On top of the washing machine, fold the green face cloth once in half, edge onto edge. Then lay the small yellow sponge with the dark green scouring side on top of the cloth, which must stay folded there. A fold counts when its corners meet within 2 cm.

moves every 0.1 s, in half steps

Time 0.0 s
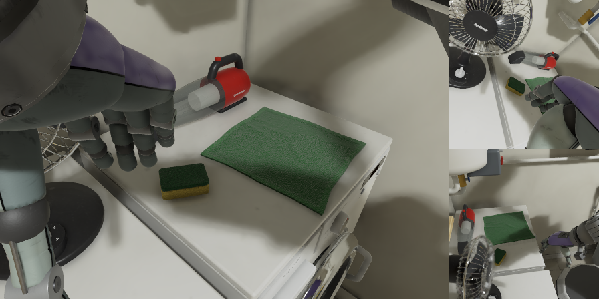C536 R479536282500600500496500600093t515490622i521603619m504605623r487605619l472601598e509493254

R502498501
R508508529500504500500t500504500i500497501m500496500r500496500l500498501
R517526569500510500500t500507500i500494502m500493500r500493500l500495503
R524538605500516500500t500510500i500491503m500490500r500490500l500493504
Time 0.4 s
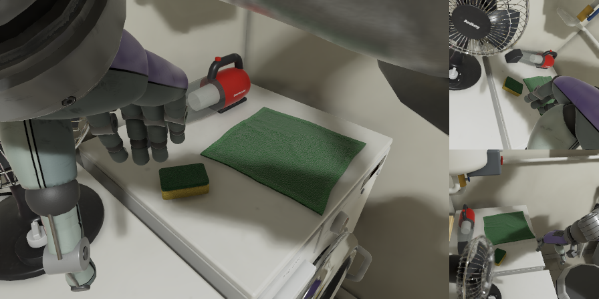C536 R481539290500600500500500600089t515495622i521599620m504600623r488600620l472598600e509494259

R527544618500518500500t500511500i500490503m500489500r500490500l500494503
R526544619500518500500t500511500i500489502m500489500r500489500l501493503
R527544618502518501500t500511500i500489501m500489500r500489500l501492503
R527546618502518501500t500510500i500490501m500490500r500490500l501491503
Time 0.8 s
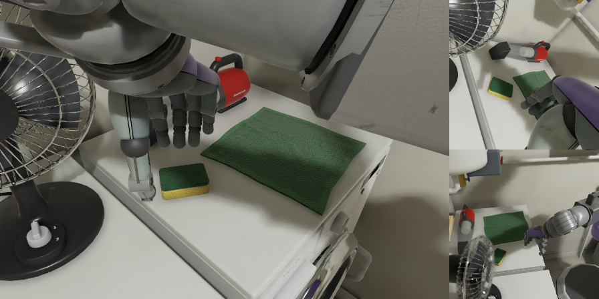C536 R485548312500600499512500599062t515508622i521586623m504586623r488586620l472589604e510502277

R527548618502520501500t500507500i500494500m500495500r500496500l500496501
R525548617500518500500t500501500i500498500m500500499r500497500l500497501
R525550617503518500500t500505500i500494500m500497500l500497501
R527552615503518500500t500495500i500499500m500498500l500503499
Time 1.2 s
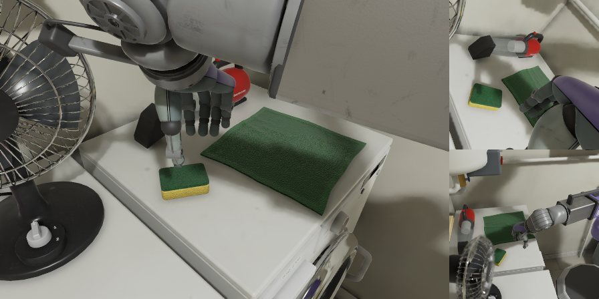C536 R489558334500600500524500597052t515514622i521579623m504582623r488582620l472584606e510509296

R525552611502518501500t500499500l500501500
R525554611500518500500t500500499i500501500l500499500
R523556610502518501500t501516498i500493500m500496500
R523558607503518500500t500501500i500501500m500499500l500499500
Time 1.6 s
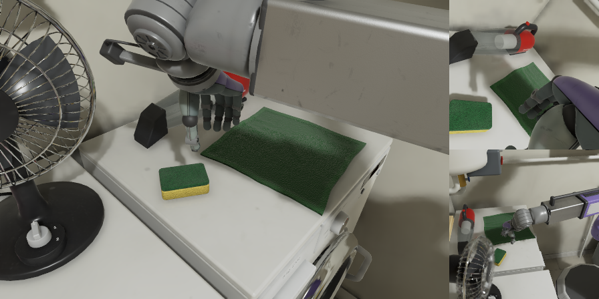C536 R493569355500600499535501594044t516519621i521577623m504579623r488582620l472584606e510518315

R522558604503518500500t500499500m500501500l500499501
R524556603501518498500m500502500l500498501
R523556600500518500500l500498501
R522556599502516501500t500499500l500499500
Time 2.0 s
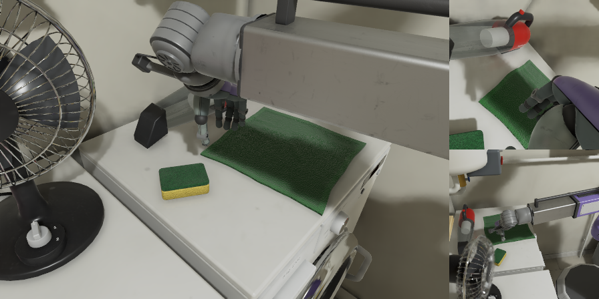C536 R497580375500600499546501589051t515515622i521581623m504581623r488582620l472582606e509528333

R521556596502516501500l500501500
R521556596502516501500
R521556593500516500500
R517542572503512500500
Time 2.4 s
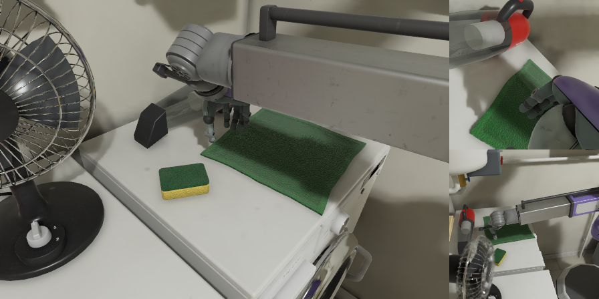C536 R500591393500600499555501584051t515514622i521581623m504581623r488582620l472583606e508537350

R509522537
R504502508
R502496497500500500500
hold
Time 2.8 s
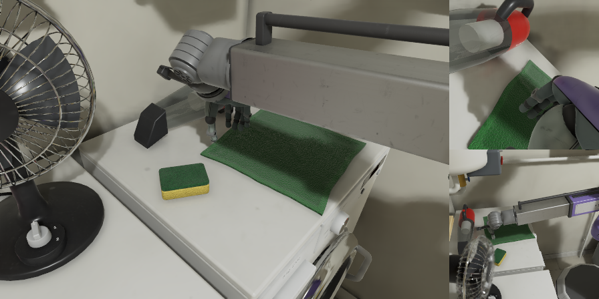C536 R501593396500600500556500583051t515514622i521581623m504581623r488582620l472583606e508540355

hold
hold
hold
hold
R502496497
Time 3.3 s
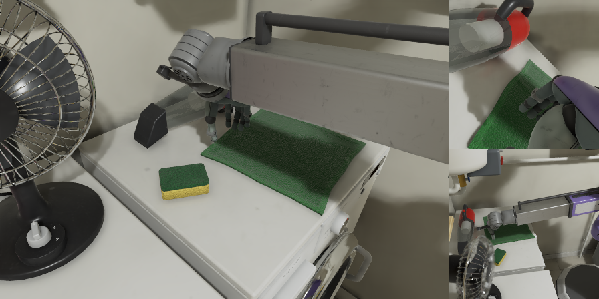C536 R501593396500600500556500583051t515514622i521581623m504581623r488582620l472583606e508540355

hold
hold
hold
R534498473500502500500
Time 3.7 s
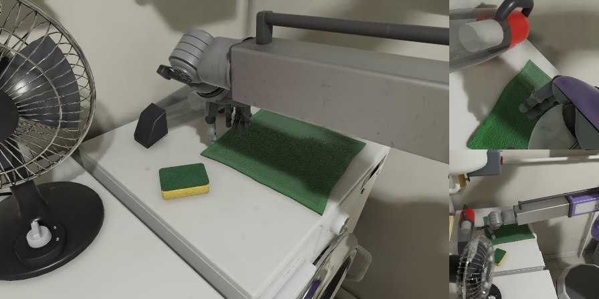C536 R501593396500600500556500583051t515514622i521581623m504581623r488582620l472583606e508540355

R566498445
R589496425500504500500
R589496425
R588498427500504500500
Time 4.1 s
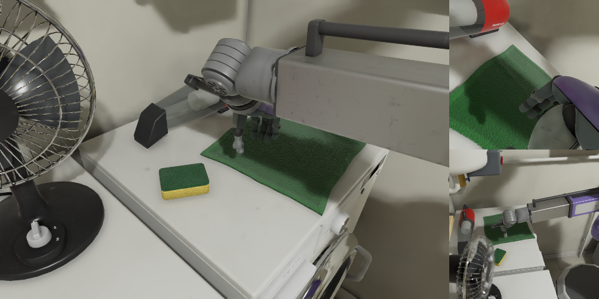C536 R517592383500600500558500582051t515514622i521581623m504581623r488582620l472583606e522540343

R587500428
R587498428500504500500
R586498430
R583498430498504499500
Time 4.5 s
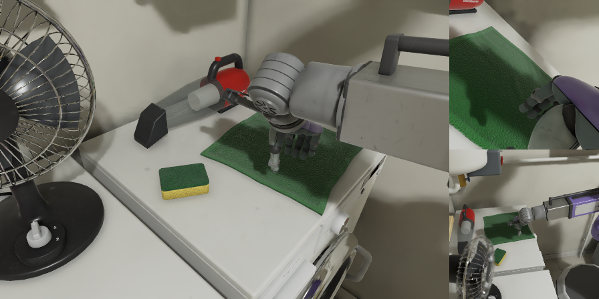C536 R533593369499600501559500580051t515514622i521581623m504581623r488582620l472583606e538539330

R576498435
R553498455498502499500
hold
hold
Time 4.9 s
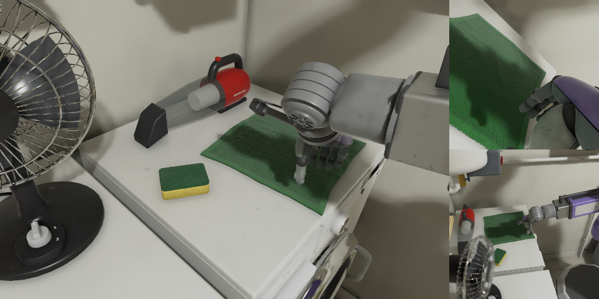C536 R542592362500600500560500580051t515514622i521581623m504581623r488582620l472583606e548539322

hold
hold
hold
hold
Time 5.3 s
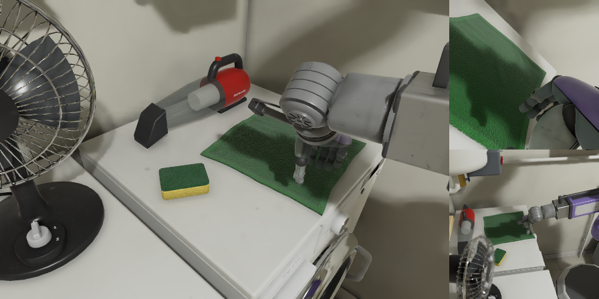C536 R542593362500600500560500580051t515514622i521581623m504581623r488582620l472583606e548539322

R503500500
hold
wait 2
R505534504
R509568507
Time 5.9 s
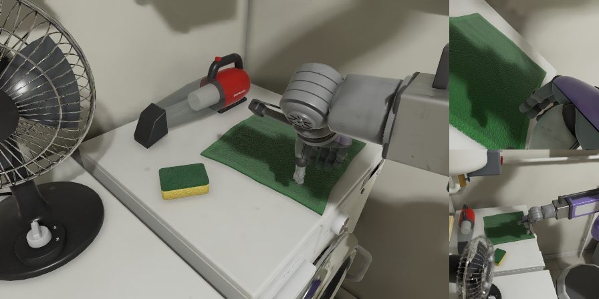C536 R542594363500600500560500580051t515514622i521581623m504581623r488582620l472583606e548541322

R509576505500502500500
R506556502
R503530500
hold
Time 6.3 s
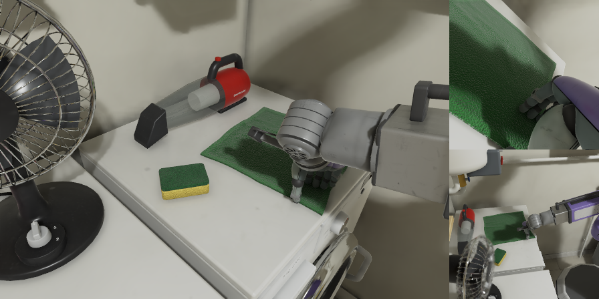C536 R543606363500600500561500579051t515514622i521581623m504581623r488582620l472583606e548550323

hold
Rt500501500i500499500m500499500r500499500l500498500
R503500502t500504500i500496500m500495500r500495500l500495501
R505500504l500497501
R505500504i500495500r500495500l500499500
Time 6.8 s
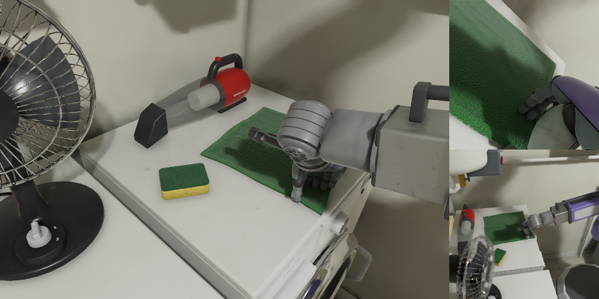C536 R543606364500600501561499579046t515517622i521579623m504578623r488579620l472579607e548550323

R505502504i500495500m500496500r500495500l500498500
Rt500501500i500495500m500496500r500494500l500496501
R505500504t500502500i500494500m500496500r500494500
Rt500503500i500494500m500496500r500494500l500496501
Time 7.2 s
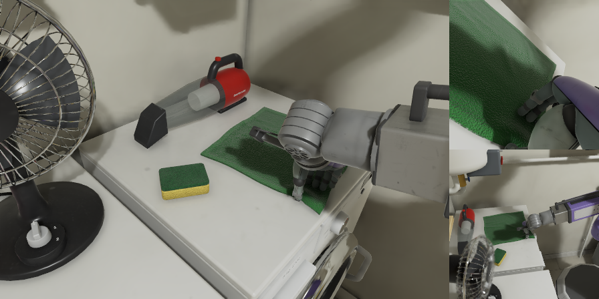C536 R544606365500600501561499579040t515519622i521574623m504574622r488572620l472576607e548550324

R505502504t500504500i500493500m500496500r500494500l500496500
Rt500504500i500493499m500496500r500494500l500495500
R503500502t499504500i500492499m500496500r500494500l500495500
R503500502t499504500r500494500l500493500
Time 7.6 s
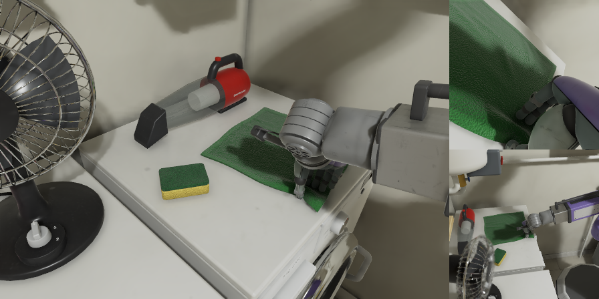C536 R544606365500600500561499579030t515523622i521567623m504569622r488565620l472571608e549550325

R505500504t500504500i500497500m500497501r500494500l500494500
Rt500505500i500498500m500497501r500494500l501494500
R504500501t500505500i500498500m500497501r500494500l501495500
R505502504t500505500i500497500m500496500r500494500l500496500
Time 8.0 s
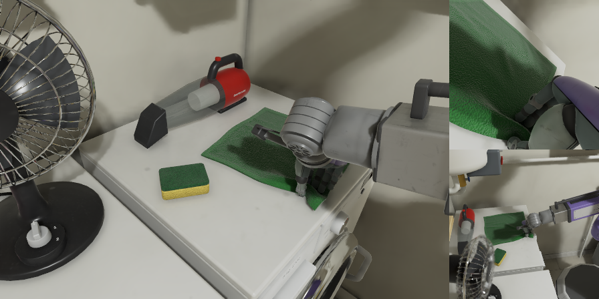C536 R545606366500600500561500579021t515528622i521563623m504565623r488557620l473563608e549550325

R505502504t500505500m500495500r500494500l500496500
R505502504t500505500i500497500m500496500r500494499l500496500
Rt500505500i500497499m500496500r500494499l500495500
R504500501t500505500i500496499m500496501l500495499
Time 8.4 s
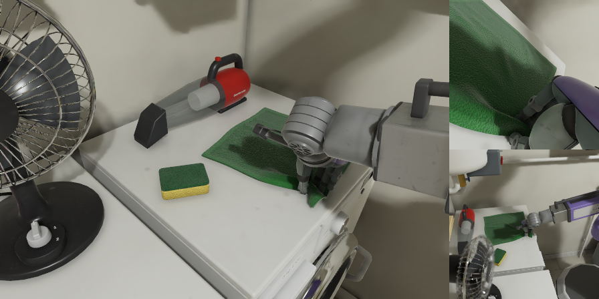C536 R545606367500600500561500579010t515533622i521559622m504559622r488550619l472558608e550550326

R504500501t500505500l500495499
R503498502t500505500i500502501m500496501
R503490502498500503500t500506500i500502501m500495500l500499500
R505478504496500505500t500506500i500501500m500495500
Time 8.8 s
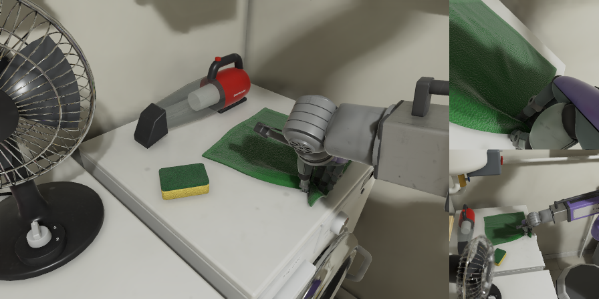C536 R546606367500600500561500579005t515537623i521559622m504555624r488548619l472553607e550550326

R508464506493500505500t500507499i500496499m500494499
R511454509492500507500t500508499i500497499m500493499l500497499
R518442519489498507500t500504498i500501500l500496499
R528434529487500510500t500504498i500501500m500497498
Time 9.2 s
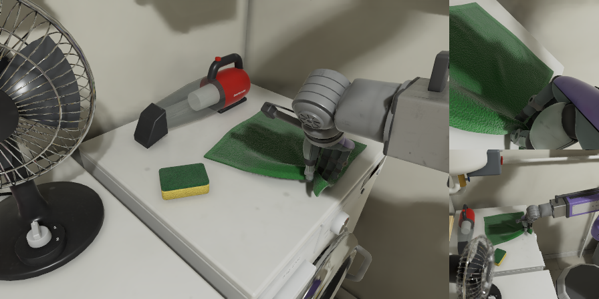C536 R547598369496600495560507579003t515538624i521559622m504553625r488548619l472551606e553542330

R539428544486500512500
R548430555485500513500i500501500m500498498
R559442567483500515500
R568460576482500514500
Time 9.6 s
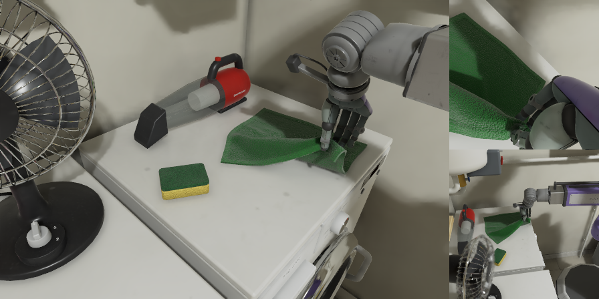C536 R555585378488598484559520578004t515537623i521560622m504553624r488548619l472550606e563529342

R571488581482500514500i500502501
R571512581482498514500t501508497i500503500m501496498r500505500l500505501
R568534579483500515500t501513495i499500500m501495498
R562542569485500513500t501516494i499496499m501494497
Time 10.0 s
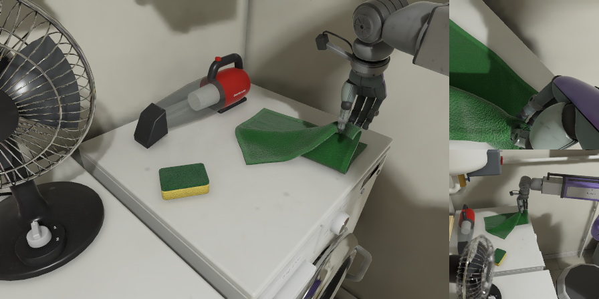C536 R567586394479593471556536575004t516539623i521563623m504554624r488551619l472553607e577528362

R541530545491500508500m500493497
hold
R504500501
hold
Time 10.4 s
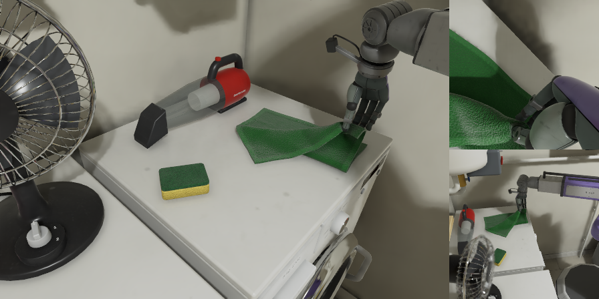C536 R572590400475591467555541573001t516542622i520561622m503554624r488553619l472555607e582531370

hold
hold
hold
R508510509
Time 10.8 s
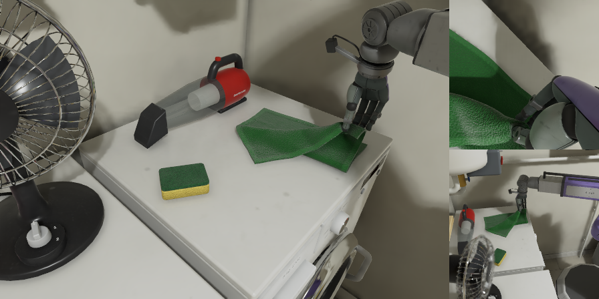C536 R572590400476591468555540573001t516542622i520561622m503554624r488553619l472555607e582531370

R514524518
R517532524500498500500
R517534524
R518532522
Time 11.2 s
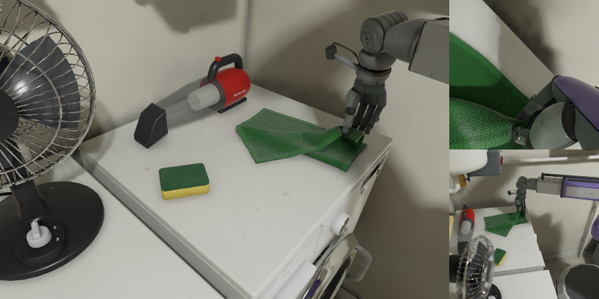C536 R574595404476591467554541574001t516542622i520561622m503554624r488553619l472555607e584536374

R517530521m501493497l501499500
R512518514t500503498i500503501m501501499r499507502l499505501
R506504505t499486500i501513501m500514500r500515501l498515501
Rt499473500i501518500m501522499r500524501l499524500
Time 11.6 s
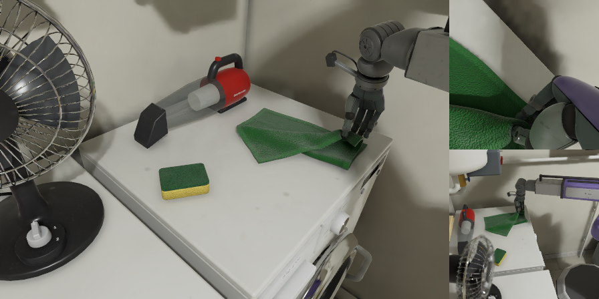C536 R576600407476591467554541574006t516540622i521565623m504558624r487559620l471560608e585540377

Rt499472500i500516500m500523499l501521499
Rt499482499i500509499r501510499l501510499
Rt500493500r500507499l501507499
Rt500499500
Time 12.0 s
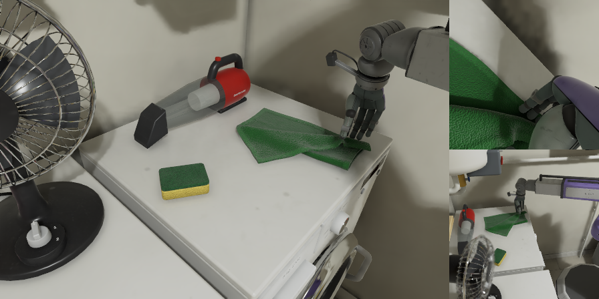C536 R577599407476591467554540574051t515514622i521580623m504580623r488577620l472579607e585539377

R503496500500498500500
R504488501501494498500
R504478501504490498500
R503468500505486497500
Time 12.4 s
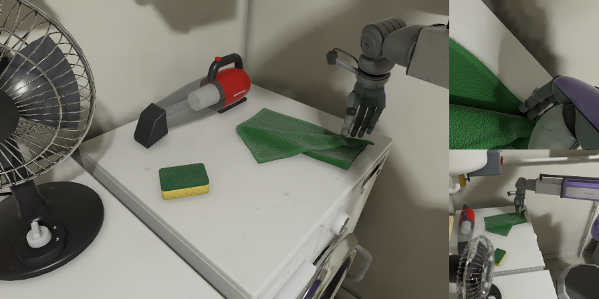C536 R577598407478592468552539576051t515514622i521581623m504581623r487581620l472583606e585538376

R498458499508480496500
R489446494509474495500
R473442489512468494500
R451454485515464494500
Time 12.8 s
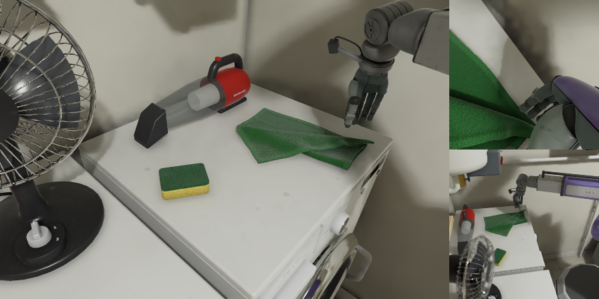C536 R575589406486594470540533585051t515514622i521581623m504581623r487581620l472583606e583531372

R432470482517462495500
R417486483515462497500
R410496482515464497500
R410504482515464497500
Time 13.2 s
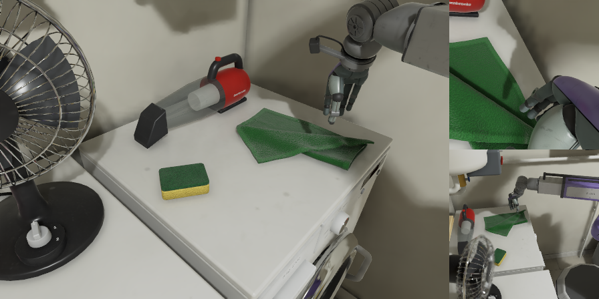C536 R560585403496597478518523596051t515514622i521581623m504581623r487581620l472583606e573529365

R414508480516464500500
R420510483517462501500
R425512482516462502500
R428514482516462502500
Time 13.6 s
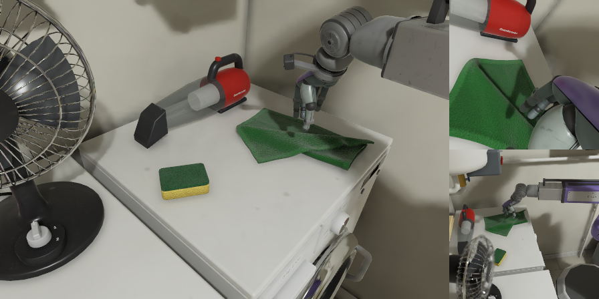C536 R544587400501599488494512599051t515514622i521581623m504581623r487581620l472583606e563533358

R428516482515462504500
R431518481516464505500
R443514486513470506500
R469508491509482505500
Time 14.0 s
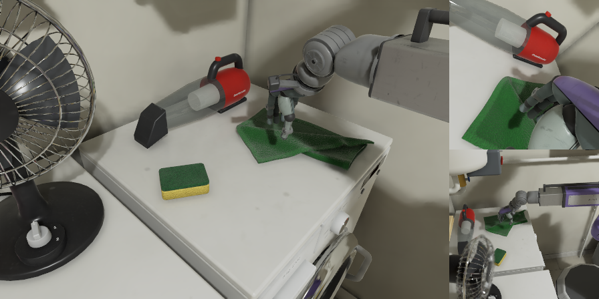C536 R531591397501600498471502596051t515514622i521581623m504581623r487581620l472583606e557538352

R490502497503492502500
hold
hold
R497524500500504500500
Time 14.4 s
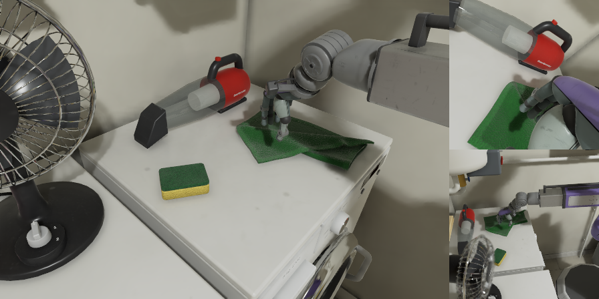C536 R529591397500600500467500594051t515514622i521581623m504581623r487581620l472583606e557538352

R493550499500506500500
R492564501
R497560500500504500500
R500546500
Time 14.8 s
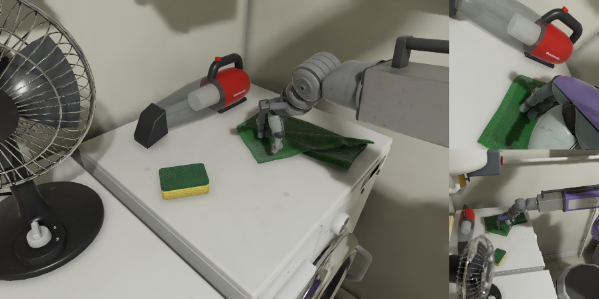C536 R528602397500600500470500595051t515514622i521581623m504581623r487581620l472583606e555547352

R501532498t500501500i500497500m500498500r500498500l500498500
R502516501t500504500i500494500m500494500r500495500l500495501
R500506503i500494500l500497501
R502502504i500495500m500494500r500495500
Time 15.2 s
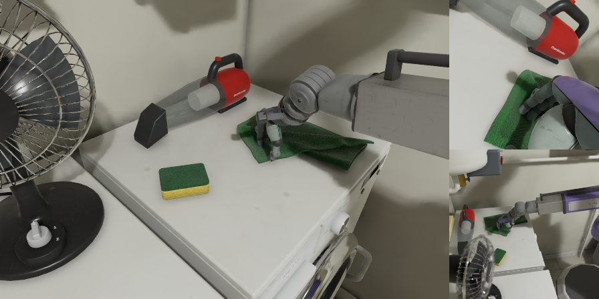C536 R527606398500600500471500596045t515517622i521577623m504577623r487578620l472579607e554551353

R500502503t500502500i500495500m500494500r500495500l501497500
R502502504r500495500l501495501
R502502504t500502500i500496500m500495500r500494500l500495501
R502502504t500504500i500496500m500495500r500494500l500493501
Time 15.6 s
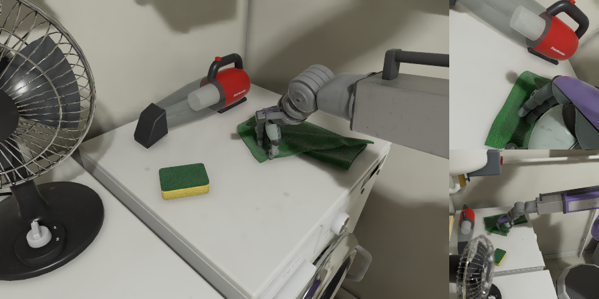C536 R527606399500600500471500596038t515519622i521572623m504572623r487572620l473575608e554551354

R502502504t500504500i500496500m500495500r500494500
R502502504t500505500i500496500m500495500r500494500l500497500
R501502506t500505500i500496500m500495500r500494500
Rt500505500i500496500m500496500r500494500
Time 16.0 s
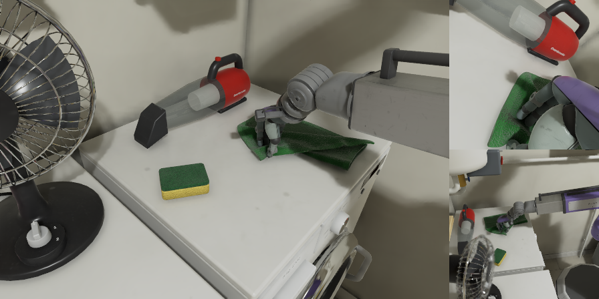C536 R527606400500600500471500596028t515524622i521567623m504566623r487564620l472570608e554551355

R499502504t500505500i500495500m500496500r500494500
R500502503t500505500i500496499m500496500r500494500l500505500
R501502506t500505500i500495499m500496500r500494500
R502500504t500505500m500497501r500494500
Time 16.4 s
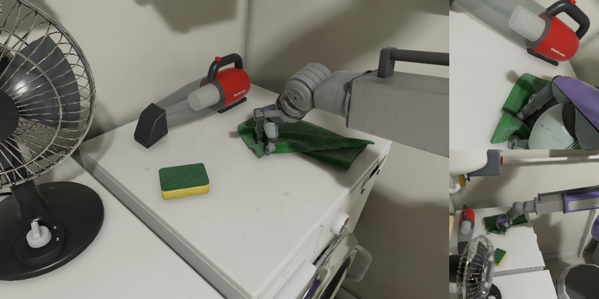C536 R527606401500600500471500596017t515529622i521562622m504561622r487557620l472574608e553551356

R502500504t500505500i500499500m500497501r500494500
R502500504t500505500m500497501r500494500
R501502506t500505500m500496500r500494499
Rt500505500m500496500
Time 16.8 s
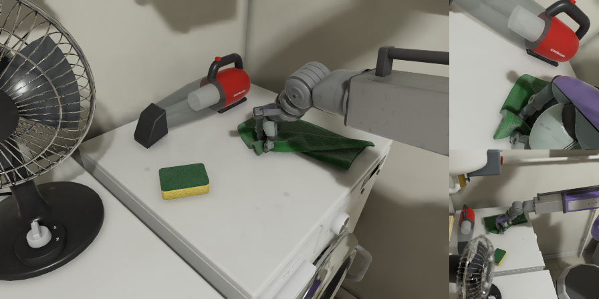C536 R526606402500600500471500596008t515535622i521560622m504556623r487550620l472575608e553551357

R500502503t500505500i500499500m500496500
Rt500505500m500496501r500499500
R502500501t500505499m500496500
R502490501493508499500t500506499i500499500m501500500
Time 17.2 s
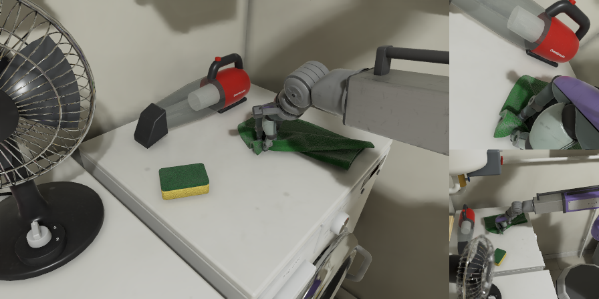C536 R526606403500600500471500596004t515537623i521559622m504553623r487547619l472575608e553551357

R502480504488516499500t500507499i500496499m500501499
R503470512482522496500t500507499
R505464519480524497500t500507499i500496499
R507462526477528497500t500503499
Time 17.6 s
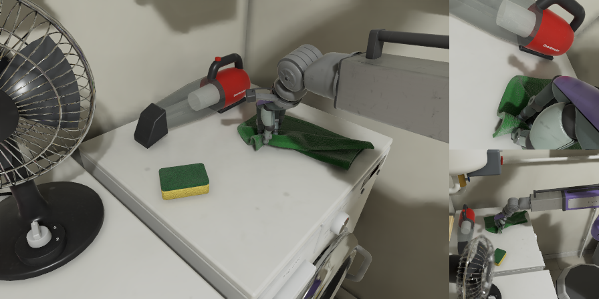C536 R526602404501599490483510598002t515540623i521558622m504556623r487547619l472575608e549545363

R508464532478528498500i500497499
R508466535478528498500
R510470539477528500500
R512474540476530501500i500502501m500499500
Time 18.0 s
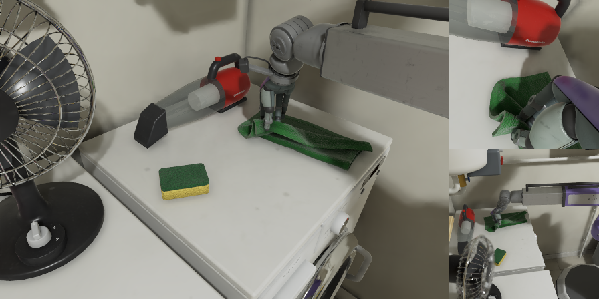C536 R528595410499597475502525597002t515539623i521557621m504555623r487547619l472575608e546538375

R512476540476528501500
R512480540478528503500
R512484543479528504500i500498500
R512490543478528506500i500496499
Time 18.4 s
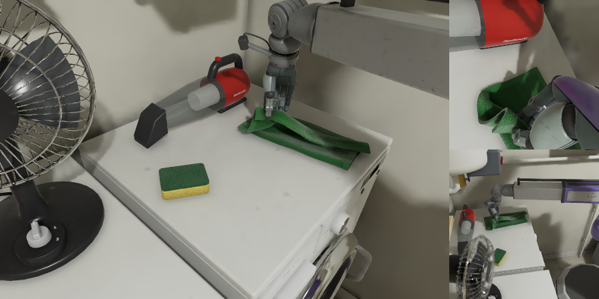C536 R529592418491592462519539590003t515539623i521559622m504556624r487548619l472575608e545533390

R513494541478528506500i500495499
R513500541479528507500
R513504541481528508500
R515508542481530511500i500495499
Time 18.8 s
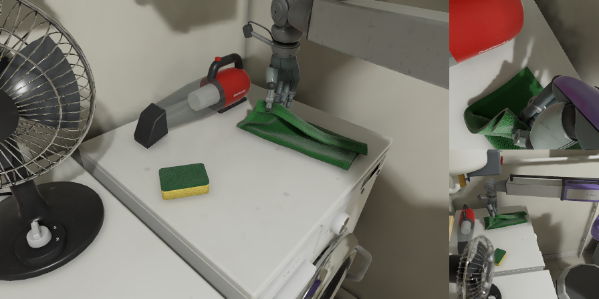C536 R531592426479585452533552578002t514539623i521557622m504556624r487548619l472575608e548533404

R513510541485530513500
R516510541491530518500i500495499
R514510537498530519500i500495498
R513506523502522514500
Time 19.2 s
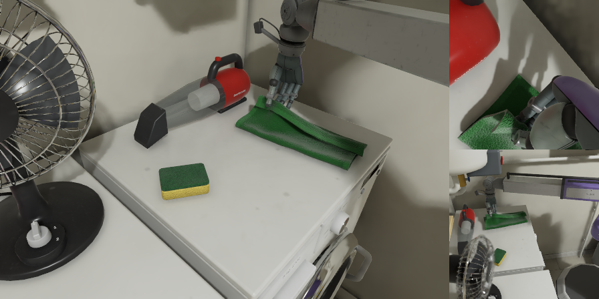C536 R532594434461578451541562567002t514538623i522555621m504556624r487548619l472575608e554536415

R505502509
Ri499504501
Ri499505501
Ri499504501
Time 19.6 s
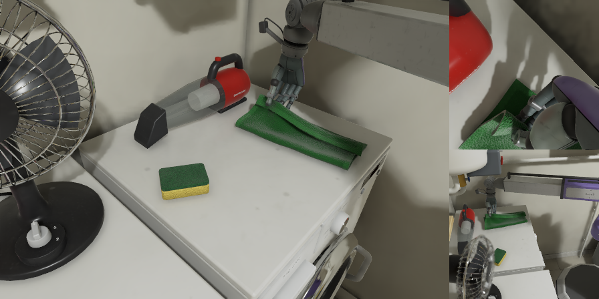C536 R533594435457577454543563565003t514539623i521558622m504556624r487548619l472575608e556537415

hold
hold
R502496497
hold
hold
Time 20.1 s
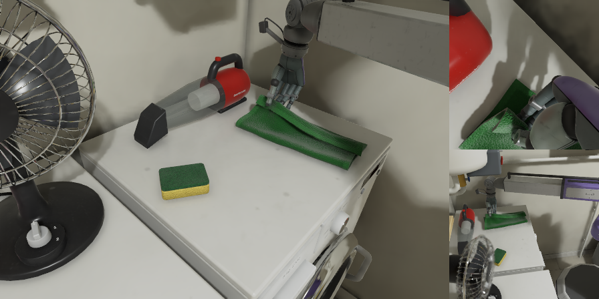C536 R533594435457577454543563565004t514539623i521560622m504556624r487548619l472575608e556537415

hold
R505508509499510512500
R511518521497520523500
R515526530498528529500t501506498i500503501m500497499r500506500
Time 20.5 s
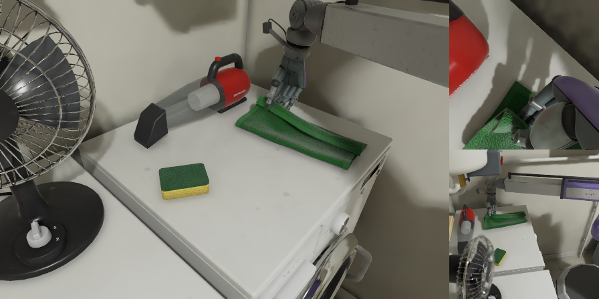C536 R533596437449574456542566562004t514539623i521560622m504556624r487548619l472575608e560539416

R513524528499528527500t501507497i500502500r500505500
R511514519501520518500t501500499i500506501m500504500r499511501l500502500
R505502507t500484500i500513501m501511500r498520501l501504499
Rt500475500i500517500m501522500r499524501l501504499
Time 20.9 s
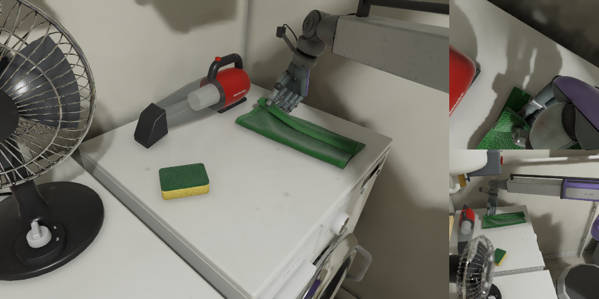C536 R534599442435566463541572556011t515538622i521567623m504560624r486560620l472577607e567544418

Rt500476500i500514500m501517500r501520500l501504499
Rt500486499m500513499r501508499l500504499
Rm500507499r501506499l500504499
hold
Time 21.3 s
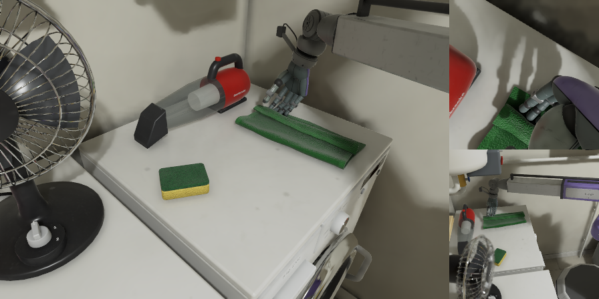C536 R534599442435566463541572556049t515515622i521581623m504578623r487577620l472581607e567544418

R503494500t500498500i500501500m500503500r501505500l500502499
R506488505501496498500t500495500i500505500m500505500r500506500l500504499
R510480510504494498500t500492500i500508499m500508500r500509500l500507498
R513468513508490496500t500489500i500510499m500511500r500510500l500509497
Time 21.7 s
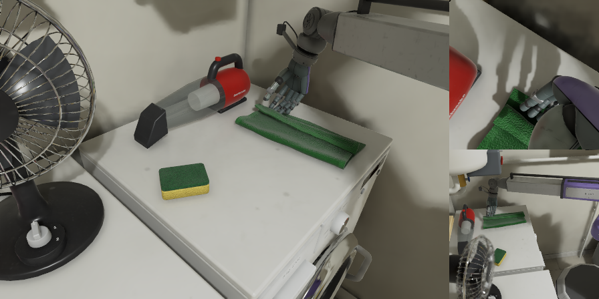C536 R535597443436567462541571558060t515510622i521585623m504585623r487586620l472587605e567542419

R511456511511488493500t500489500i500510498m500511500r500511500l500509497
R503434502511480489500t500492500
R489424489512472484500
R468430462515468481500
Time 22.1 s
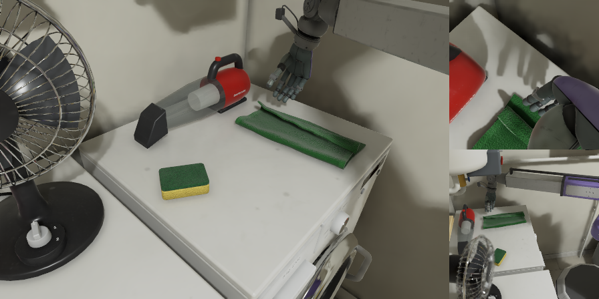C536 R535587444445574460537564567080t515500622i521595622m504595623r487596620l472595602e565532419

R453448437515466481500
R439470419516468482500
R434488413517470485500
R430500407517474488500
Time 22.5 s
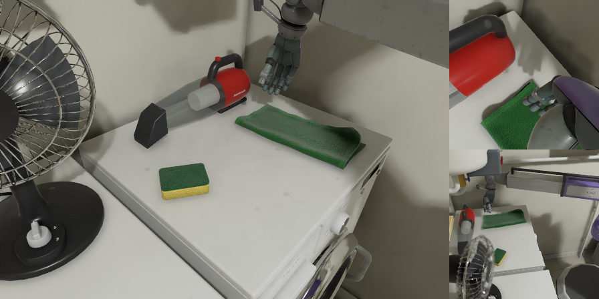C536 R526581430464584459529552581081t515499622i521595622m504596623r487596620l472595602e551525404

R429506406516476490500
R430510404516476490500
R430512404516474490500
R429512403519472489500
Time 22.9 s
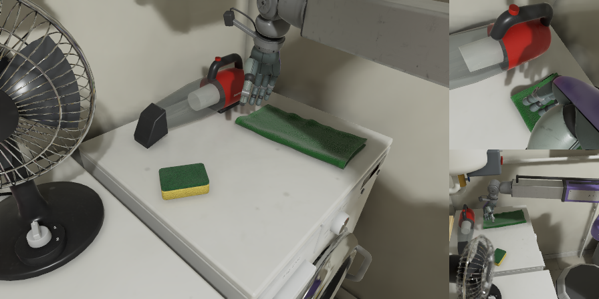C536 R513583412476590464518540590081t515499622i521595621m504596623r487596620l472595602e538527384

R430512404519472489500
R432510406520472490500
R433510407522472492500
R433508407525472491500
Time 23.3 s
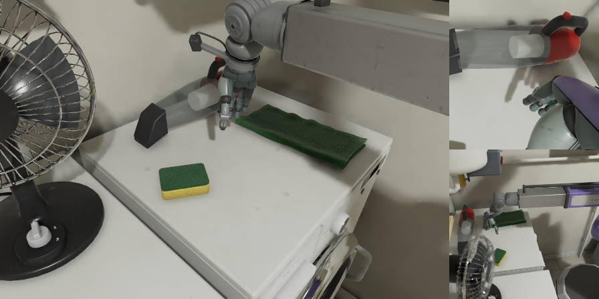C536 R500586395489596474503527596081t515499622i521595621m504596623r487596620l472595602e526530363

R435508408525470491500
R435508411525470491500
R437508412525470494500
R438506413527470495500
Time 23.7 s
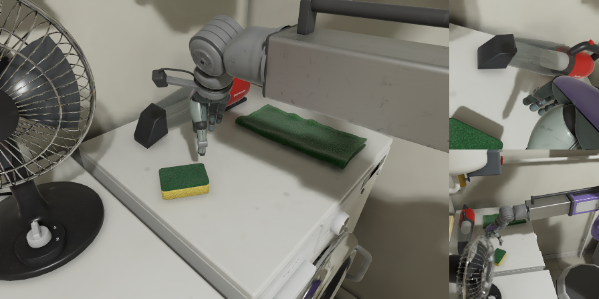C536 R489588380497599487487513598081t515499622i521595621m504596623r487596620l472595602e517534342

R448506421522474497500
R468504450514484498500
hold
hold
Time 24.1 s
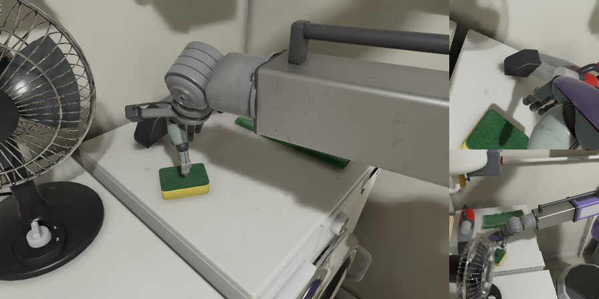C536 R481589368500600500473500596081t515499622i521595621m504596623r487596620l472595602e513537329

hold
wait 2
R502498501
hold
R502498501
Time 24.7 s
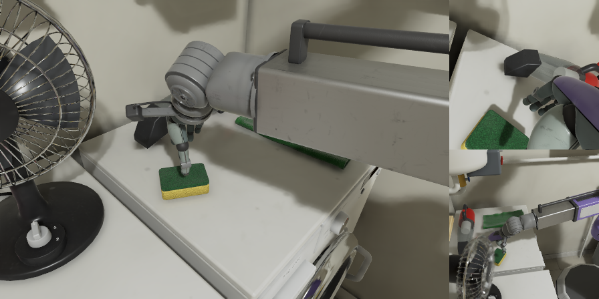C536 R480589368500600500473500596081t515499622i521595621m504596623r487596620l472595602e513537329

hold
hold
R547496509500516500500t500502500i500498501m500498500r500499500l500498501
R593496517500532500500t500506500i500494501m500495500r500496500l500495502
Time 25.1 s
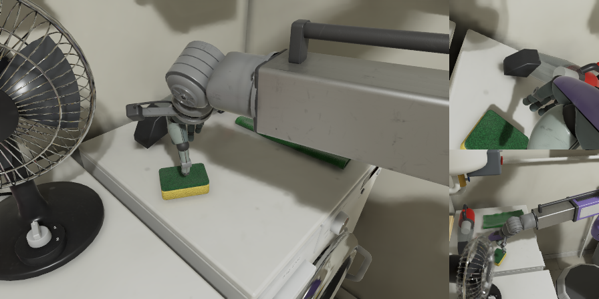C536 R481589368500600500473500596081t515499622i521595622m504596623r487596620l472595602e514537329

R625494525502542501500t500509500i500491501m500491500r500492500l500493503
R625494525500540500500t500511500i500490501m500489500r500490500l500491503
R626492528501540498500t500510500i500492501m500490500r500490500l500492503
R626490528501540498500i500494500m500495500r500497500l500497501
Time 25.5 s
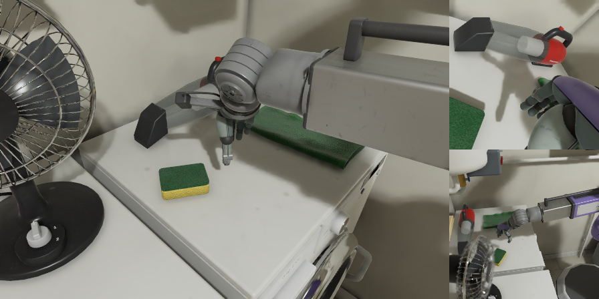C536 R506588374499600500502500600058t515511622i521584623m504584623r487586620l472585605e529536331

R626488528501538498500t500499500i500498500m500500499r500497500l500498501
R625488529498536499500t500499500i500497500m500499500r500497500
R622488530498534499500t500496500i500499500r500498500
R619492530500532500500t500501500i500499500r500498500
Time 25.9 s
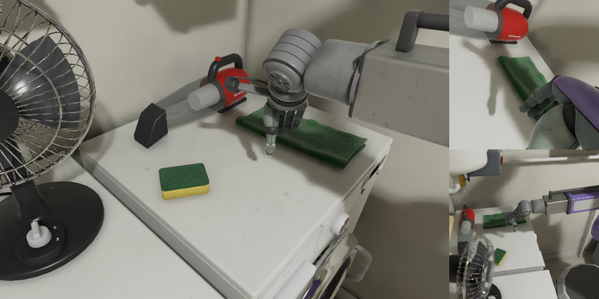C536 R529586380499600500525501597055t515511622i521580623m504582623r487582620l472583606e544534335

R619498530501532498500t500503500
R614506526501534498500t500509499i500497500m500498499
R607524523500536497500t500502500i500501500m500500499
R596540517500536497500m499500500
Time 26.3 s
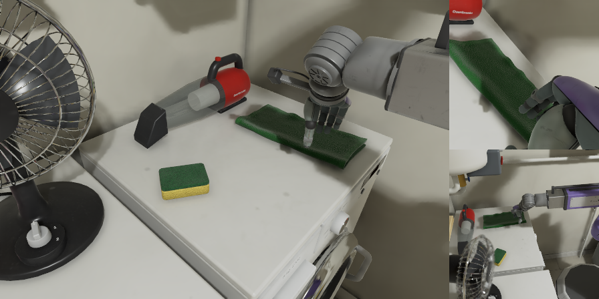C536 R550588385499600500546500589048t515516622i521579623m504580622r487582620l472583606e557535340

R574558512501530498500m500501500
R550568504500520500500
R526562500500510500500
R511546499
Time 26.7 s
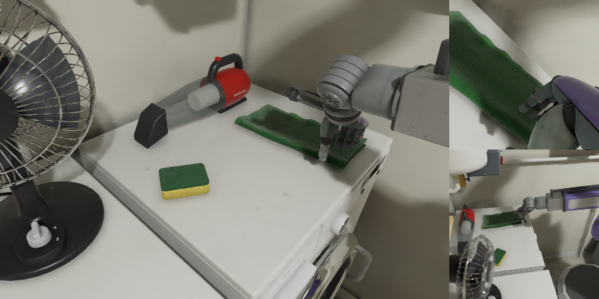C536 R560600387499600500558501581052t515514622i521581623m504581622r487582620l472583606e563545343

R501522496
R496508492
R495500491
R495498491
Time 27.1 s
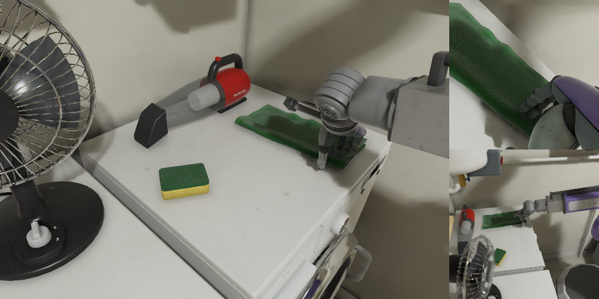C536 R560603386500600500559500581052t515514622i521581623m504581622r487582620l472583606e562548342

R495498491
R496496492
R498488493
R498478496
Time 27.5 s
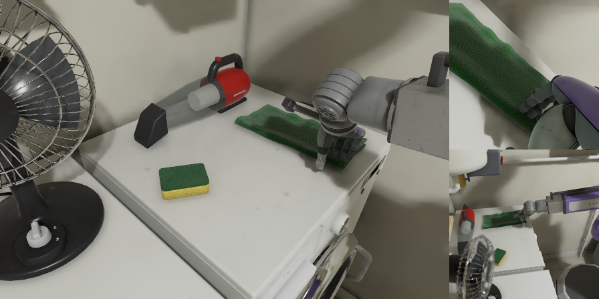C536 R559602385500600500559500581052t515514622i521581623m504581622r487582620l472583606e561547341

R497470498
R493464499
R479454501
R462446503
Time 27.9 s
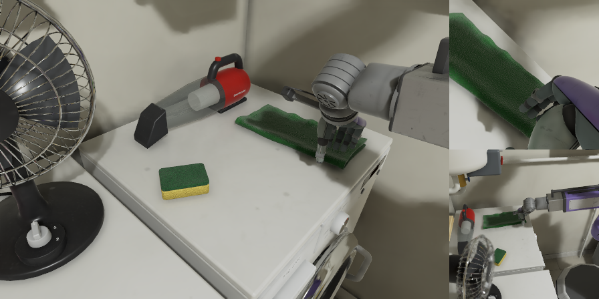C536 R557596385500600500559500581052t515514622i521581623m504581622r487582620l472583606e560542340

R438446505
R425456505
R442472503
R473488502
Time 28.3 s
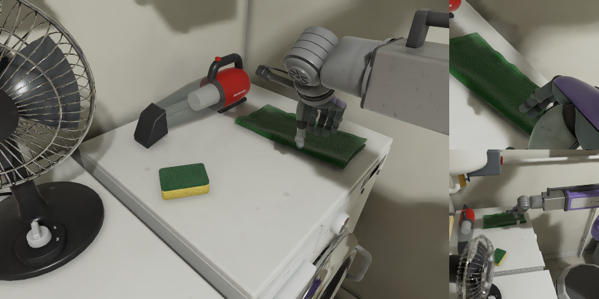C536 R545587385500600500559500581052t515514622i521581623m504581622r487582620l472583606e549535342

R497496500
hold
hold
R536510500
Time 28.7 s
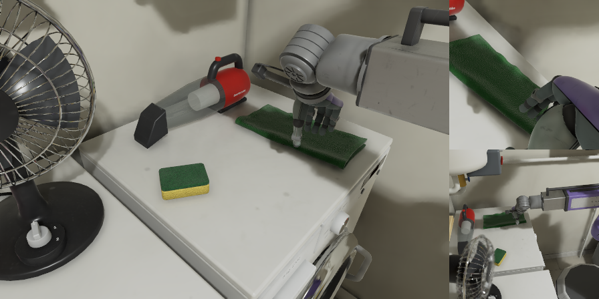C536 R544587385500600500559500581052t515514622i521581623m504581622r487582620l472583606e548535342

R570524502
R587538502
R577548502
R557552502
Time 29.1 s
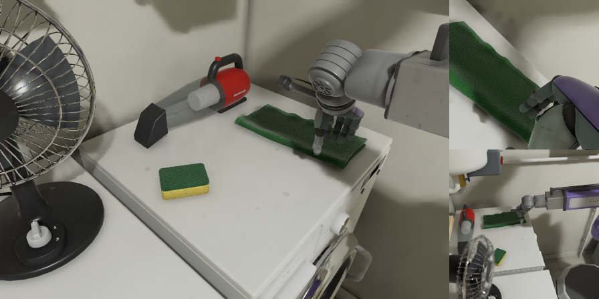C536 R557594386499600500559500581052t515514622i521581623m504581622r487582620l472583606e560540342

R537552501
R520544500
R510536500
R504520498
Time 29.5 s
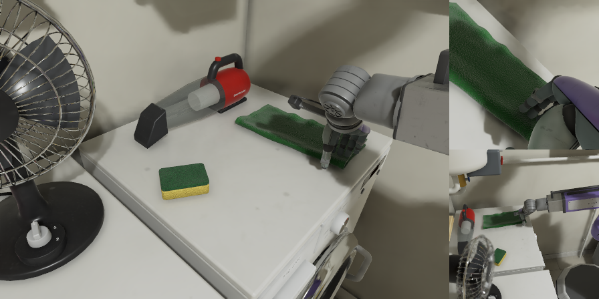C536 R562603387500600500559500581052t515514622i521581623m504581622r487582620l472583606e564548342

R500508497
R497498495
R496498492
R495498491
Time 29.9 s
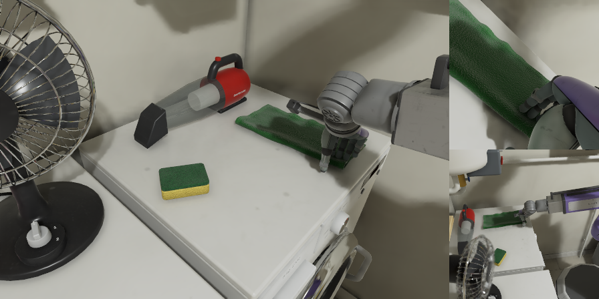C536 R562604386500600500559500581052t515514622i521581623m504581622r487582620l472583606e564549341

R495498491
R496498492
R496496492
R498490493
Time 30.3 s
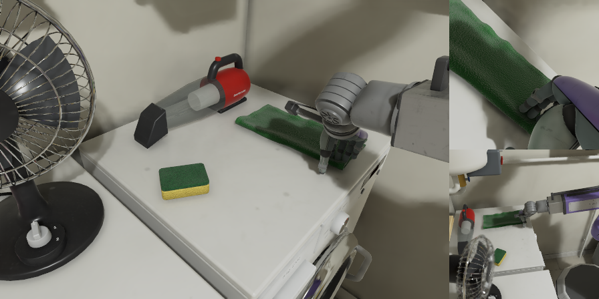C536 R560604384500600500559500581052t515514622i521581623m504581622r487582620l472583606e563549340

R499484494
R500478497
R497474498
R493468499
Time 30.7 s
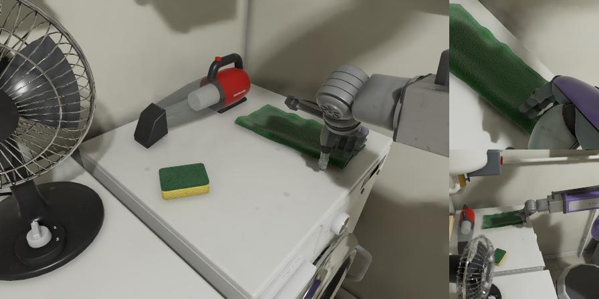C536 R560600384500600500559500581052t515514622i521581623m504581622r487582620l472583606e562546340

R486460502
R471452505
R454448507
R434452509
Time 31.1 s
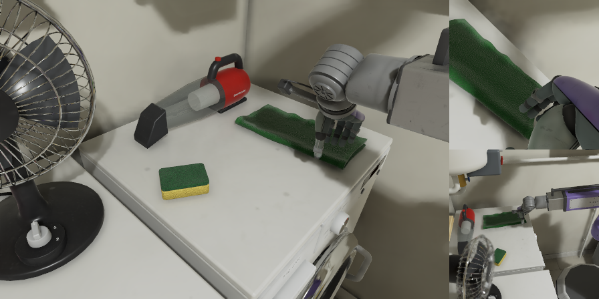C536 R554592384500600500559500581052t515514622i521581623m504581622r487582620l472583606e558539340

R425462508
R446478504
hold
R500496500
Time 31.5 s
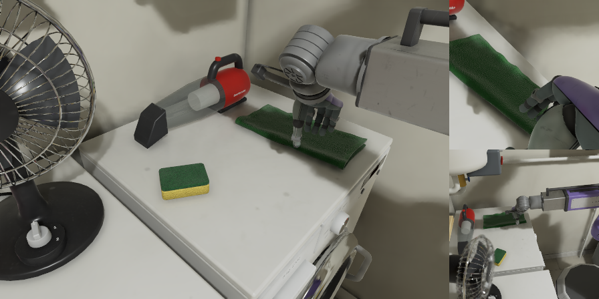C536 R544587385500600500559500581052t515514622i521581623m504581622r487582620l472583606e548535342

hold
hold
R530510521
R558522543
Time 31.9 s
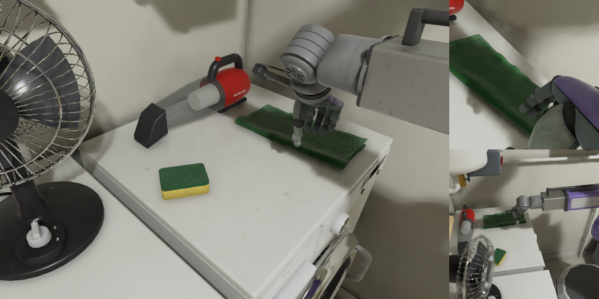C536 R545588386500600500559500581052t515514622i521581623m504581622r487582620l472583606e549535343

R576538552
R569546544
R552554531
R535552520
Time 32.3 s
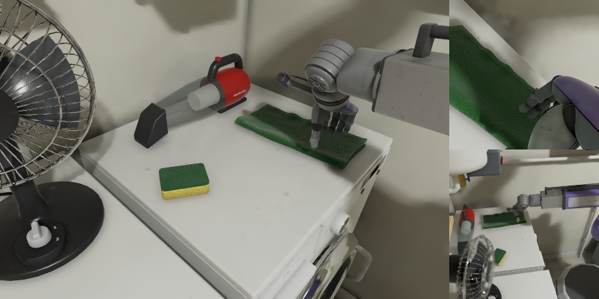C536 R558596395499600500559501581052t515514622i521581623m504581622r487582620l472583606e559542351

R518548509
R509536505
R503522500
R500508497
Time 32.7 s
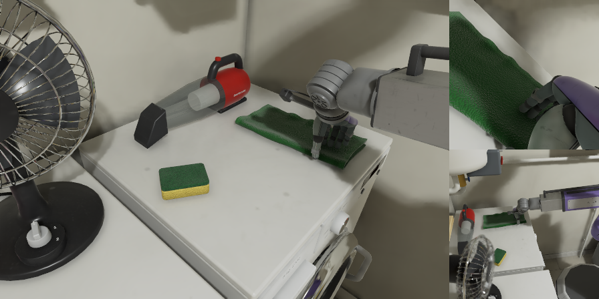C536 R560604397500600500559500581052t515514622i521581623m504581622r487582620l472583606e561549352

R498502493
R498500493
R498500493
R498498493
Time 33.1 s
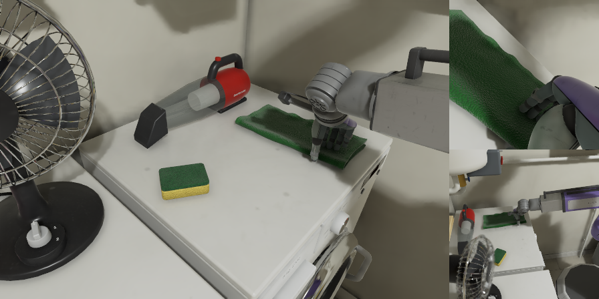C536 R559605396500600500559500581052t515514622i521581623m504581622r487582620l472583606e560549351

R498498493
R498498493
hold
hold
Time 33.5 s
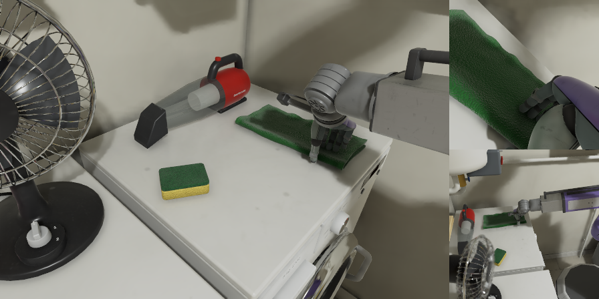C536 R558604395500600500559500581052t515514622i521581623m504581622r487582620l472583606e560549350

hold
R501490498
R503482500t500498500i500502500m500502501r500502499l500501500
R506478502t500495500i500505500m500505501r500505500l500505499
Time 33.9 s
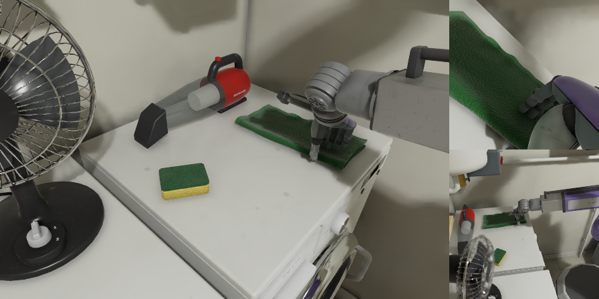C536 R558603395500600500559500581053t515514622i521581623m504582623r487582620l472583606e560548350

R509476505499500502500t500491500i500509500m500508501r500509500l500507498
R517476508t500489500i500510499m500510500r500511500l500508497
R524476511t500489499i500510498m500511499r500510500l500508497
R533478516499500502500t500489500i500510498m500511500r500510500l500508497
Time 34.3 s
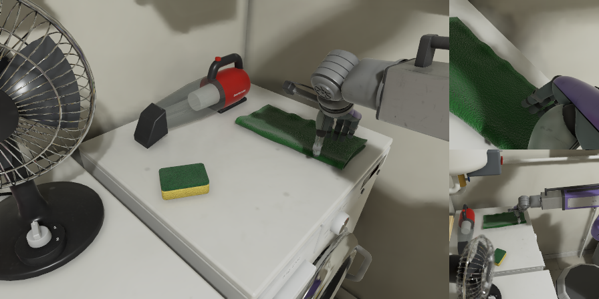C536 R561599396499600499559501581075t515502622i521592622m504593623r487593620l472592603e562544352

R536478518t500489500i500510497m500512500r500511500l500508496
R543482523497500500500t500491500i500508498m500509500r500509500l500507496
R546486526497500500500
R547494527
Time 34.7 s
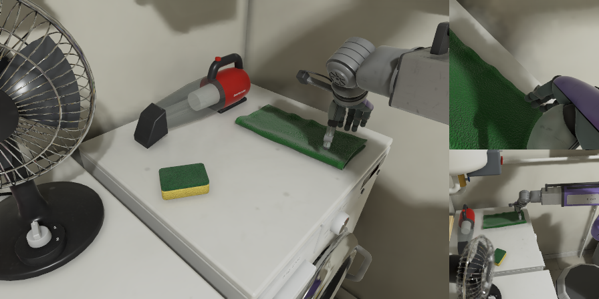C536 R567596400499600498559503581093t515492622i521602619m504604623r487605620l472600599e569541356

R550500527499502502500
R549510525499500502500
R545518523499500502500
R536524518499500502500
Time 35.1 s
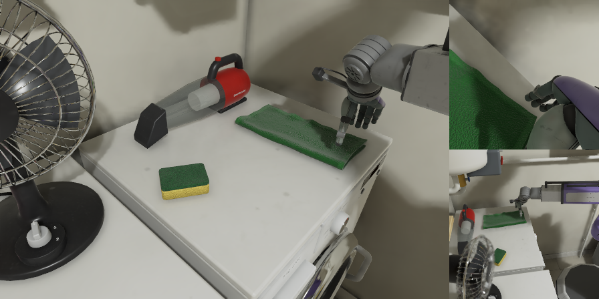C536 R577598406497600496559505581093t515490622i521603619m504605623r487605620l472602598e576543361

R527526514
R515526507
R509526502
R504524498
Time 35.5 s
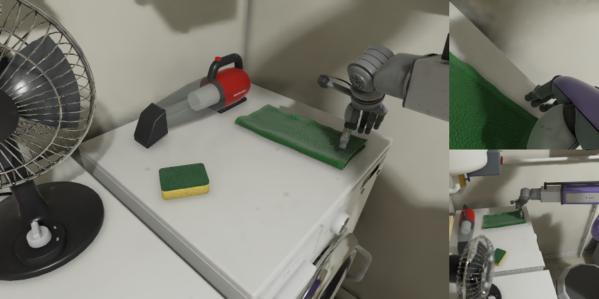C536 R580603408497600496559505581093t515490622i521603619m504605623r487605620l472602598e579547363

R501520498t500502500i500499501m500498500r500498500l500499501
R500512497499500502500t500504501m500499500
R498504496t500509501i500496501m500498500r500494500l500496502
R498498493t500503500i500498501m500498500r500499499l500499501
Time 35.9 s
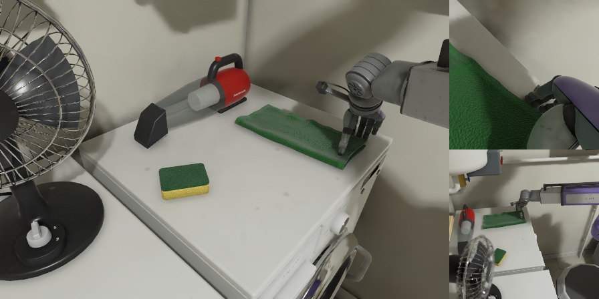C536 R580606408496600495559506581093t515493622i521601620m504604623r487602620l472600599e579549363

R498496493t500501500m500499500r500497499l500497501
R498496493501500498500t500504501i500498501m500498500r500497500l500497501
R498496493504500498500t500511501i500494501m500496500r500495500l500497502
R498496493504500498500t500512501
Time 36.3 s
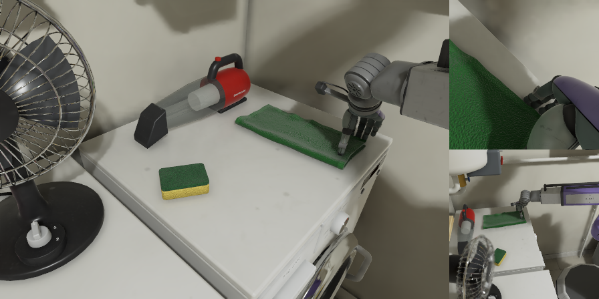C536 R579605407497600496559505581086t515499623i521598621m504601623r487598619l472596601e578549362

R498496493504500498500t500510500i500495501m500496500l500499501
R499496494502500497500t501511499i500492502m500492500r500496500l500497501
R499498494502500497500t501510499i500492502m500492500r500493500l500494502
R499498494t500509499i500493501m500493500r500492500l500493503
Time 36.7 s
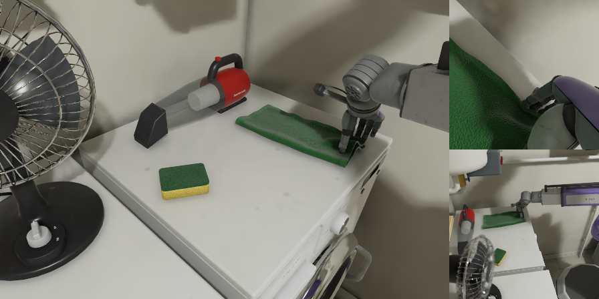C536 R579605406499600498559503581068t515510623i521591622m504595623r487594619l472594602e577549360

R499500494i500496501m500495500r500493500
Rt500501499r500495500l501496502
R501498498t500498500r500496500l501496501
R501498498t500496500r500497500
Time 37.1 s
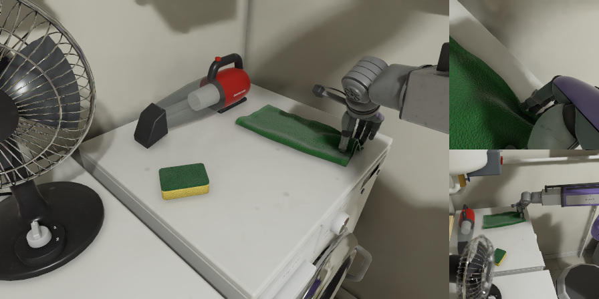C536 R578605405499600498559502581056t516515622i521586623m504589623r488586619l472587605e577549359

Rm500499500r500497500l500497501
hold
Rt500498500m500499500r500498500
Rm500499500r500498500l500499500
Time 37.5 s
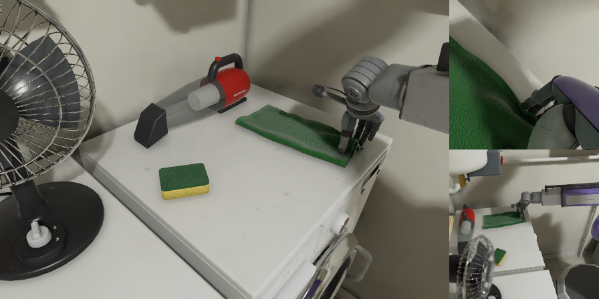C536 R578605405499600498559502581059t515512622i521586623m504587623r488583619l472584606e576549359

Rt500496500i500502499m500501500r500501501l500501500
Rt500489501i500509498m500508500r500507502l499509497
Rt500481500i500516496m500516500r500517501l500513495
Rt500482500i500515496m500516500r500518500l500515493
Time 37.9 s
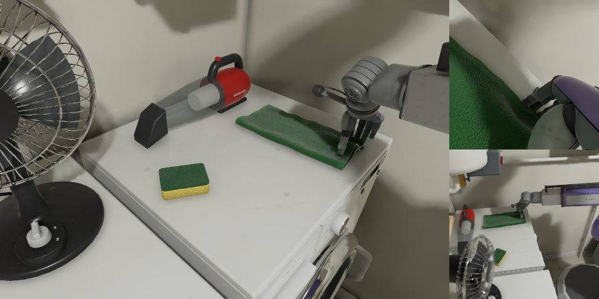C536 R578605405499600498559502581084t515498623i521597621m504598623r488594621l472593603e576549359

Rt500485498
Rt500490499r500506499l500506497
Rt500493499r500504499
Rt500499500
Rt500503500
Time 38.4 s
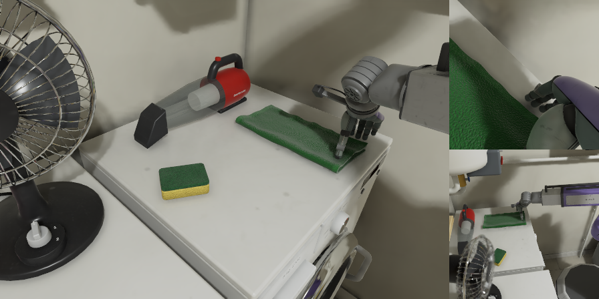C536 R578605405499600498559502581093t515486622i521603619m504605623r487605620l472601599e576549359

Rt500504501
Rt500503500
hold
hold
hold
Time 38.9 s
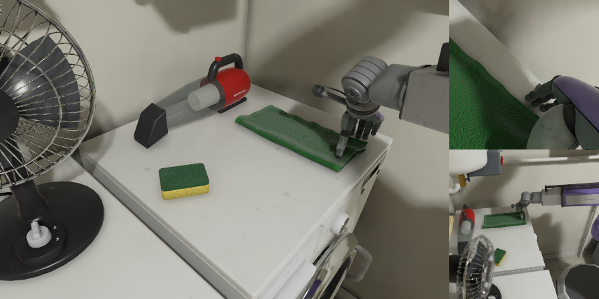C536 R578605405499600498559502581093t515489622i521603619m504605623r487605620l472601599e576549359

R503492500
R501486498t500504501i500499501m500498500r500498500l500499501
R501482498t500507501i500496502m500495500r500495500l500497502
R500480500t500506500
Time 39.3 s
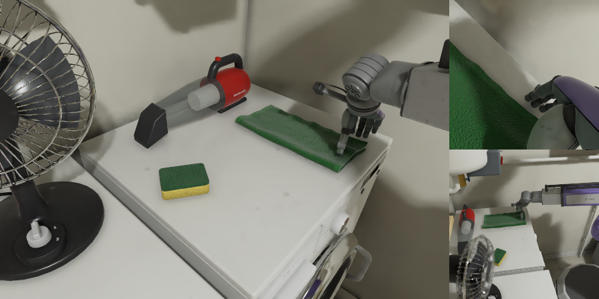C536 R578603405499600498559502581093t515493622i521602620m504603623r487603620l472600599e576548359

R500476500t500504500m500496500r500496500l500497502
R499470502t500504500i500496501m500496500r500496500l500497502
R495462503t500501500i500499500m500501500
R492460507t500505501i500498501m500499500
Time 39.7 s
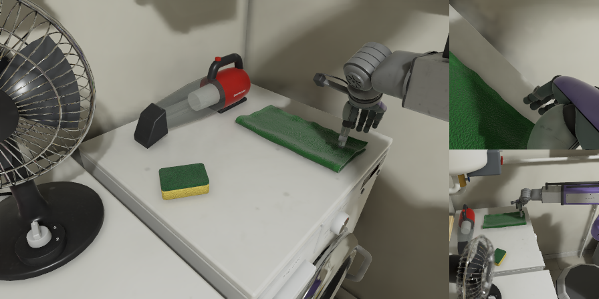C536 R578599405499600498559502581085t515498622i521597621m504599623r488598620l472597601e576544359

R495470503t500501500i500502500
R499486502i500499500m500496500
Ri500501500m499500500
Rt500505500i500498500m500499500
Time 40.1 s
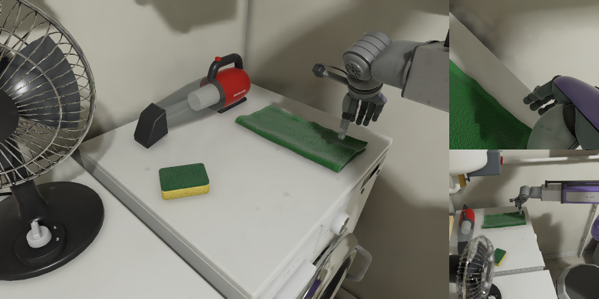C536 R576595406499600498559502581083t516499622i521597621m504597623r488597620l472596602e575541360

Rt500511500i500496501m500499500
R509502489498500503500t499499500i500502500m500499500
R522508472492500507500i500501500m500499500
R531520461490500510500t500495500i500498501m500497500r500498500l500498501
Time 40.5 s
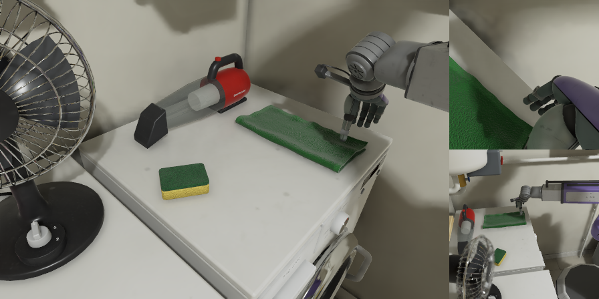C536 R577595405498600497559503581078t515504623i521597621m504597623r488597620l472596602e577541359

R528534464490500510500t500497500i500498501m500499500r500499500l500499500
R519540476492500507500l500501500
R510538490r500501500
R504528498l500501500
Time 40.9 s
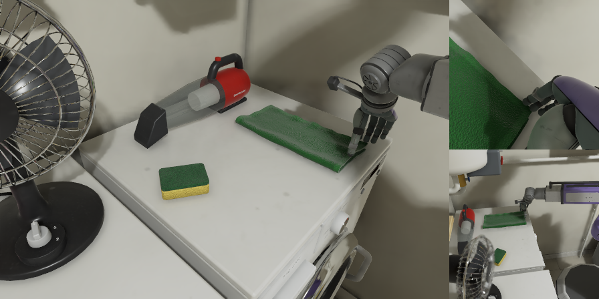C536 R581602399493599491558511580081t515499622i521595621m504596623r488596620l472596601e582545357

R503514500
R501500498
R501488498501500498500
R500480500502500497500
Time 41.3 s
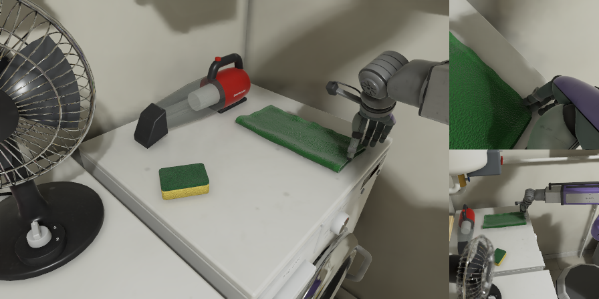C536 R581604399493599491559511580081t515499623i521595621m504596623r488597620l472596602e582546357

R499474502504500498500
R493472505504500498500
R490472510505500497500
R479472517507500495500
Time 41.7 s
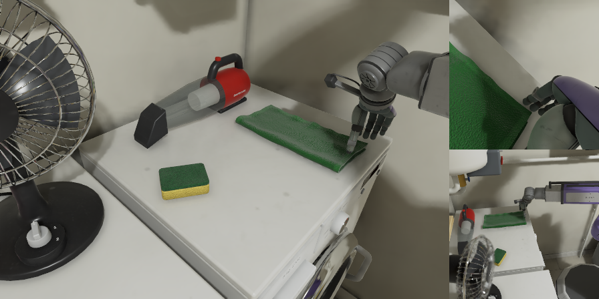C536 R580599400495600494559508581081t515499623i521595621m504596623r488597620l472596602e580543356

R471470523507500495500
R474474523505500497500
hold
R498496503
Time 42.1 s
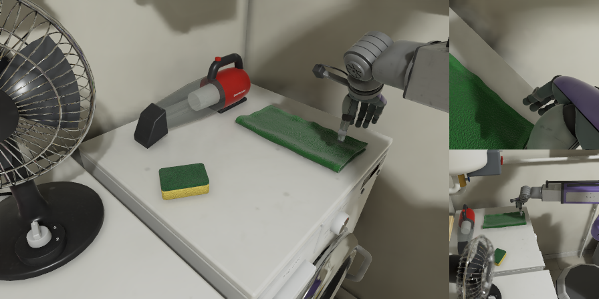C536 R575595404498600497559504581081t515499623i521595621m504596623r488597620l472596602e575540359

R501498498
hold
hold
hold
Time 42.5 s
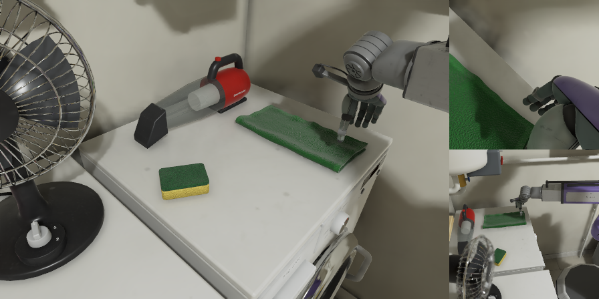C536 R575595404498600497559504581081t515499623i521595621m504596623r488597620l472596602e575540359

R461482485500488500500
R419466470500476500500
R391454458501470498500
R389456456503468500500
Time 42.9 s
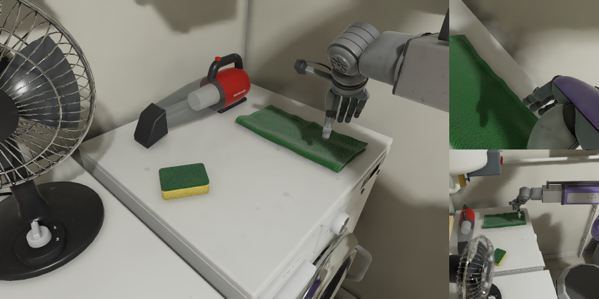C536 R560589399499600498547503588081t515499623i521595621m504596623r488597620l472596602e567536354

R388462458502468501500
R387466457502468501500
R385474455500468500500
R385480455500466500500
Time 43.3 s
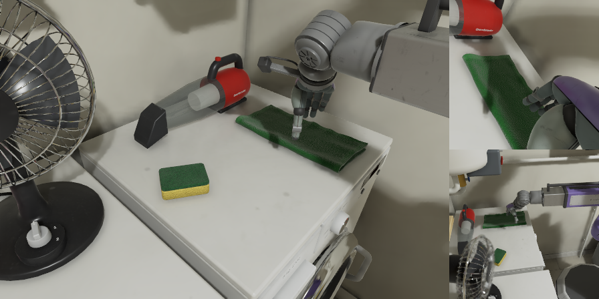C536 R539583390500600498527501596081t515499623i521595621m504596623r488597620l472596602e553532345

R385488458500468503500
R385494458500468503500
R388502458500468503500
R390506459500468500500
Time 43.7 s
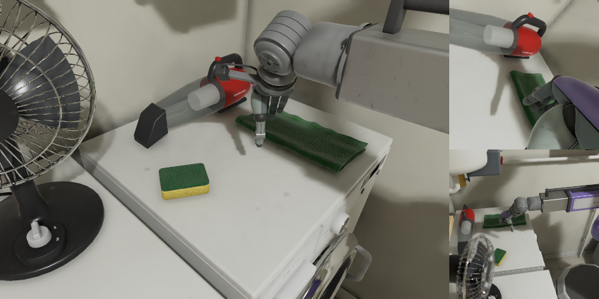C536 R517583382500600499506501600081t515499623i521595621m504596623r488597620l472596602e539531339

R392512459502470501500
R394514460502472501500
R396518461500472503500
R397518462500472503500
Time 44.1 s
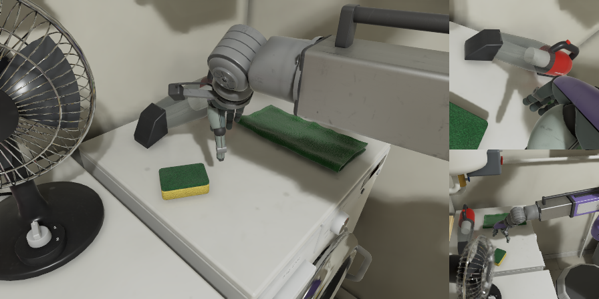C536 R496586374501600500487500599081t515499623i521595621m504596623r488597620l472596602e525533333

R400520462500472503500
R406520464500474503500
R439514477500482500500
R475504490
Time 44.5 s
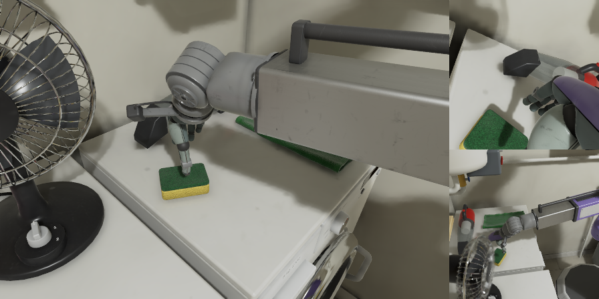C536 R481589369500600500473500596081t515499623i521595621m504596623r488597620l472596602e513537329

hold
hold
R503498500
R501516498
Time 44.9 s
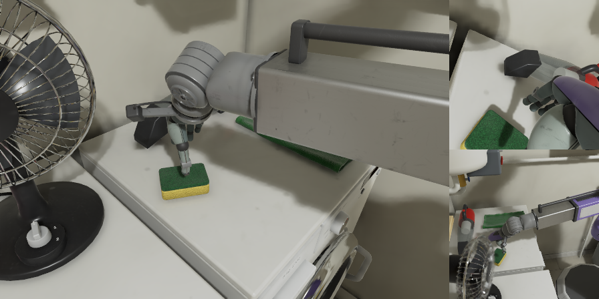C536 R481589368500600500472500596081t515499623i521595621m504596623r488597620l472596602e513537329

R497548498
R497572498
R498578499
R501556498
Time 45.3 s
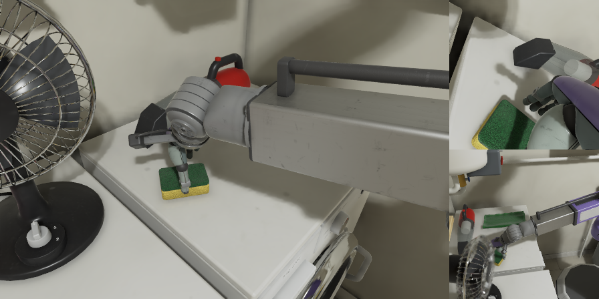C536 R480602368500600500472500596081t515499623i521595621m504596623r488597620l472596602e512546329

R503528500
hold
hold
Rt500501500i500497501m500497500r500498500l500497501
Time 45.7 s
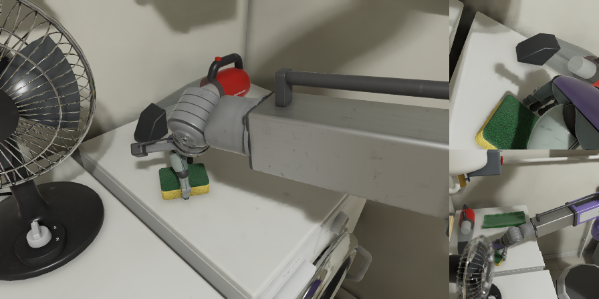C536 R480604368500600500472500596081t515499623i521595621m504596623r488597620l472596602e512550329

R501498498t500505500i500493502m500494500r500494500l500495502
Rt500508500i500490502m500491500r500491500l500492503
Rt500510500i500489501m500489500r500489500
Rt500509499i500495500m500495499r500490500l500494502
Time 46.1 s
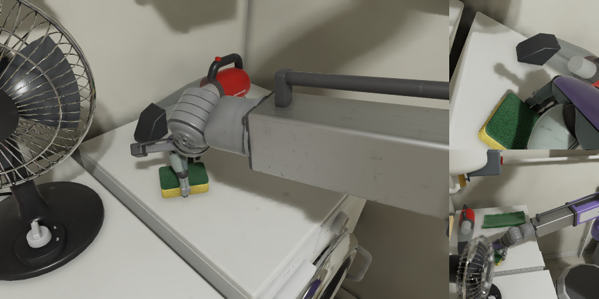C536 R480605368500600500472500596063t515507623i521584623m504585623r488586620l472588605e512550329

Rt500508500m500495500r500497500l501495502
Ri500497500m500497500r500497500l500499500
Rt500501500i500497500r500495500l500498501
Rt500502499i500495500m500496499r500493500l500496501
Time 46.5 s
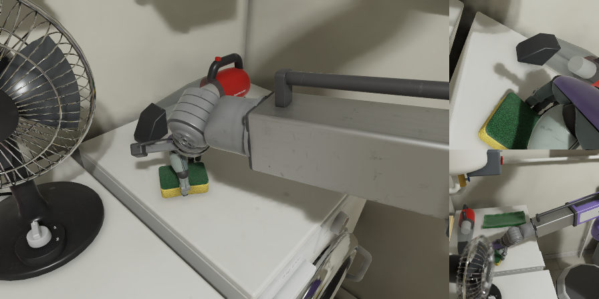C536 R480605368500600500472500596059t515509622i521583623m504582623r488581620l472584606e512550329

Rt500503499i500495500m500496499r500493500l500492502
Rt500505500m500496500r500494499
Ri500496500l500495501
Rt500505499i500496500m500497500r500496500
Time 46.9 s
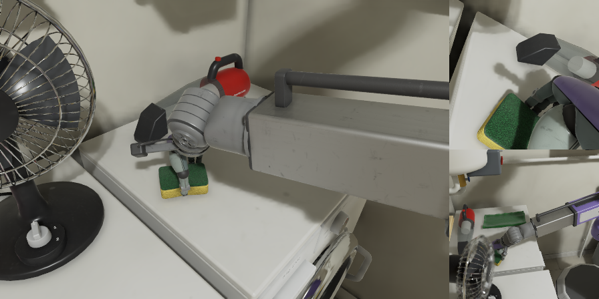C536 R480605368500600500472500596054t516510623i521580623m504579623r487576619l472576607e512550329

R503496500i500496500m500496500r500496500l501497500
R504484501499506502500r500495500
R508468503499510502500t499502500
R515456510500516500500l500499500
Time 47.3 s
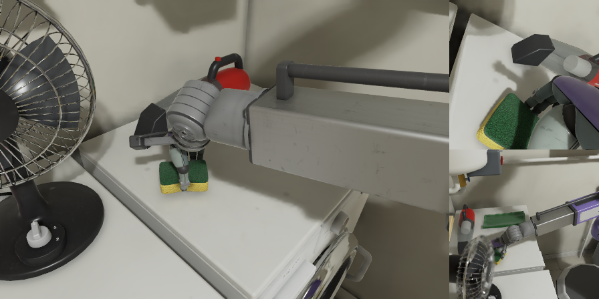C536 R481601368500600499476501597051t516511622i521579623m504577623r487574620l473574607e512548329

R525454517501518498500
R538452530500522500500i500497500m500498500r500497500l500498500
R553454539500524500500
R569456552500530500500r500496500
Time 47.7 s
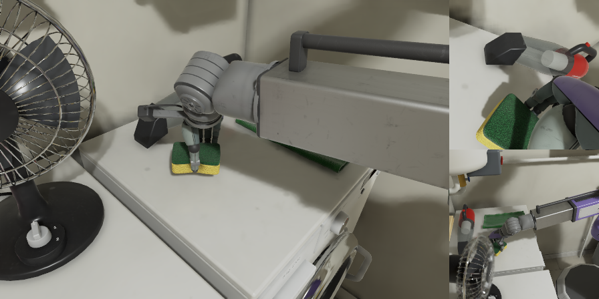C536 R488592375500600500491500600051t516511623i521578623m504576623r487573620l473572607e515540332

R578462559500532500500t499503499m500498500
R587470568500536500500
R591478569501536498500
R592486570501538498500
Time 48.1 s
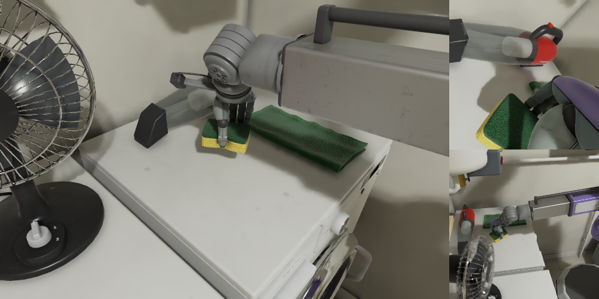C536 R502588386499600499512501599050t516511623i521578623m504576623r487572620l473572607e523535342

R594496571501540498500
R596502573501540498500
R596508573501540498500
R594512571500538500500
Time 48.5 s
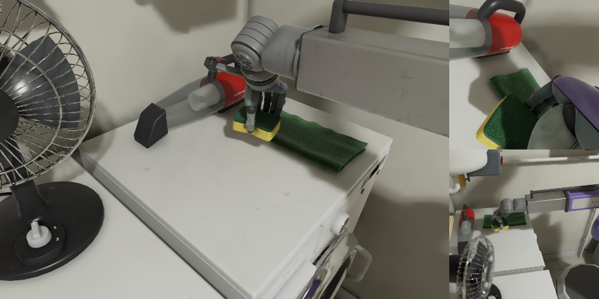C536 R522588402500600500540500592050t516511622i521578623m504576623r487572620l473572607e531536355

R589514568500536500500
R585514564501534498500
R580514560501534498500
R577516558501532498500
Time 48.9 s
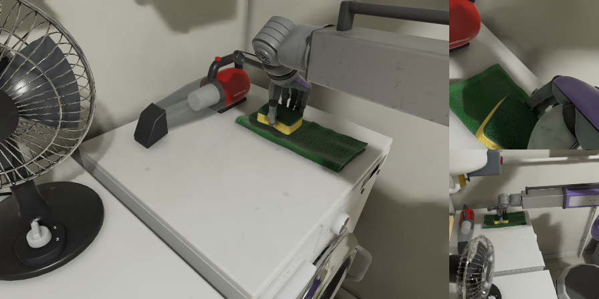C536 R538591414500600500560500580050t516511622i521578623m504576623r487572620l473572607e539538368

R572516554500530500500
R551510535500520500500
R523504516
R507500501501502498500
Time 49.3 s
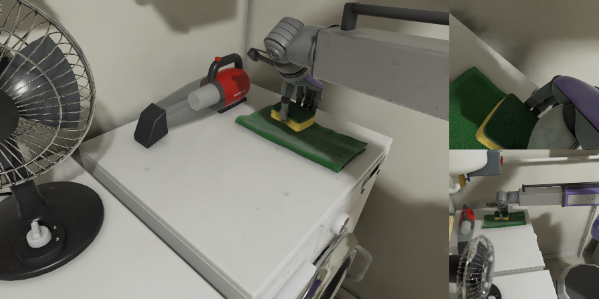C536 R545593421499600500569501573050t516511622i521578623m504576623r487572620l473572607e544540377

R501498498
hold
R503500500
R506510502
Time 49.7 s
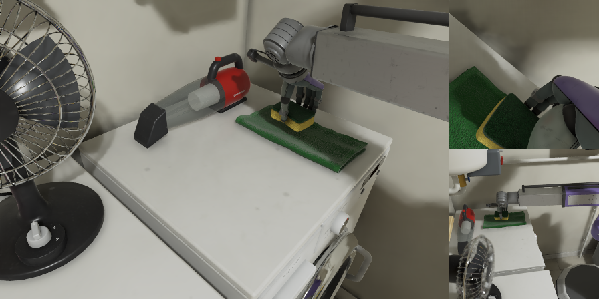C536 R546594421500600500569500573050t516511622i521578623m504576623r487572620l473572607e544541377

R509520505
R511526506
R511526506
R511524506
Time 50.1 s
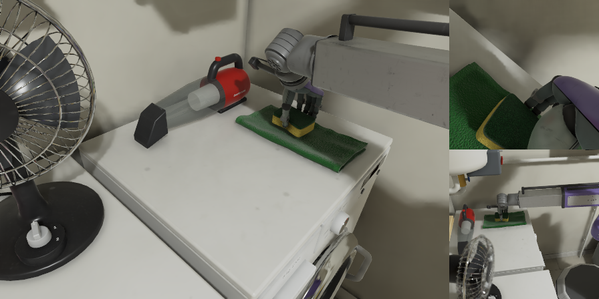C536 R547599422500600500569500573050t516511622i521578623m504576623r487572620l473572607e545545379

R512520504t499502500i500499500m500499500r500499500l500501500
Rt499497500i500505500m500506500r500507500l499508499
R504500501t499491500i500513499m500515500r500517500l500515497
Rt499489499i500516498m500518499r501521499l500520495
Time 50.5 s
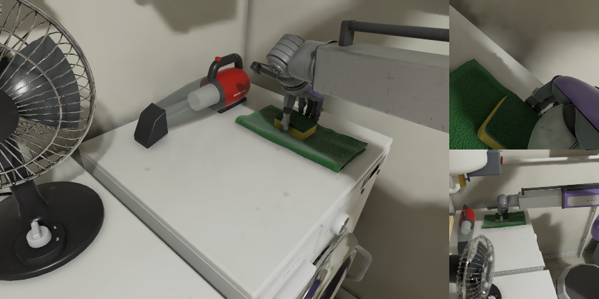C536 R548601423500600500569500573066t516505623i521587623m504586624r487584620l472583606e546547379

Rt499490499i500513498m500514499r501519499
R501496498t499495499i500506499r500510499l500509497
Rt500499500
hold
Rr500499500
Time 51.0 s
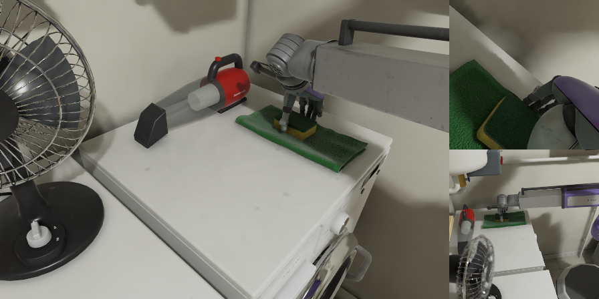C536 R548601423500600500569500573082t515499622i521596621m504596623r487597619l472595602e546547379

R501494498
R501486498
R502476497
R502468497
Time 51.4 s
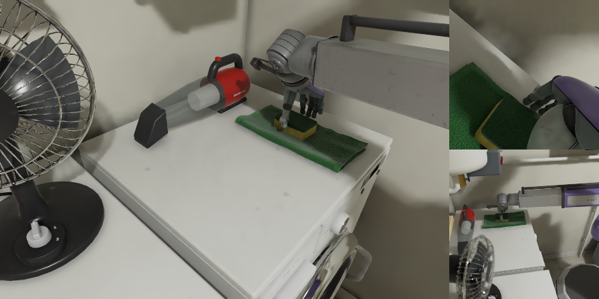C536 R548598423500600500569500573082t515499622i521596621m504596623r487596619l472595602e546545379

R502460497
R504448495
R506434489
R512422479
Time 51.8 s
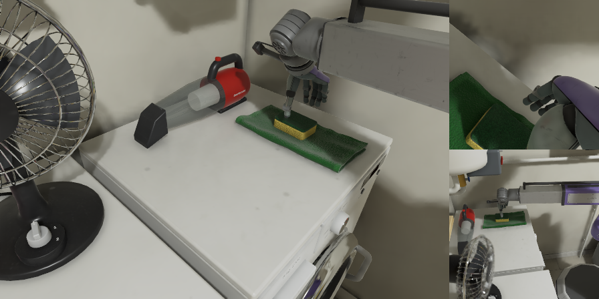C536 R549588422500600500569500573082t515499622i521595621m504596623r487596619l472595602e546538378

R518412468
R522412456
R522426456
R513454470
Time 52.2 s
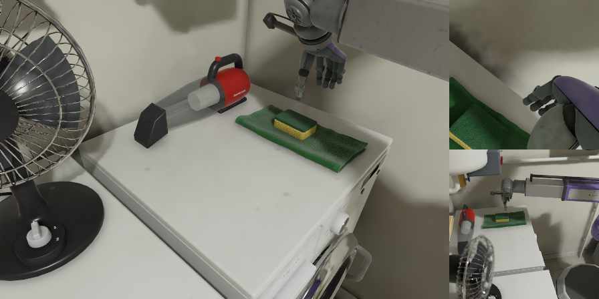C536 R552573415500600500569500573082t515499622i521596621m504596623r487596619l472595602e550524371

R507482488
hold
hold
hold
hold
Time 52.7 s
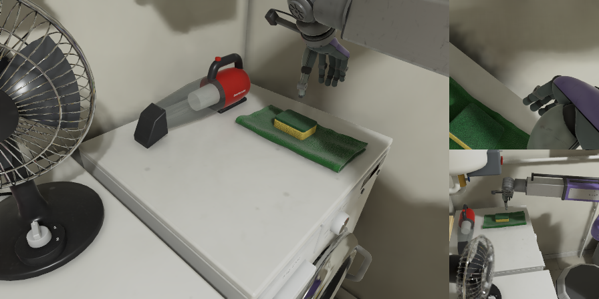C536 R553572414500600500569500573082t515499622i521595621m504596623r487596619l472595602e551523370

hold
hold
hold
hold
hold
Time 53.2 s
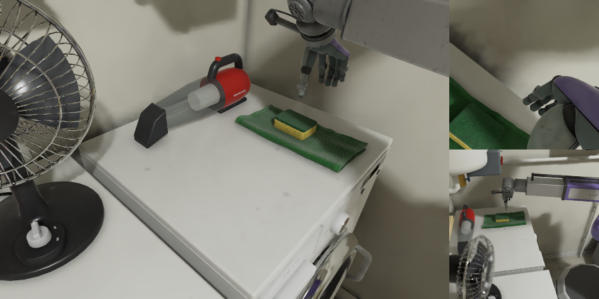C536 R553572414500600500569500573082t515499622i521595621m504596623r487596619l472595602e551523370

hold
hold
hold
hold
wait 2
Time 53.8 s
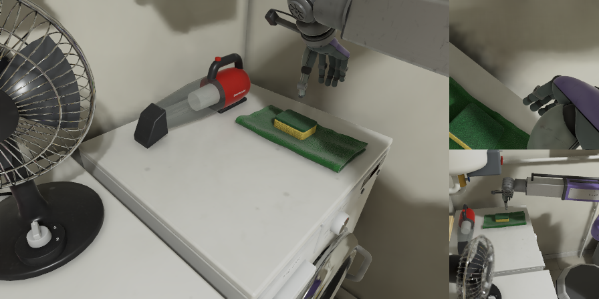C536 R553572414500600500569500573082t515499622i521596621m504596623r487596619l472595602e551523370

done
